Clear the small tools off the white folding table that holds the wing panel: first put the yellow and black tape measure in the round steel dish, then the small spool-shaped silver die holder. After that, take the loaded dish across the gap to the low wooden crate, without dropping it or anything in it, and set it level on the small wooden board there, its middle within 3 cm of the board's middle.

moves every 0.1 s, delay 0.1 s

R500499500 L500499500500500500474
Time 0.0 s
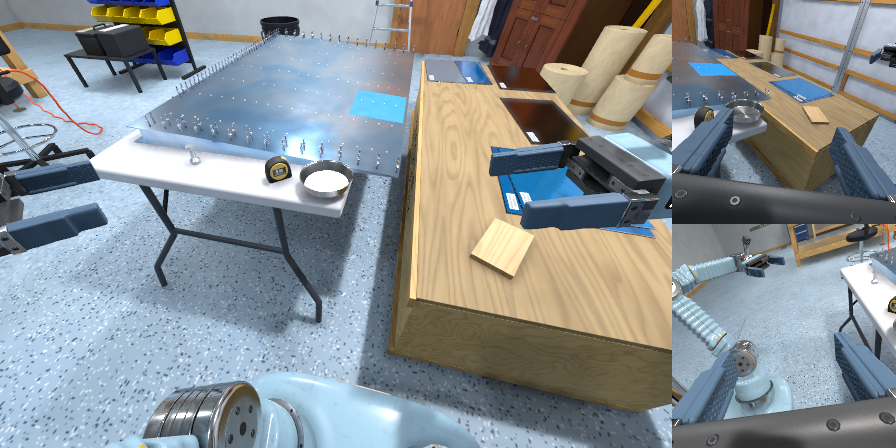C546 R548547311403522508511511599094e595540227 L424555318580510559559502419094e428545222

L502501507499500501500
L506506518498500504500
L511511532495501507500
L515515544493501510500
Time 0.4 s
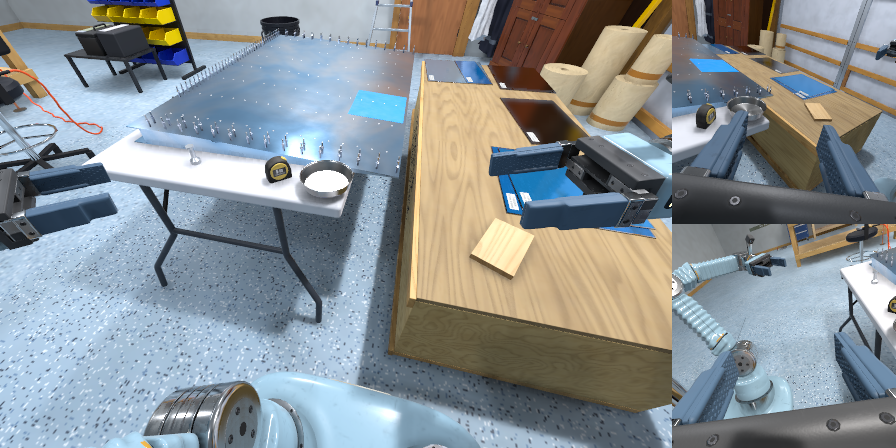C546 R548547311403522508511511599094e595540227 L425557322580514558559502419068e428544224

L518519553491501513500
L519522557490501516500
L519523559489501517500
L518523559489500518500
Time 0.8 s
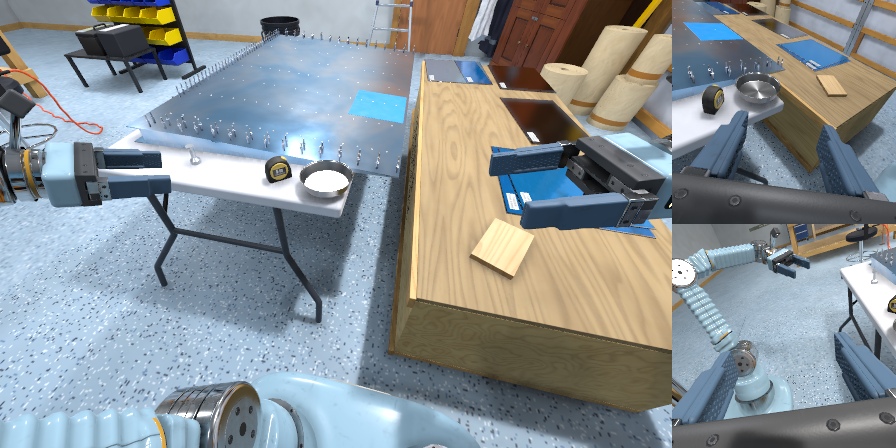C546 R548547311403522508511511599094e595540227 L432565344577536553556502417068e426538240

L519523559488500519500
L518522558488501519500
L518521558488501520500
L517521558488501520500
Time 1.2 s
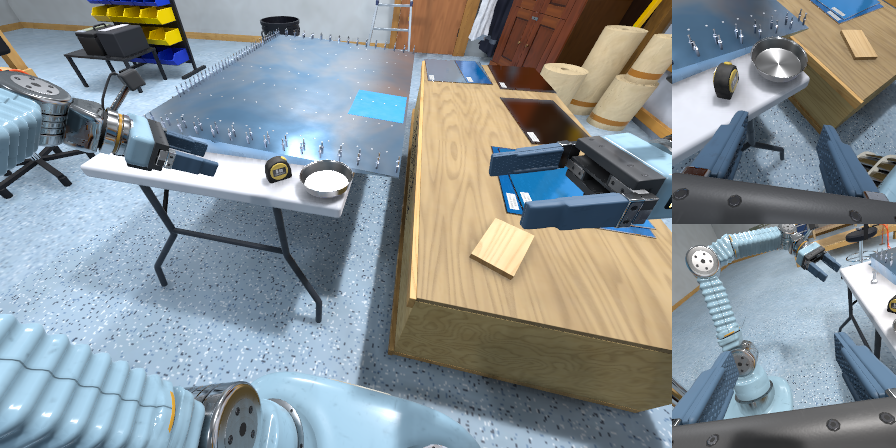C546 R548547311403522508511511599094e595540227 L439575367565563543554501416068e426535263

L517522558488500519500
L517523558489500518500
L516524555490500517500
L516525552491500515500
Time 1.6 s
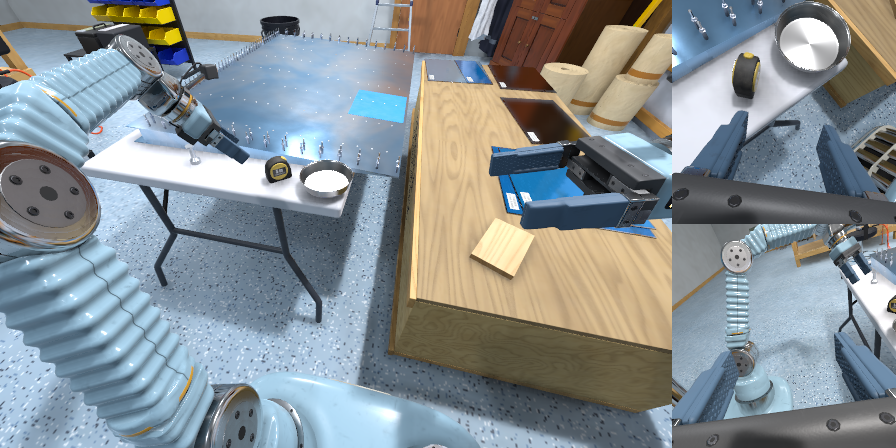C546 R548547310403522508511511599094e595540226 L446584391547584529552500415068e430539291

L513526546493500512500
L511525538494500510500
L508520528497500506500
L506516520499500503500
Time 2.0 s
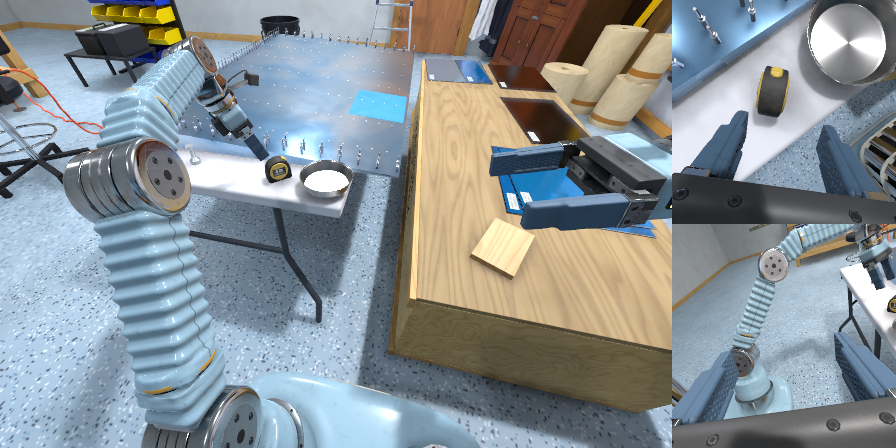C546 R548547310403522508511511599094e595540226 L451595408533592519552499414068e438551316

L503510512
hold
hold
hold
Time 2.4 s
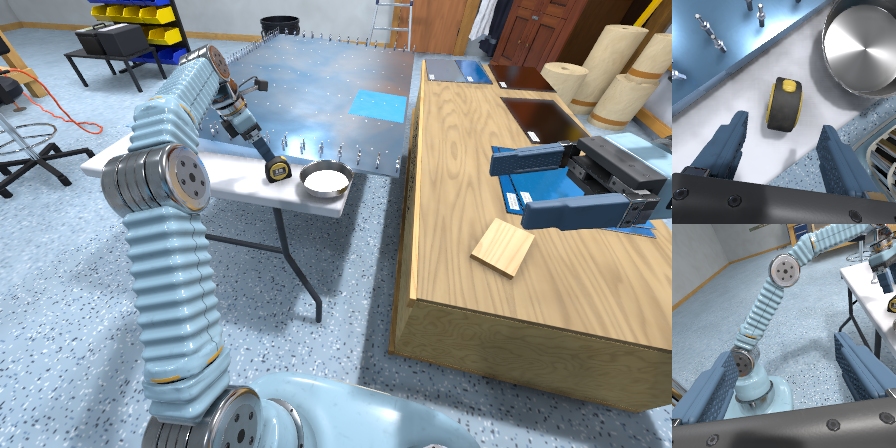C546 R548547310403522508511511599094e595540226 L452599412532593519552500414068e441557323

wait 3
L499497499
L499496498
hold
hold
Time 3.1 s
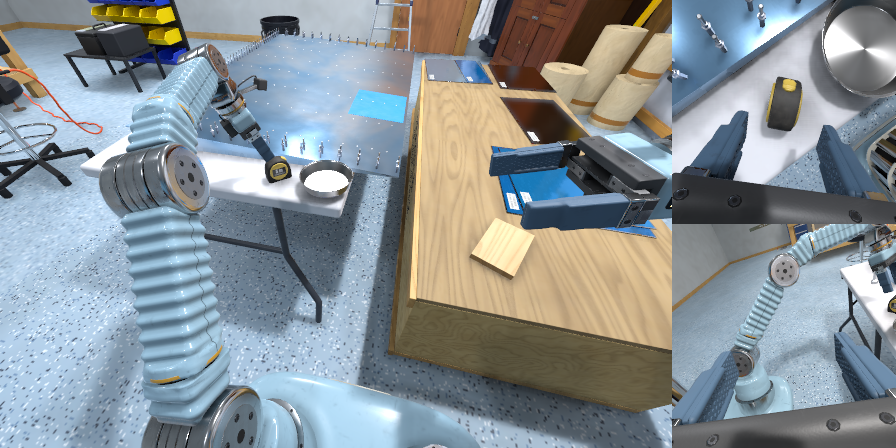C546 R548547310403522508511511599094e595540226 L452598412532593519552500414068e441557322

hold
L505513502500501500500
L511528506500502500500
L514538507500502500500
L513536507501502500500
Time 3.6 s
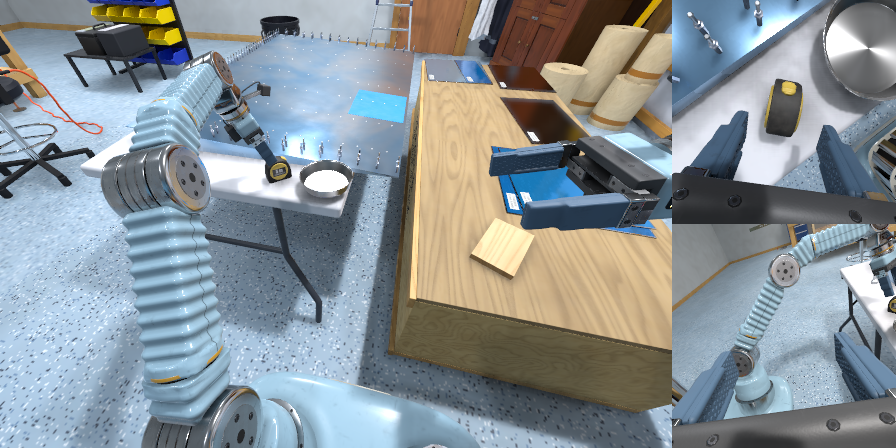C546 R548547310403522508511511599094e595540226 L453604413532593518551500414068e441557323

L511529505
L508521504
L504511502
hold
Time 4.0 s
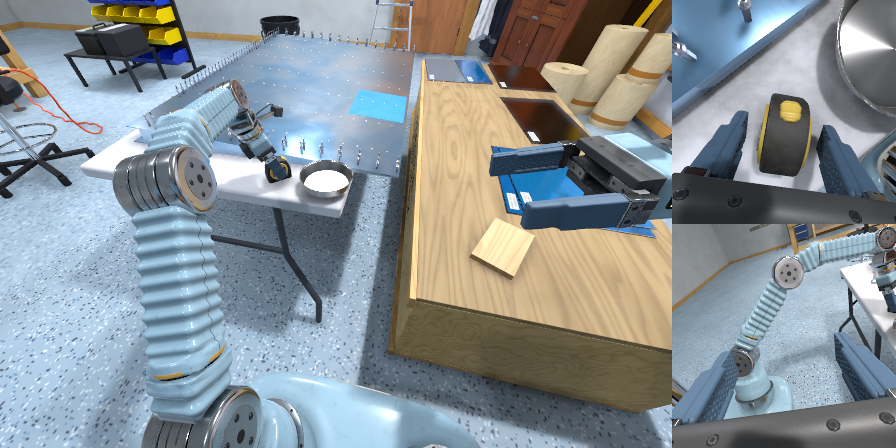C546 R548547310403522508511511599094e595540226 L458617416532593518549500413068e442559325

hold
hold
L500498499500500500460
L500498499500500500460
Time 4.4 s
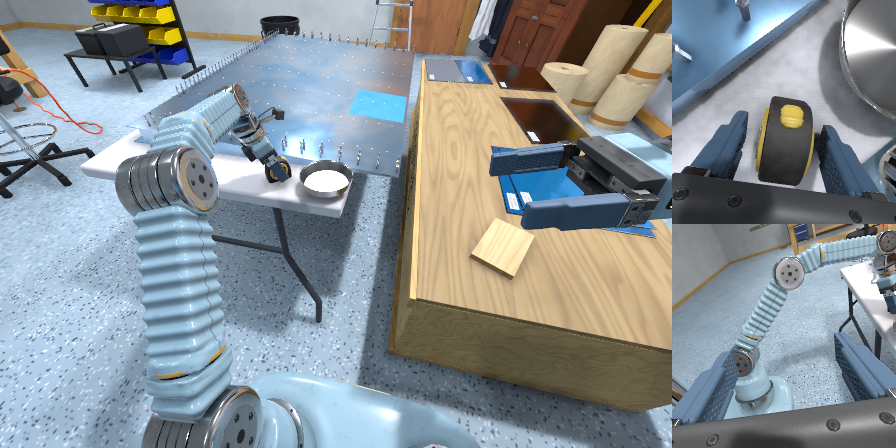C546 R548547310403522508511511599094e595540226 L458618416532593518549500413068e442559325

L500498499500500500460
L500498499500500500470
hold
hold
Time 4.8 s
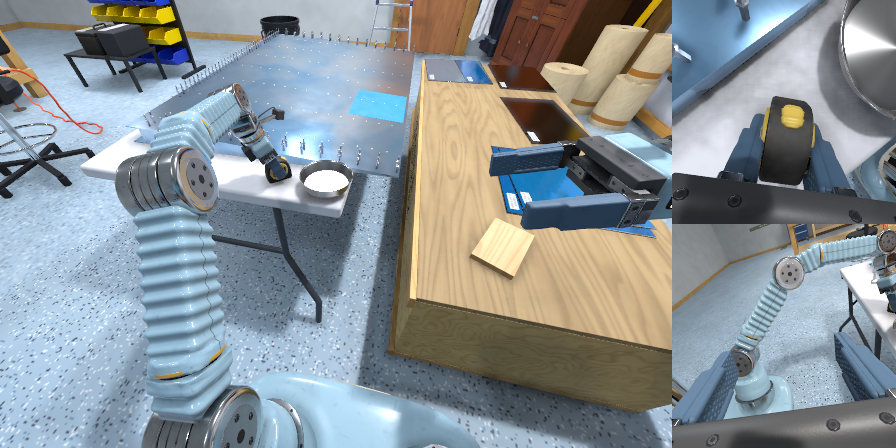C546 R548547310403522508511511599094e595540226 L458618416532593518549500413036e442559325

L501492498
L501479495
L507465491
L515456486500499500500
L529459482500498500500
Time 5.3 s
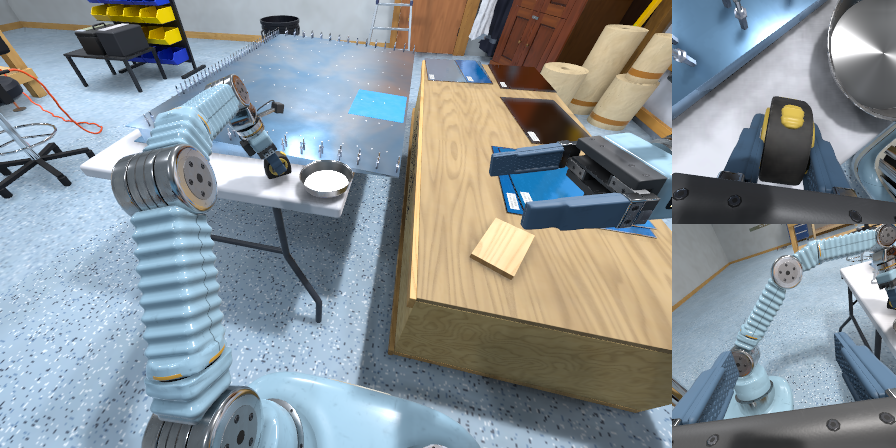C546 R548547310403522508511511599094e595540226 L459611414532593518549500413036e443557323

L541469480500497500500
L550483480500496500500
L553493481500496500500
L552500483500497500500
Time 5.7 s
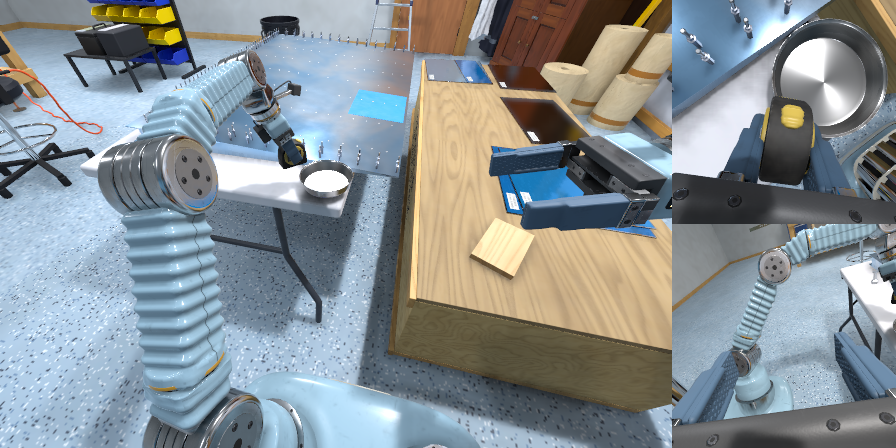C546 R548547310403522508511511599094e595540226 L474600408531593519553500415036e448550316

L546504487500498500500
L536506492
L524508499500499499500
L513507502
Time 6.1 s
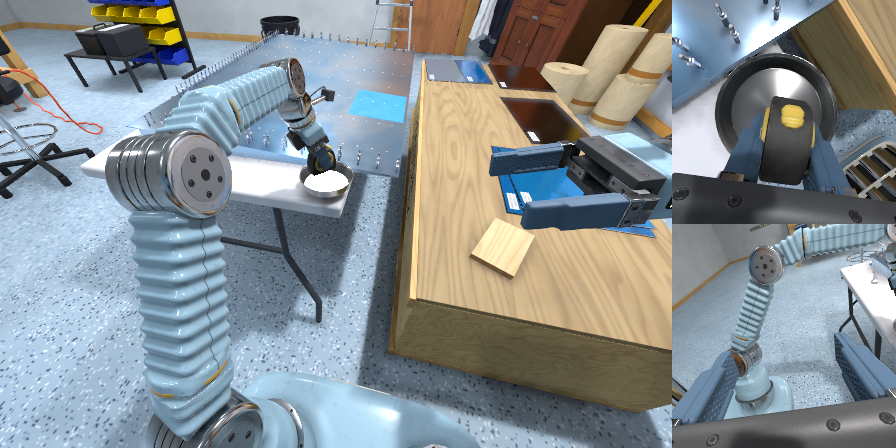C546 R548547310403522508511511599094e595540226 L493602403530593520555500417036e454546313

hold
L500499499
L499498499
hold
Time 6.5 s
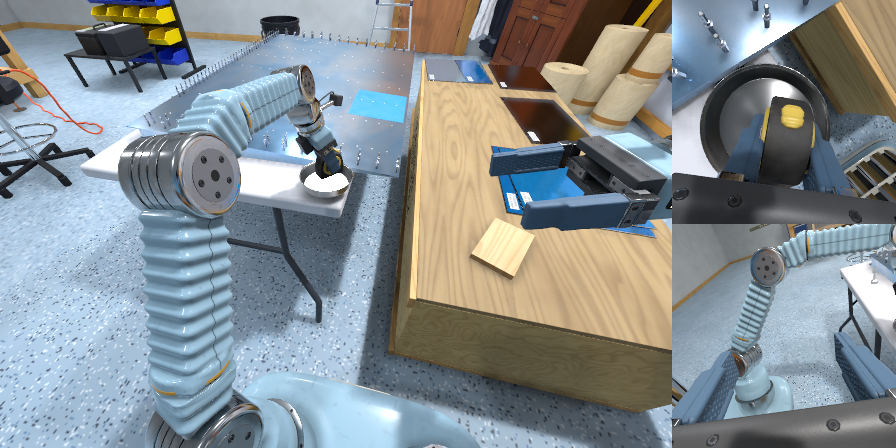C546 R548547310403522508511511599094e595540226 L496604403531593520556500417036e456547314

L499500500
L499511500
L499523500
L499526500
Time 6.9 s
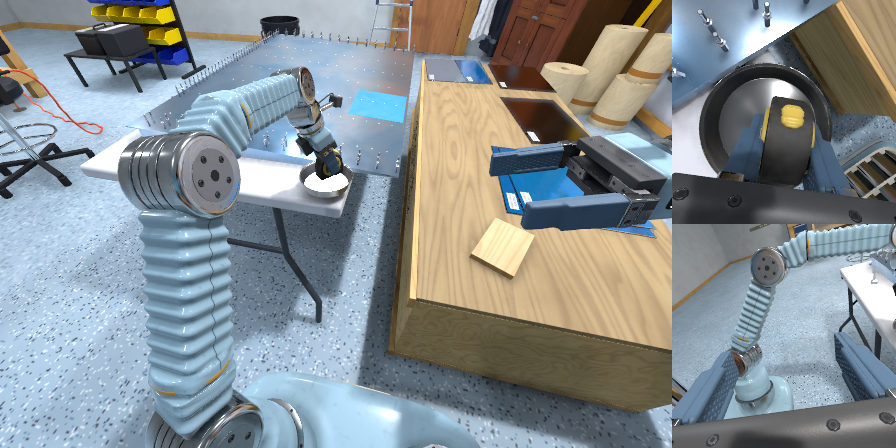C546 R548547310403522508511511599094e595540226 L496606404531593521556500417036e456547315

L500520499
L500509499
L500501499501500500500
hold
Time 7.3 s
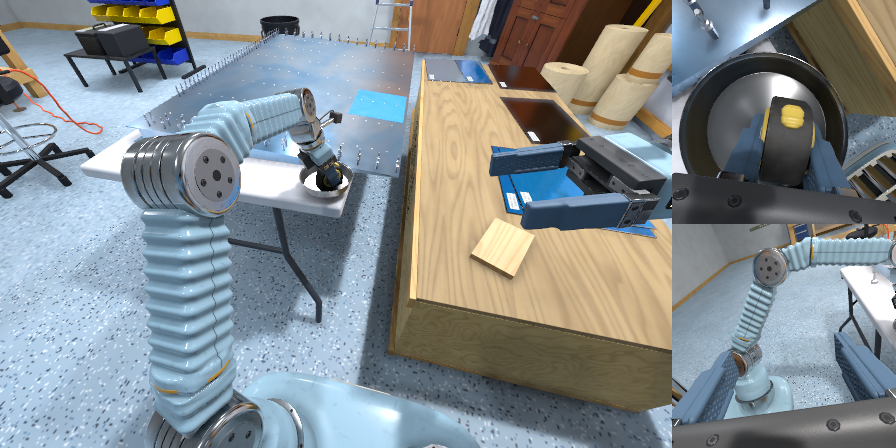C546 R548547310403522508511511599094e595540226 L496615404531593521556500417036e456548316

hold
L499498499
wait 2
L500498500
L499498499
hold
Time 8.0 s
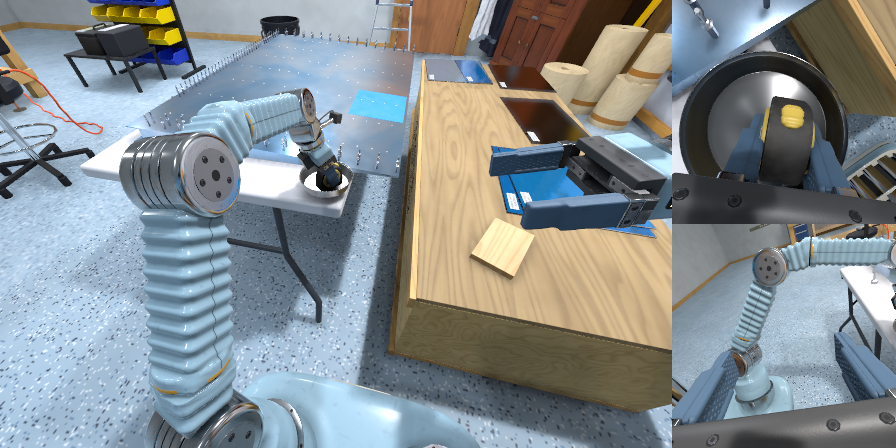C546 R548547310403522508511511599094e595540226 L496615404531593521556500417036e455548315

hold
L500498500
L500498500500500500516
hold
hold
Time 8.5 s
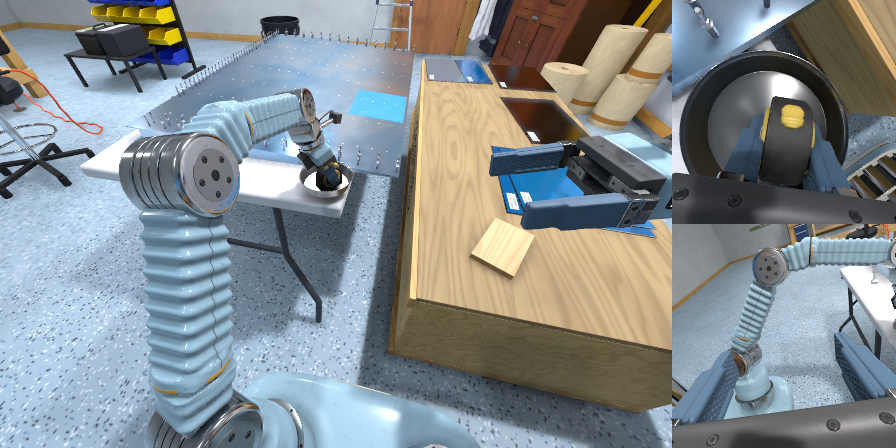C546 R548547310403522508511511599094e595540226 L496615404530593521556500417037e455548315

L500499499
hold
L500491499
L500480500
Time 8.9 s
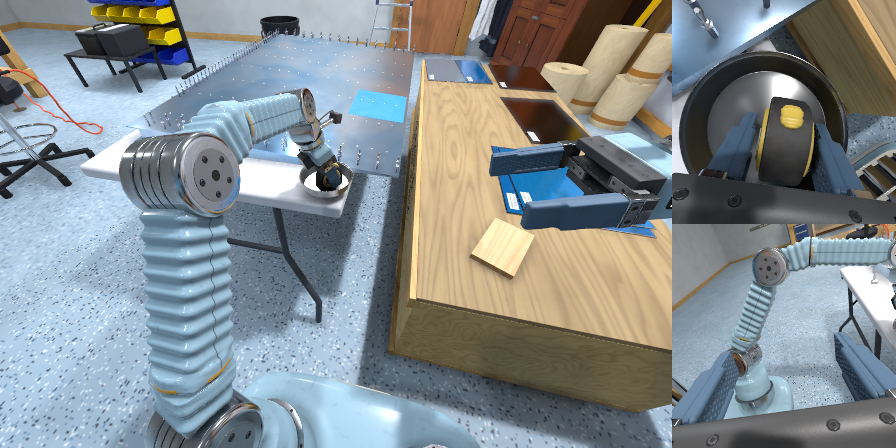C546 R548547310403522508511511599094e595540226 L496614404531593521556500417052e455548315

L499466500501498500500
L497454501501496500500
L487452503502494499500
L472458506502491499500
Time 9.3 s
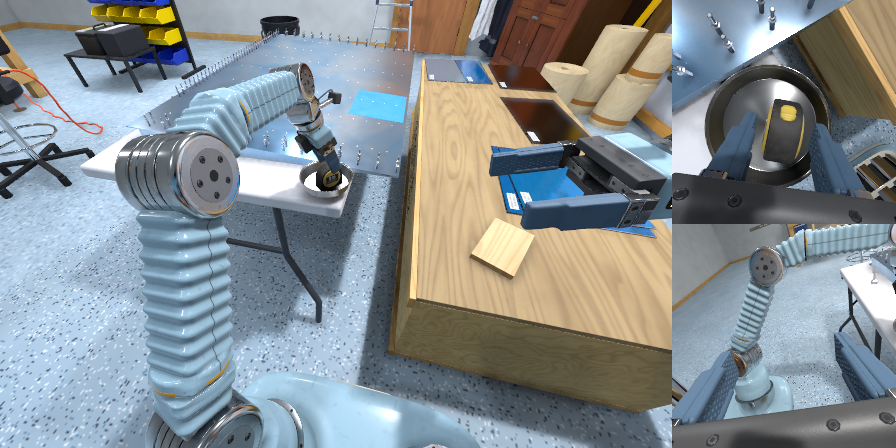C546 R548547310403522508511511599094e595540226 L496600404530593523559501419052e456547314

L457472510503488498500
L448487512504486498500
L443499513504485498500
L442503512504485498500
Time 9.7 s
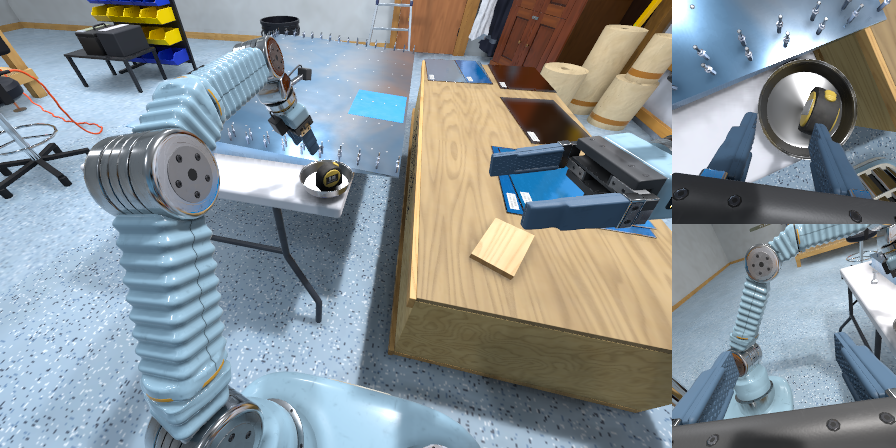C546 R548547310403522508511511599094e595540226 L478591408528591532571503430052e451545311

L443503512504485498500
L443502512505484498500
L443503513505483498500
L443503513505483498500
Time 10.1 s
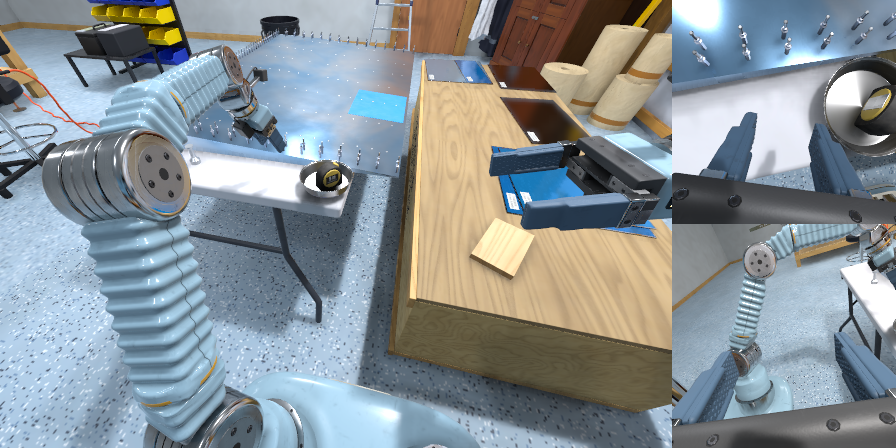C546 R548547310403522508511511599094e595540226 L455593413522588542585504447052e444544308

L443503512505483498500
L443502512505484498500
L443502512505484498500
L442503512504484498500
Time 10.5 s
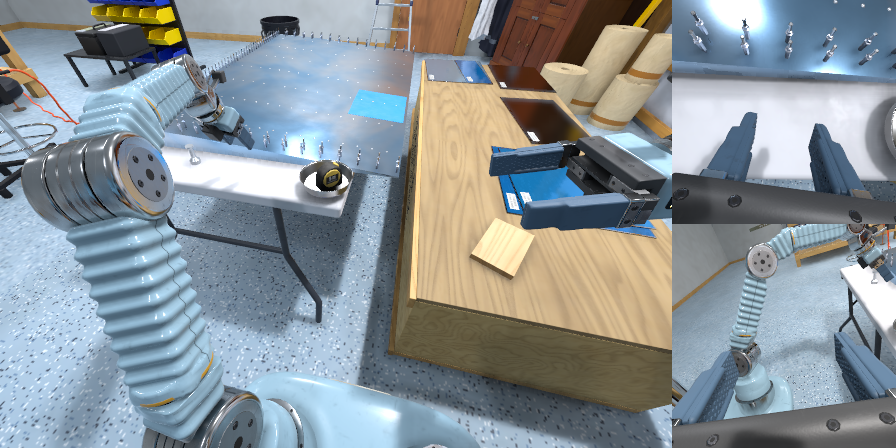C546 R548547310403522508511511599094e595540226 L432595418514584552595503468052e439545308

L442503512504484498500
L443502512505485498500
L443503512505485499500
L444503511504486499500
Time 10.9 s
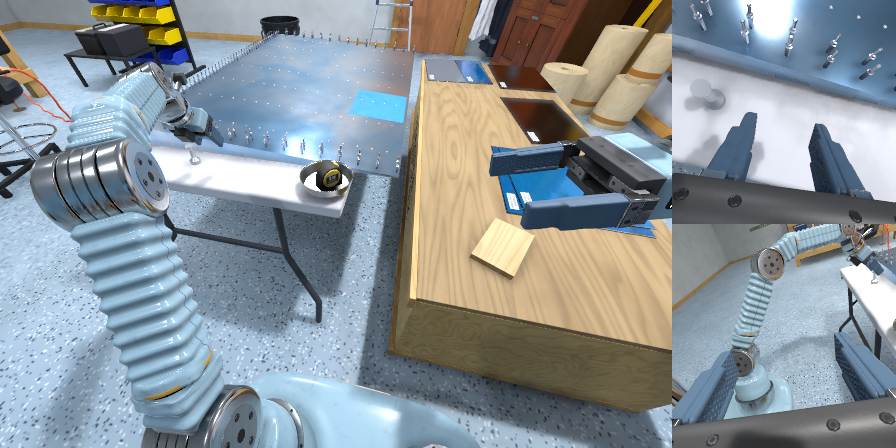C546 R548547310403522508511511599094e595540226 L409597423505581559599502490052e434549312

L450504511503489499500
L457505511503491499500
L470507511502493499500
L484510511502496500500
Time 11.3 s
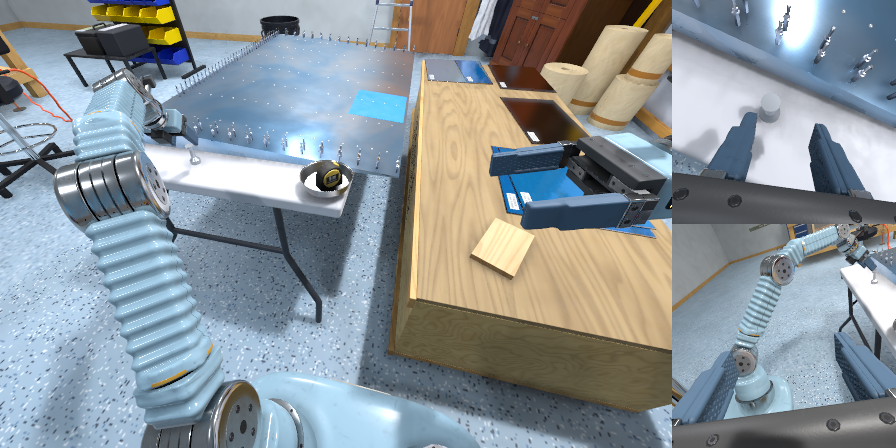C546 R548547310403522508511511599094e595540226 L390599427497579562600500505052e428558319

L494508508501498500500
L499503504
hold
hold
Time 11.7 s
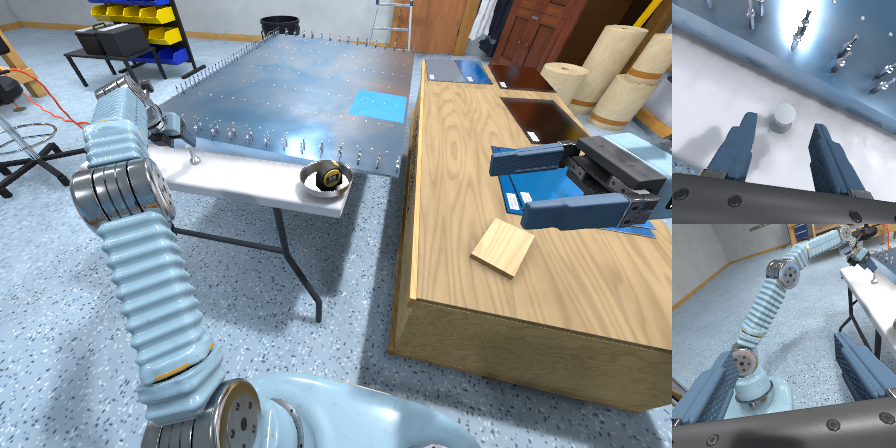C546 R548547310403523508511511599094e595540226 L387602430496578562600500508052e427563322

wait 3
L501497499
hold
hold
L501498499
hold
hold
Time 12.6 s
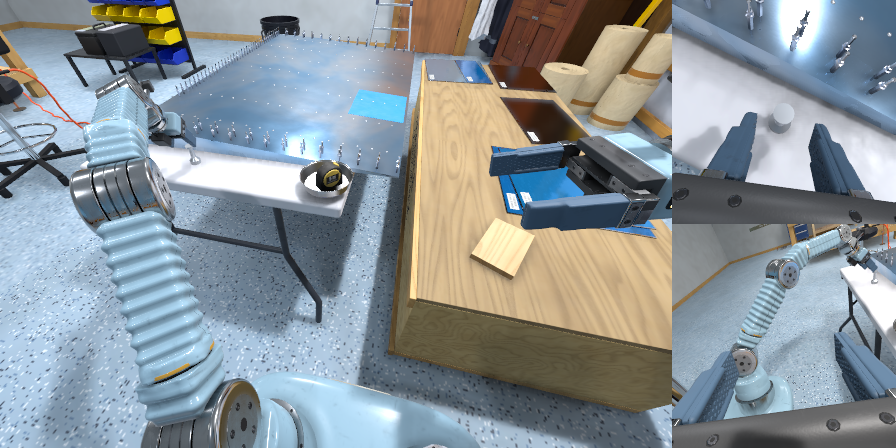C546 R548547310403523508511511599094e595540226 L387602430495578562600500508052e427562322

L500503504
L500510510
L499516514501500500500
L499516515
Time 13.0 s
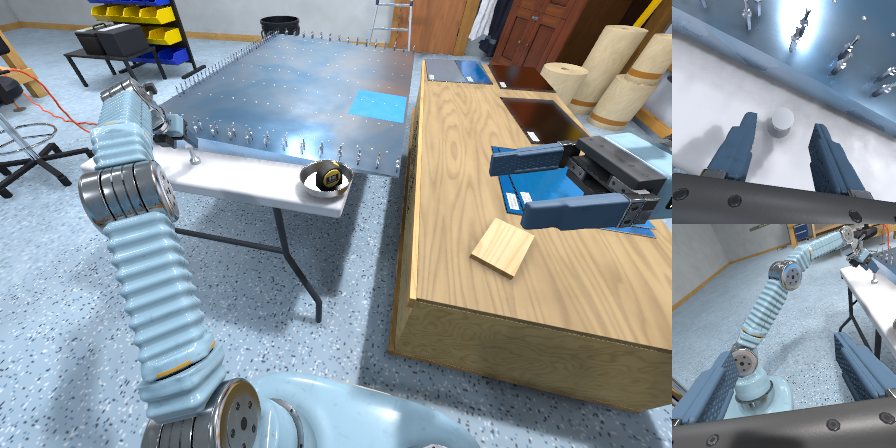C546 R548547310403523508511511599094e595540226 L387605433495578562600500508052e427565324

L499513513
L500511510
L500506506
hold
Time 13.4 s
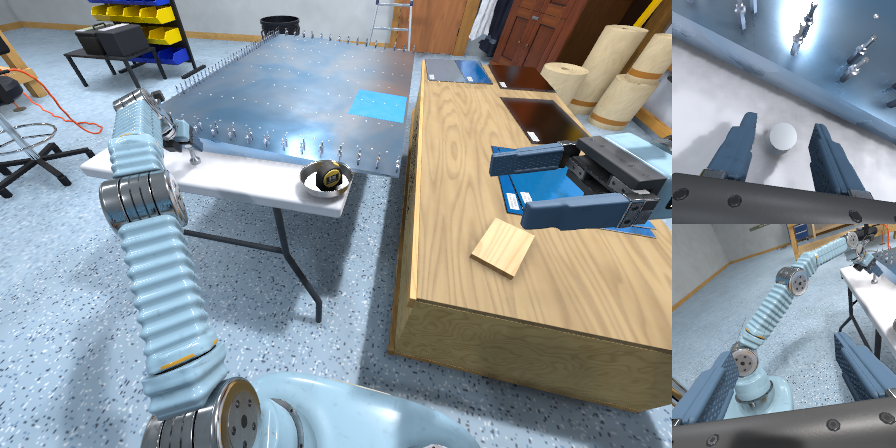C546 R548547310403523508511511599094e595540226 L387611437495578563600500508052e425572329

hold
L500498499500501501460
hold
L500499499500500500500
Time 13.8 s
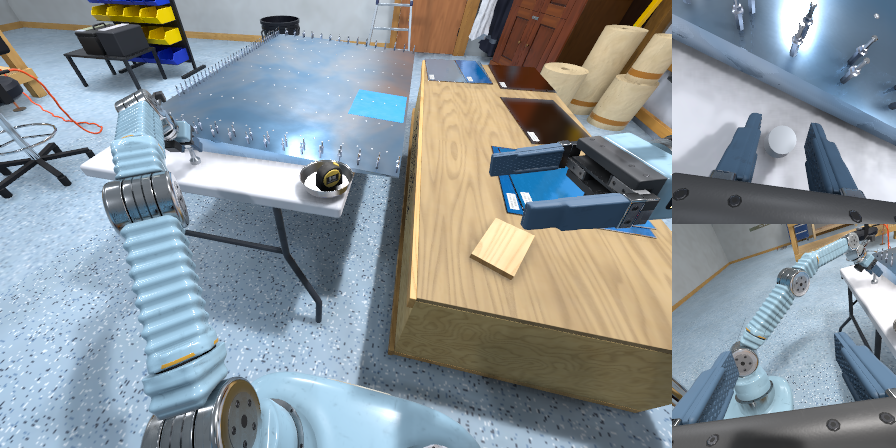C546 R548547310403522508511511599094e595540226 L387611438495577563600500507037e425573330

hold
hold
L504493496
L509484491500501500500
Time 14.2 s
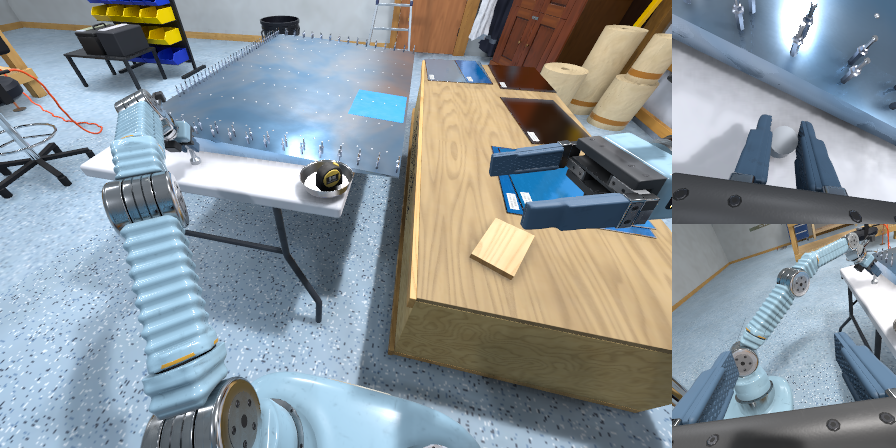C546 R548547310403523508511511599094e595540226 L387611438495578563600500507026e425573330

L522476486500504500500
L535475483500509500500
L548479483500513500500
L553483484500515500500
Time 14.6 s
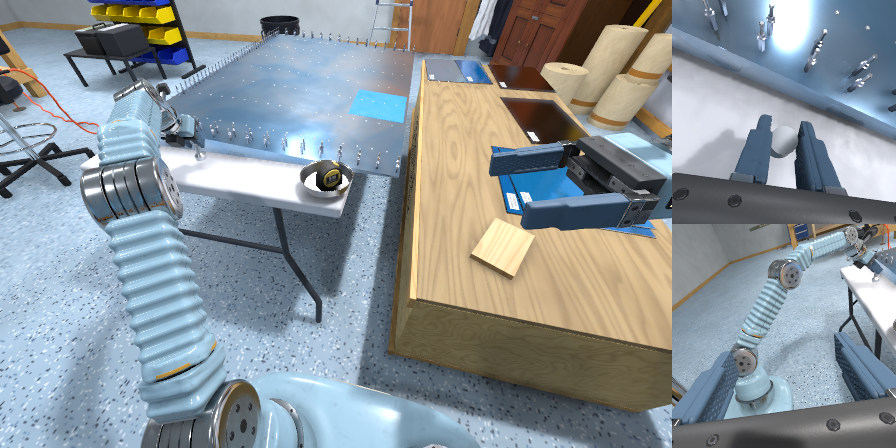C546 R548547310403523508511511599094e595540226 L397604433500577563600500499026e429563324

L557488485500516500500
L559490486500518500500
L559492487500519500500
L558492487499519500500
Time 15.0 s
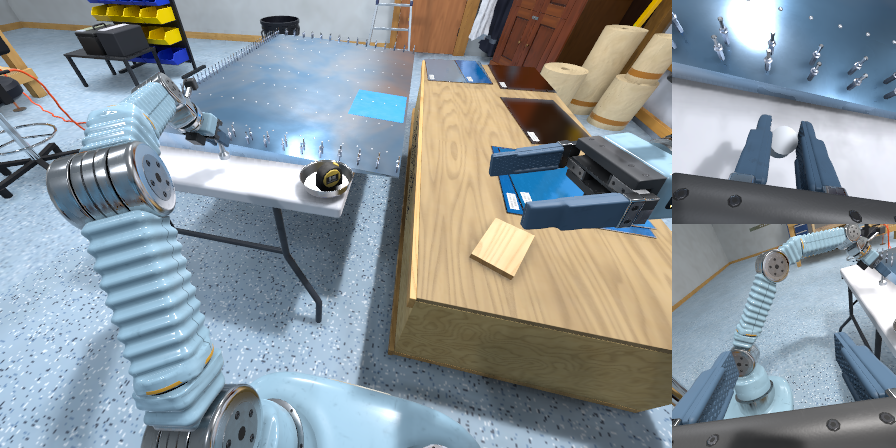C546 R548547310403522508511511599094e595540226 L420600428514577562597501477026e433552315

L557493486499519499500
L557493486500520499500
L557492487500520500500
L556492487500519500500
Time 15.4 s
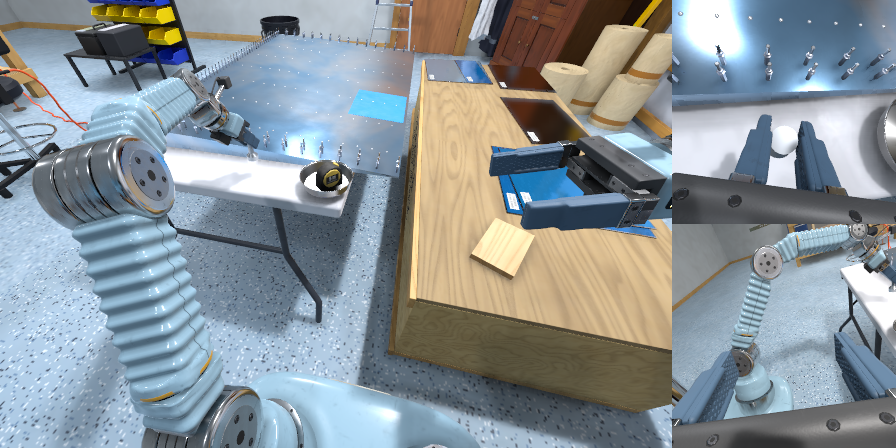C546 R548547310403522508511511599094e595540226 L443598423530577556588500452026e436548311

L558493486500519500500
L556493486500518499500e506500502
L556494487500517500500e507501504
L555495487500516500500
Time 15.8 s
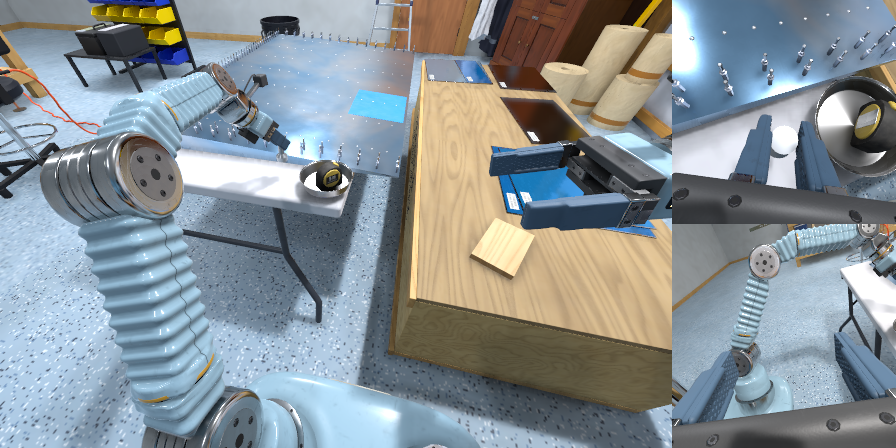C546 R548547310403522508511511599094e595540226 L466595418543577546572500431026e439547311

L551497489500514500500
L545498492500511499500
L533502497500508499500
L523505501500505499500
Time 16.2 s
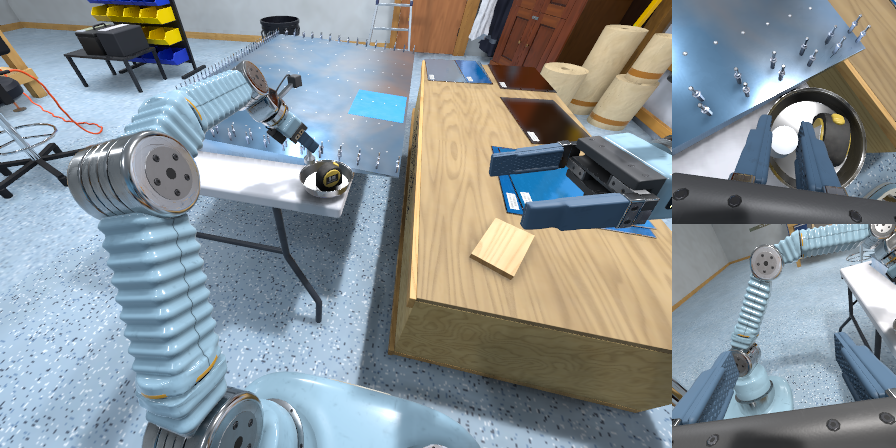C546 R548547310403522508511511599094e595540226 L485595415551578537559500419026e443547313

L511505502
L504502501500501500500
hold
hold
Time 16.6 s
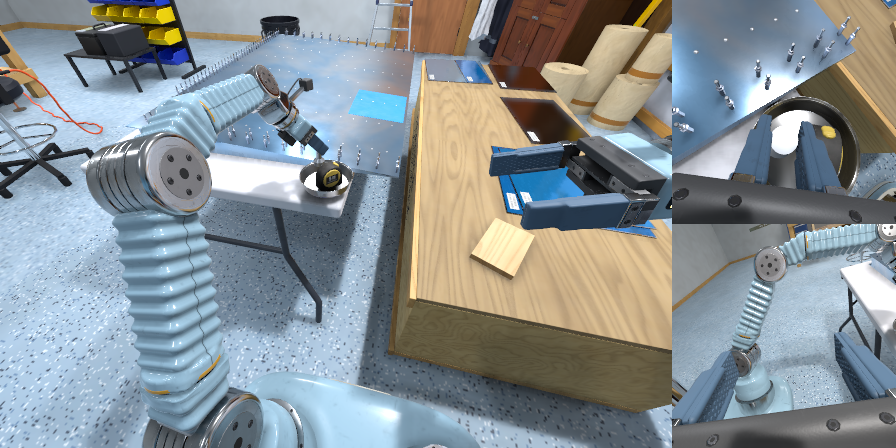C546 R548547310403522508511511599094e595540226 L490597415552577535556500417026e446549315

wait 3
L498498499
hold
hold
L500499500
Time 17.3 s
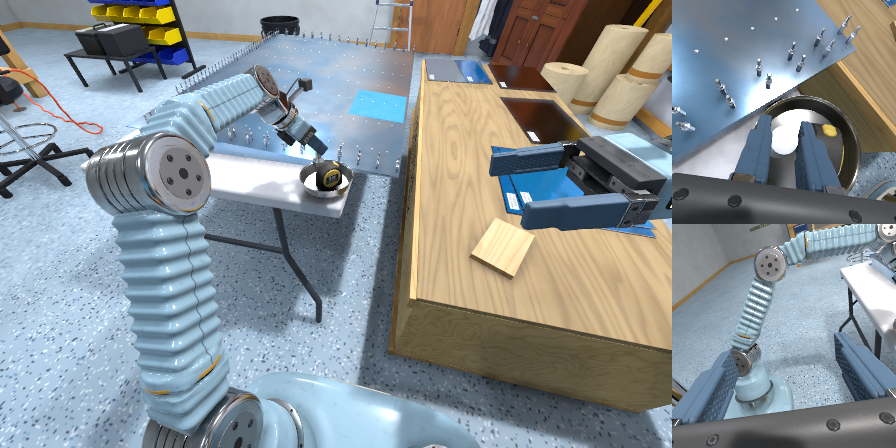C546 R548547310403522508511511599094e595540226 L489597415552578535556500417026e446549315

hold
L500501500
L500512499
L501524499
L501526499
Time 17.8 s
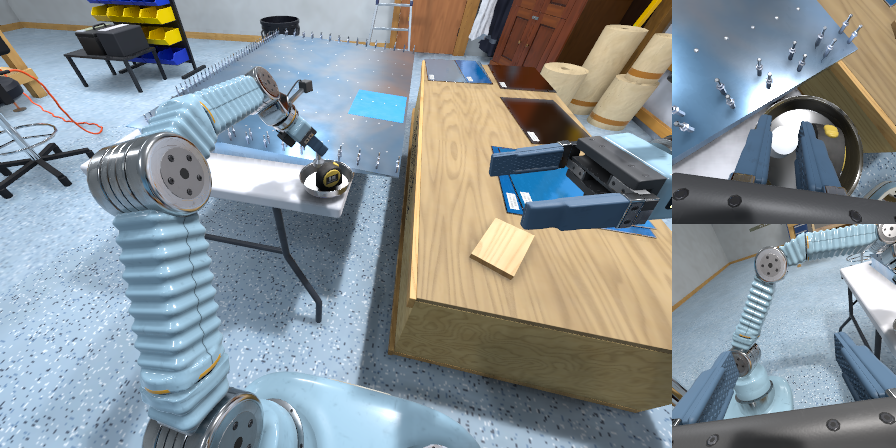C546 R548547310403522508511511599094e595540226 L489599416552577536556500417026e445549316

L500518499
L500509499500499500500
hold
hold
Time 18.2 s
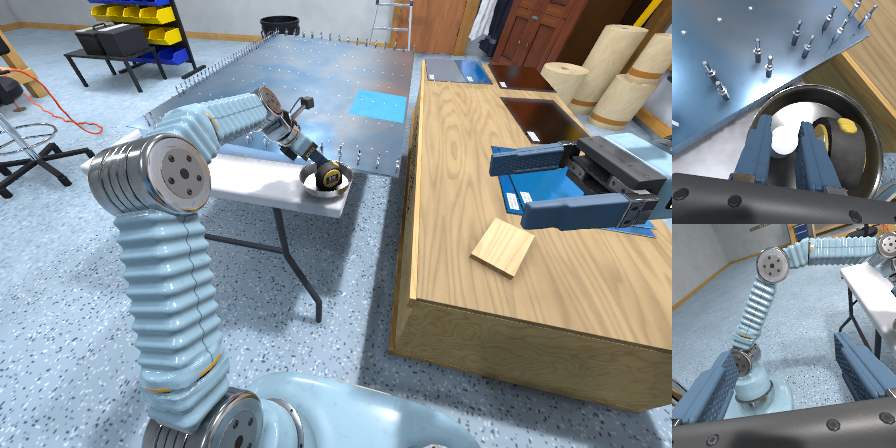C546 R548547310403522508511511599094e595540226 L490608416552577536556500417026e445550317

R499500500500500499460 L500499499500500500510
R494505508502499497460
R487511519504498494460
R479518531507496489460
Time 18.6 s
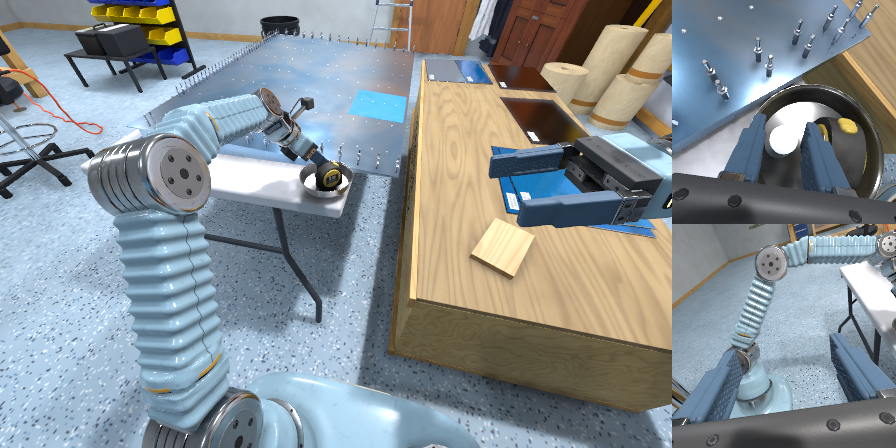C546 R548548311403524508510510599078e595539227 L490608416552577536557500418036e445550317

R475523538509495484460 L498497499
R472528544511494480473 L492489497499499500500
R471531547513494477500 L484480493498498501500
R470531549514493475500 L472473487497496503500
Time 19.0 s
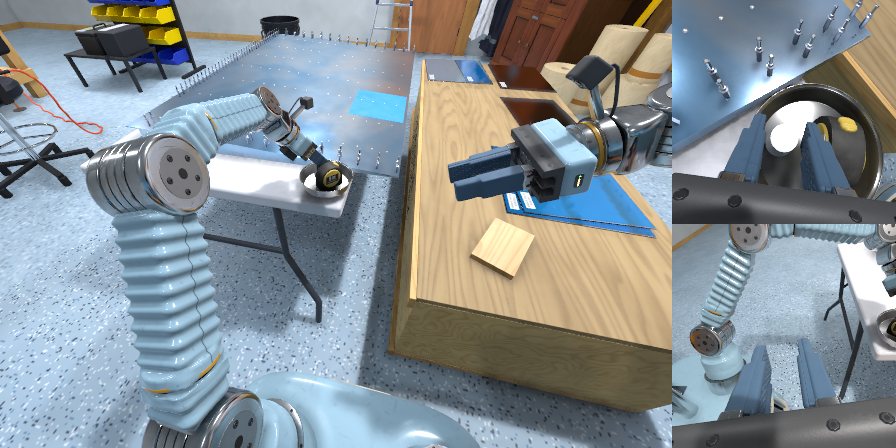C546 R538557326409542505504497600022e586535243 L489607415552578536557500418036e444550316

R471531549515493474500 L461471483496493504500
R471531550516492473500 L454471480495491505500
R472531551516492473500 L450473479494490506500
R472530552516492473500 L449474478493489507500
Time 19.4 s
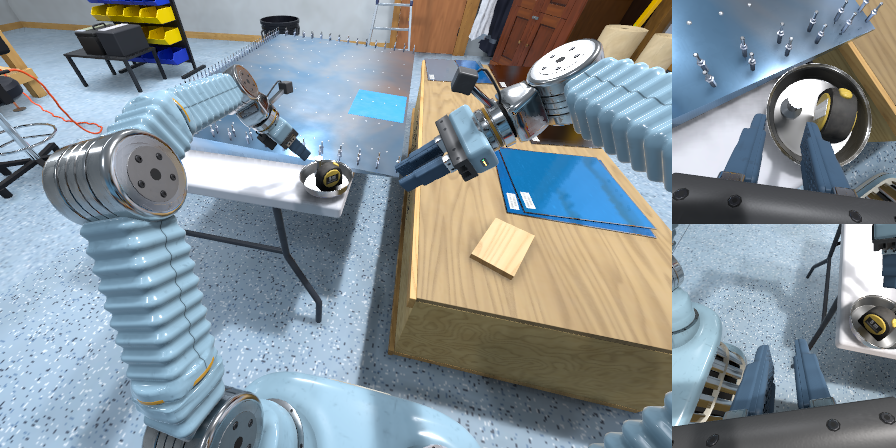C546 R527571346429570508489478597023e571533261 L475597409545582536564499423036e441545308

R472530552516493473500 L448475477493488507500
R474530551516493474500e451516536 L448475477493489507500
R475531549515493476500e451519533 L449476477493489507500
R477533547513494478500 L452476479493490507500
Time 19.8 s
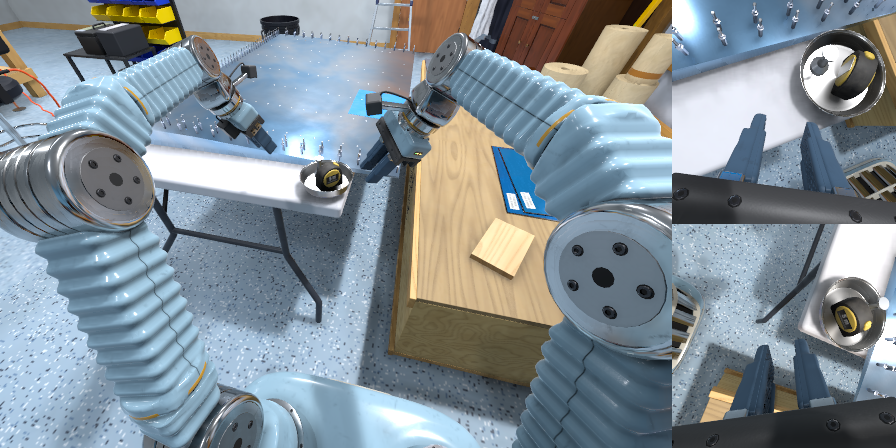C546 R515583366456588518467466588023e553538277 L455587400532588534575498434036e438541300

R480535542512495480500 L456477480494492506500
R484534534510496485500 L463481483496494504500
R489529525508497489500 L472485486497495503500
R494524516 L484490491
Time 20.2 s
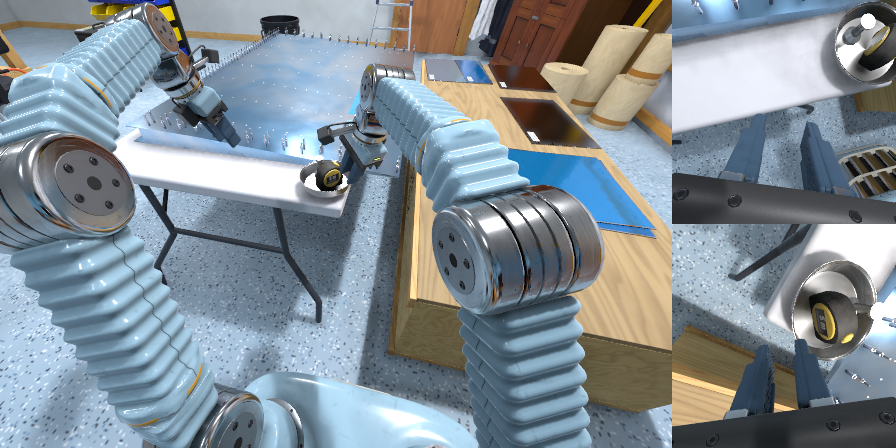C546 R507598383479593529451464579023e537547288 L437579392522593531582499443036e435540296

R497517509
R499509504501500500500
hold
hold
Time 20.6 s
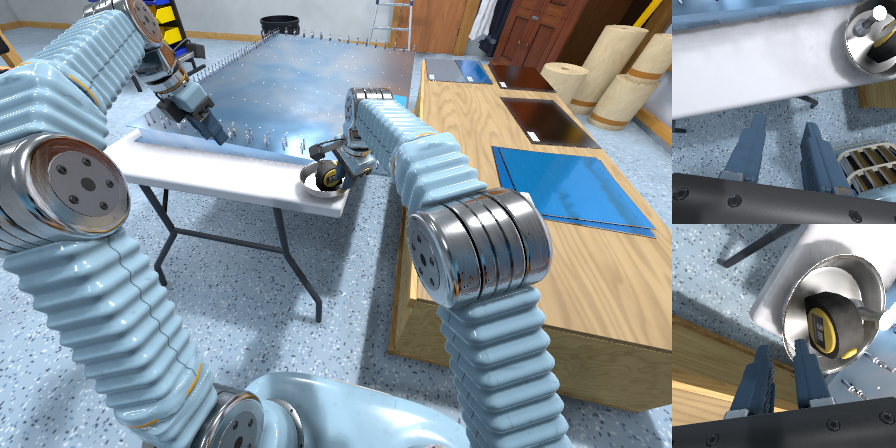C546 R505606388484593532448464577023e534550291 L433577390520593530584499445036e434540296

hold
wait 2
R501497498 L502498499
hold
hold
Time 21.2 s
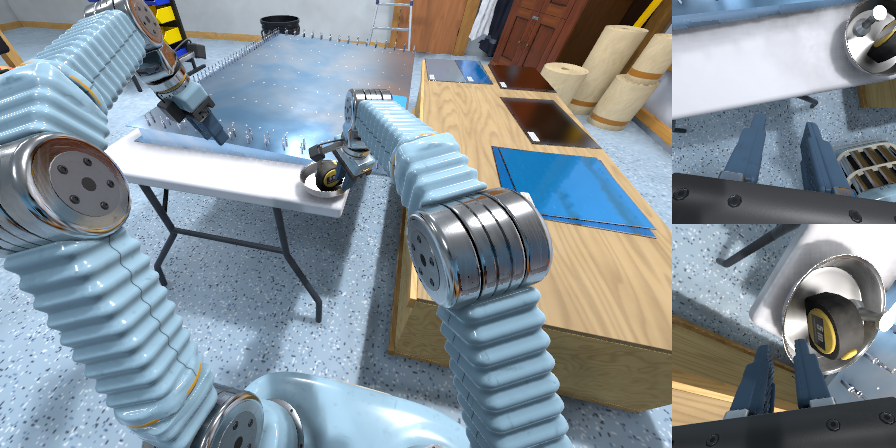C546 R505606388484593533448464577023e534550291 L433577390520593530584499445036e435540296

hold
R500508503
R498517507
R497523508 L501499500
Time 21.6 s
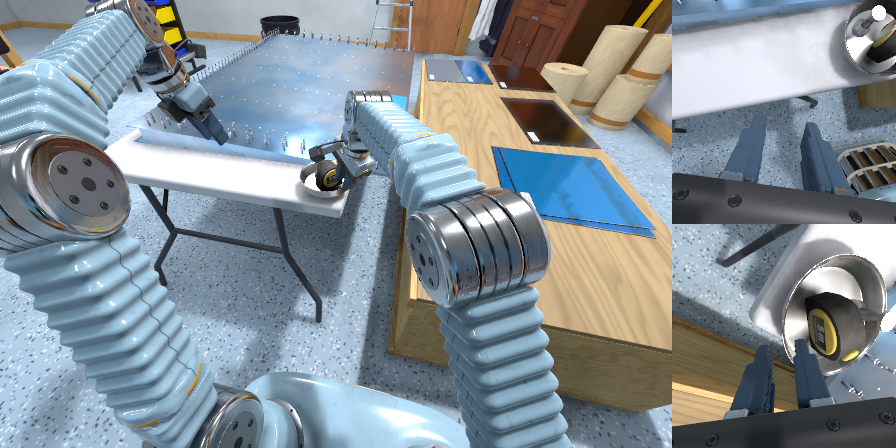C546 R505608389484593533448464577023e534550291 L433577390520593530584499445036e435540296

R497520507
R498517506 L501498499
R499512504
R499506502
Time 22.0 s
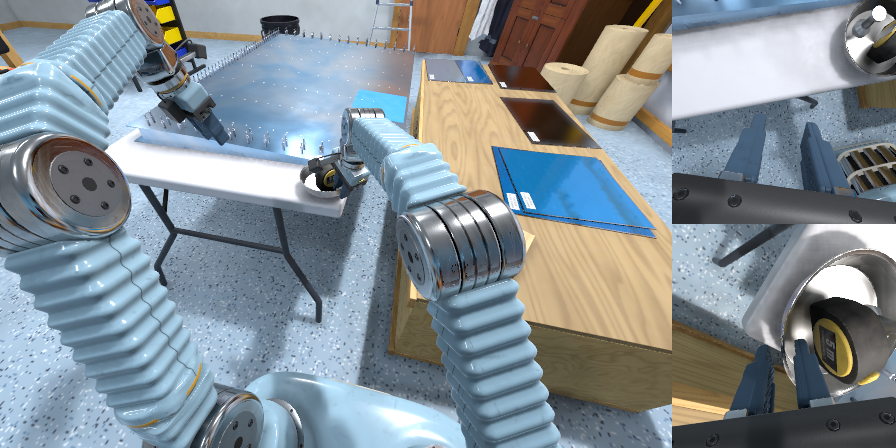C546 R503616392484593533448464577023e532554295 L433577390520593530584499445036e435540296

hold
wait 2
R501498499500500500477
hold
hold
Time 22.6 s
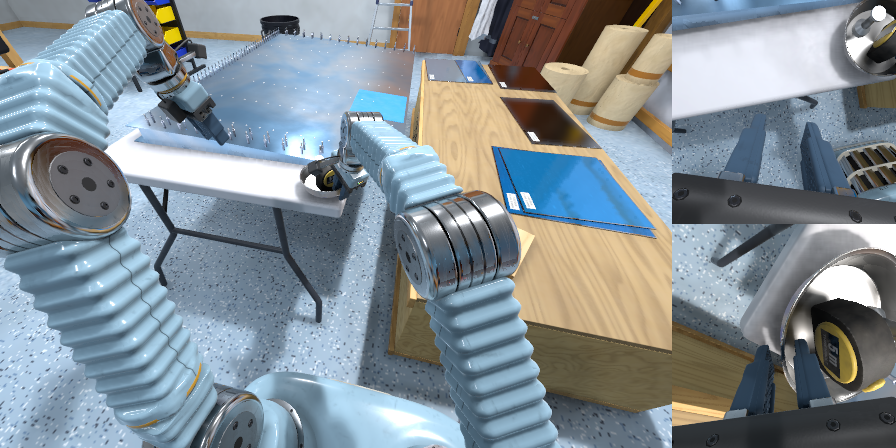C546 R503618392484593533448464577022e532555295 L433577390520593530584499445036e435540296

hold
hold
hold
R502494499501500501500
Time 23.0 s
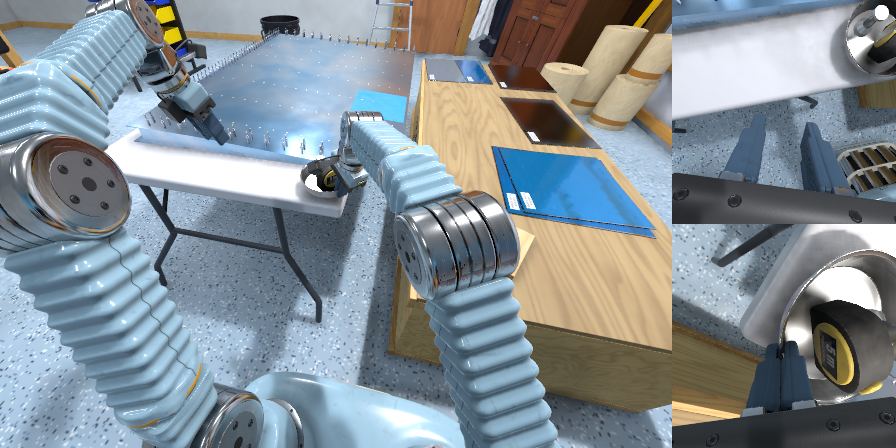C546 R503618392484593532447464577005e532555296 L433577390520593530584499445036e435540296

R503486498502500501500
R511478496502501501500
R521473493503503502500
R537476489502505502500
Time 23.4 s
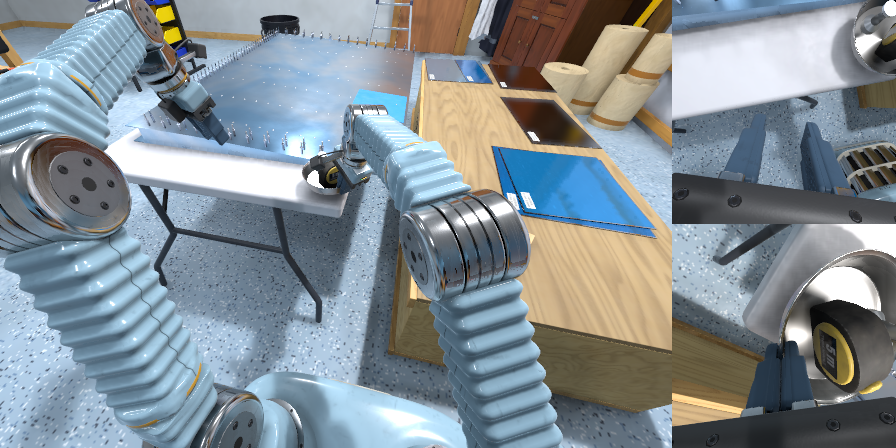C546 R506613391484593533448464578005e533554294 L433577390520593530584499445036e435540296

R547481485502506501500
R554487483501507501500
R558492482501508501500
R559496482501509501500
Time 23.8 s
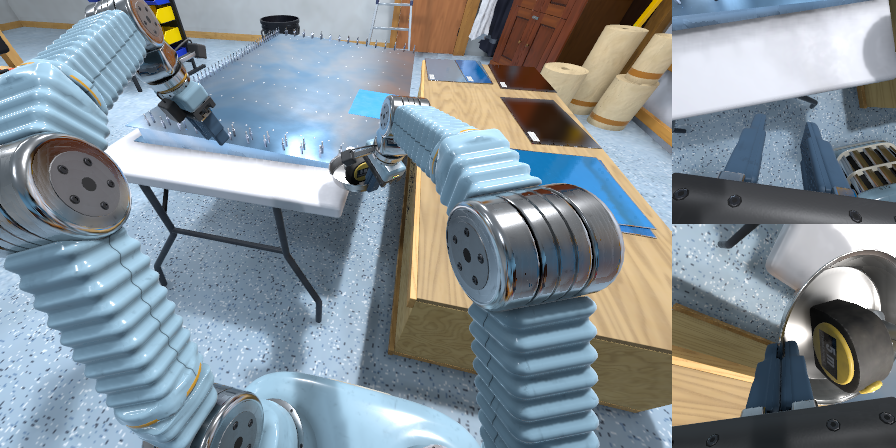C546 R525608386486593534455463582005e542545287 L433577390520593530584499445036e435540296

R559498482502510500500
R558500483502510500500e520489483
R559503483501510500500
R559507485501510500500
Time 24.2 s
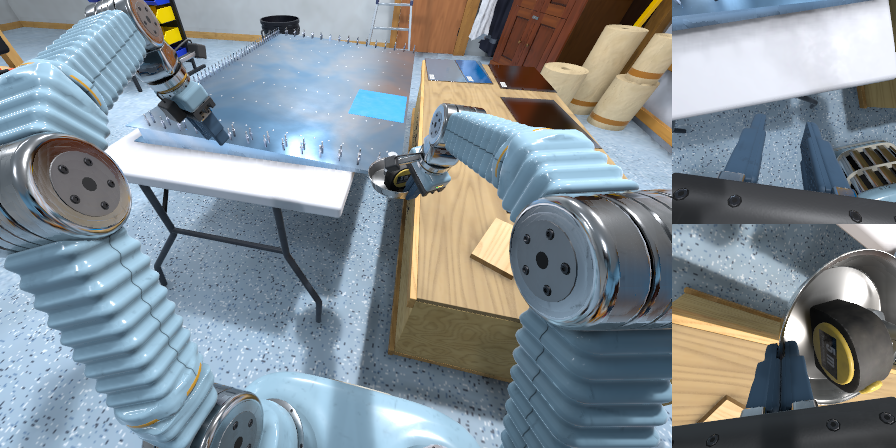C546 R549609379491593536467463587005e551539280 L433577390520593530584499445036e434540296

R558510486502511500500
R557513487502511501500
R557516487502510501500
R556519488501510500500
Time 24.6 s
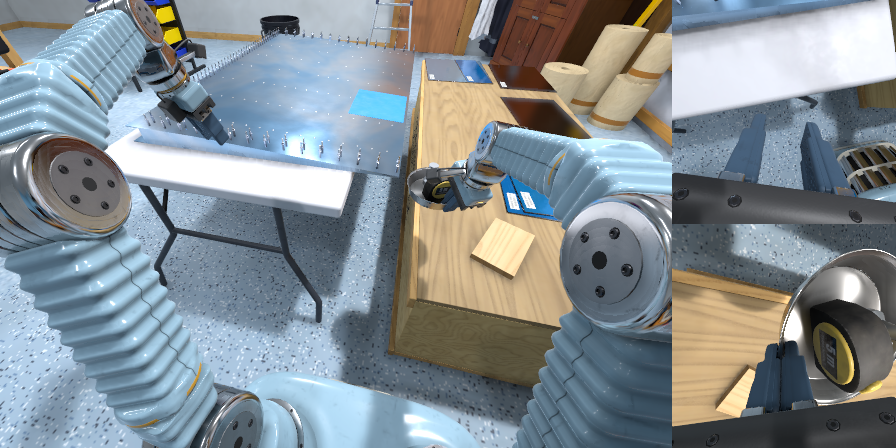C546 R572615374497593537480463591005e559538276 L433577390520593530584499445036e434540296

R555521489501510500500
R555523490502510500500
R554525491502510500500
R553526491502510500500
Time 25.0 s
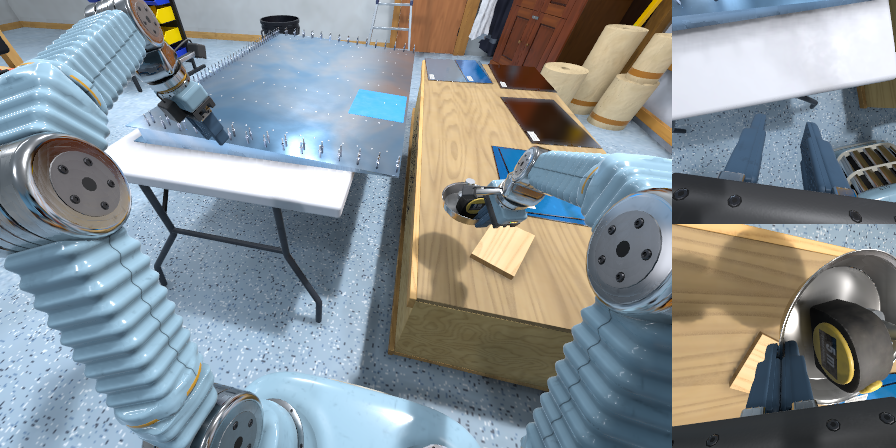C546 R594625370502593537493463593005e567539278 L433577390520593530584499445036e434540296

R551526492502509500500
R548525492502508499500
R544524493502507499500
R536521494502505500500
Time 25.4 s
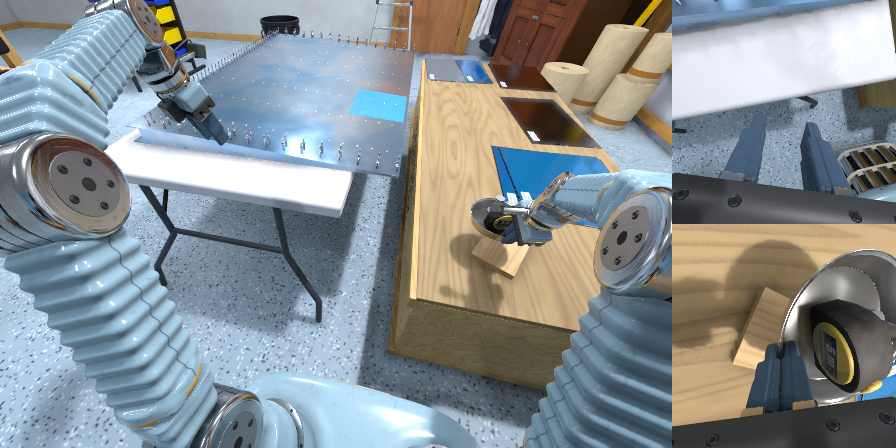C546 R614637368507593536505463593005e575544284 L433577390520593530584499445036e434540296

R529519495502504500500
R521516497502503500500
R514514498502502499500
R507509499
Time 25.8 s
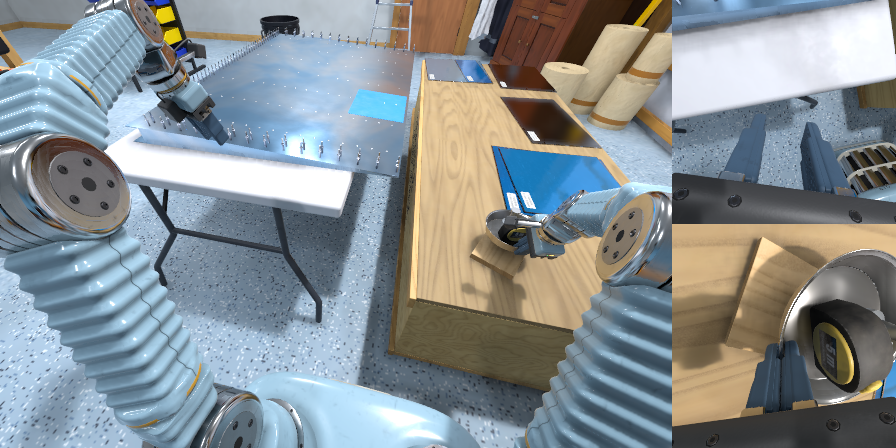C546 R625646366508593536510464593005e581549288 L433577390520593530584499445036e434540296

R502502499
R500497500502500500500
R499496500
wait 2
R500498500
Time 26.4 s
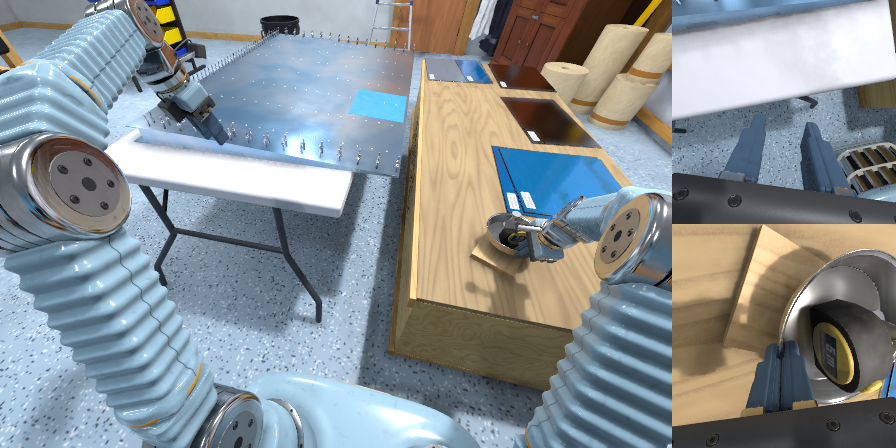C546 R626649366509593536510463592005e582550289 L433577390520593530584499445036e434540296

R499501500
R499502500
R498502500
R499502500
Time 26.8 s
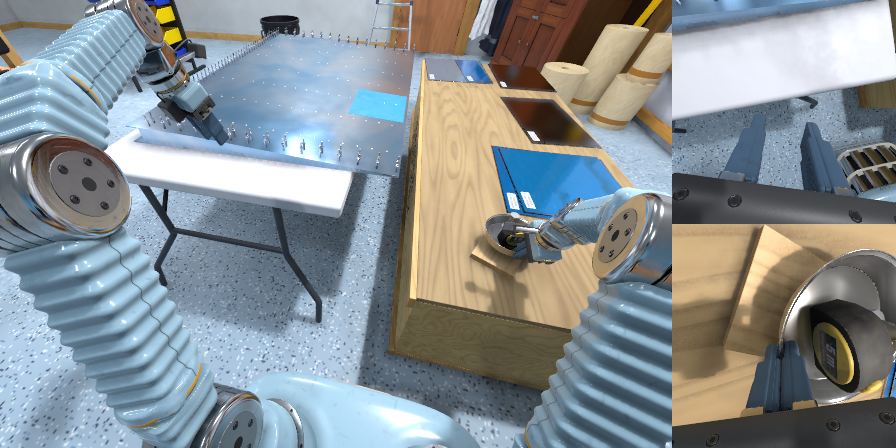C546 R626650366509593536510463592005e583551290 L433577390520593530584499445036e434540296

R499503500
R499502500
R499502500
R499502500
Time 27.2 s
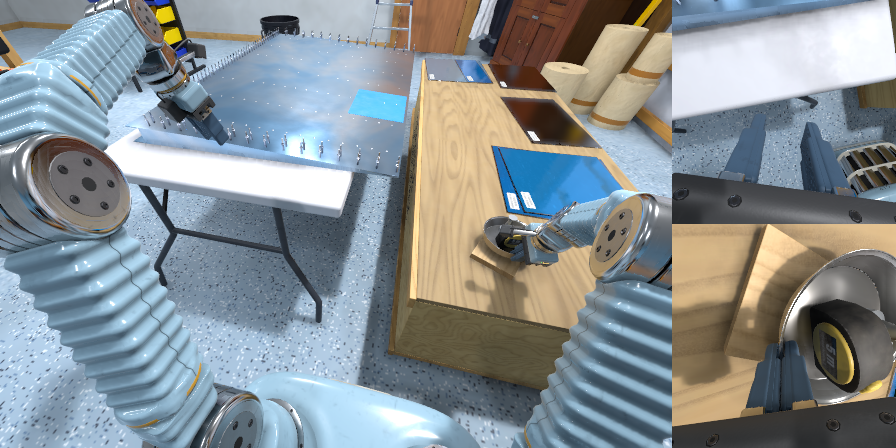C546 R626653366509593536510463592005e583552291 L433577390520593530584499445036e434540296

R500496499
hold
R500496500
hold
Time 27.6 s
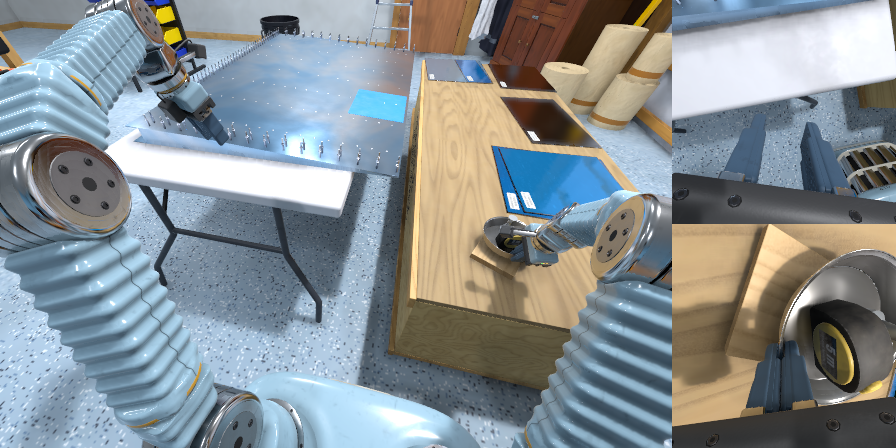C546 R626653366509593536510463592005e583552291 L433577390520593530584499445036e434540296

hold
hold
R500498500501500500515
hold
hold
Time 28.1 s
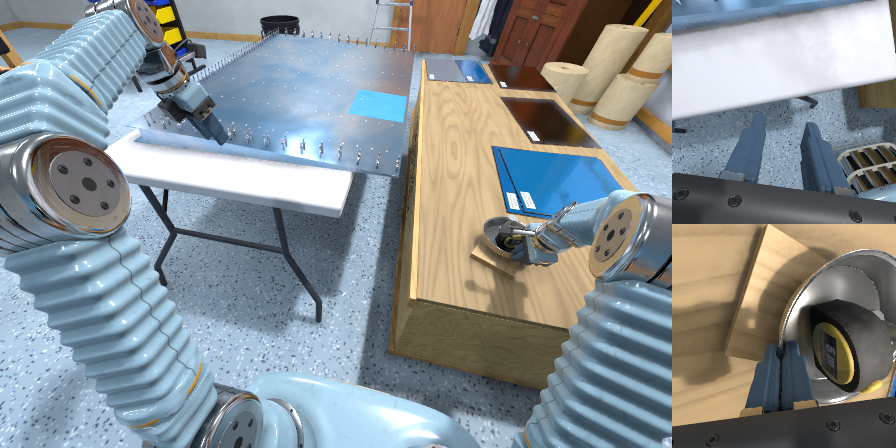C546 R626652366509593536510463592014e583552291 L433577390520593530584499445036e434540296

hold
R499496499
R498486494
R497472489
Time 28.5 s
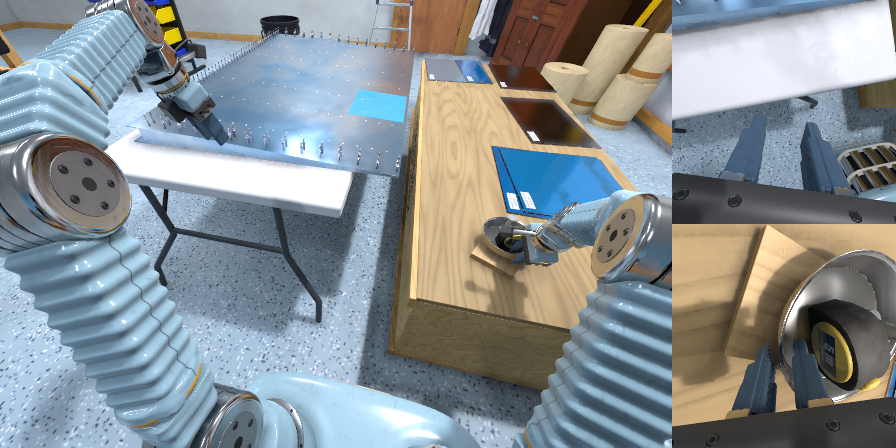C546 R626652366509593537510463592020e583551291 L433577390520593530584499445036e434540296

R497458485
R496450484
R496448484
R497449486
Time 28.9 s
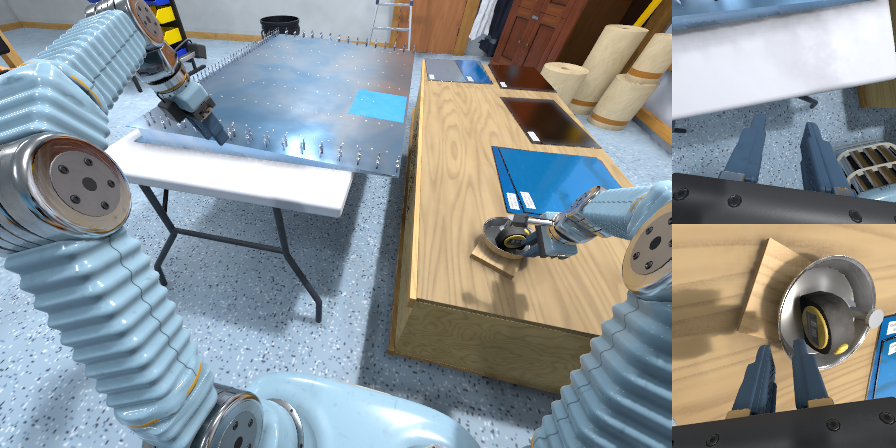C546 R624635361509592537510462592020e580544282 L433577390520593530584499445036e434540296

R498457489
R498467492
R499481495
hold
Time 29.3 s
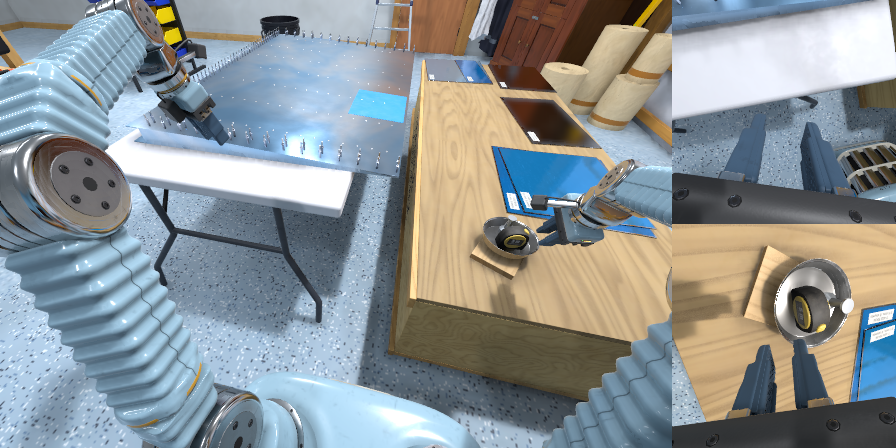C546 R623620357509592537510462592020e578539272 L433577390520593530584499445036e434540296

hold
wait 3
R499499500
hold
hold
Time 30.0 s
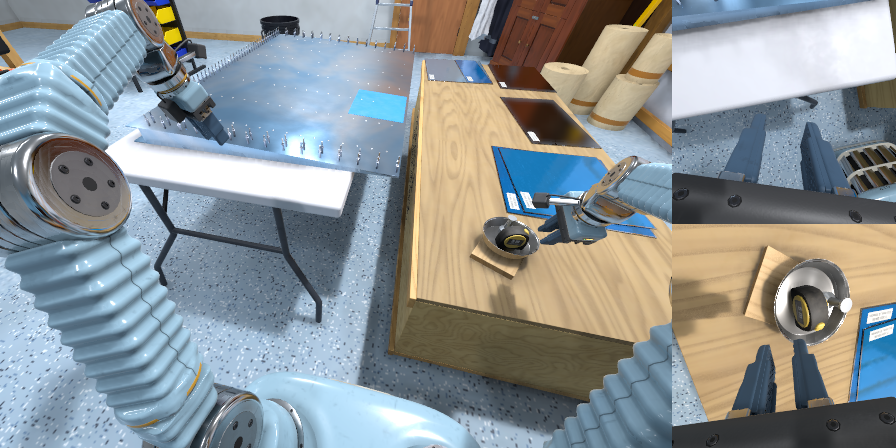C546 R623620357509593537510463592020e578538271 L433577390520593530584499445036e434540296

hold
hold
hold
hold
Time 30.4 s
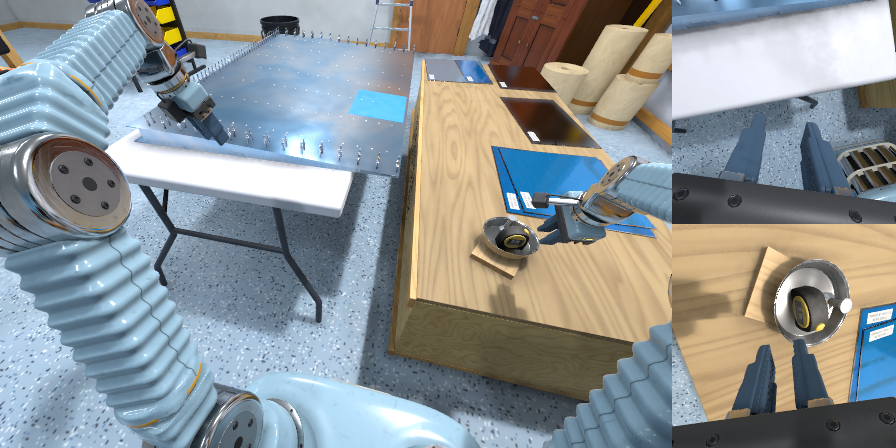C546 R623620357509593537510463592020e578538271 L433577390520593530584499445036e434540296

R500498500
hold
hold
hold
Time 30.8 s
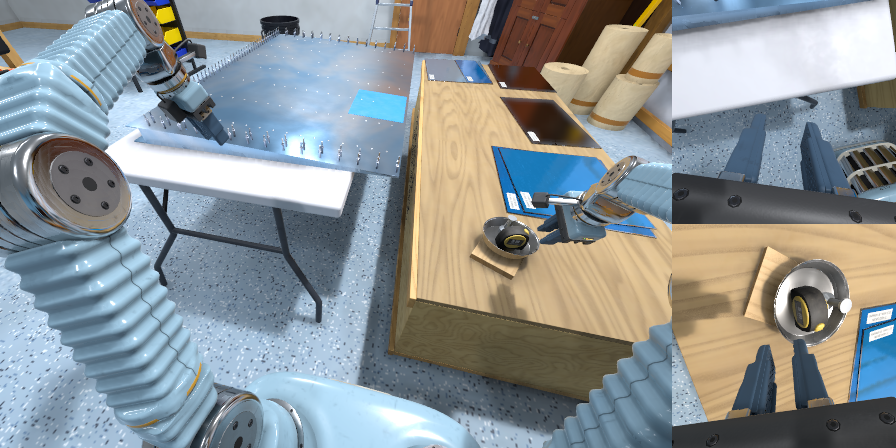C546 R623620357509593537510463592020e578538271 L433577390520593530584499445036e434540296

done
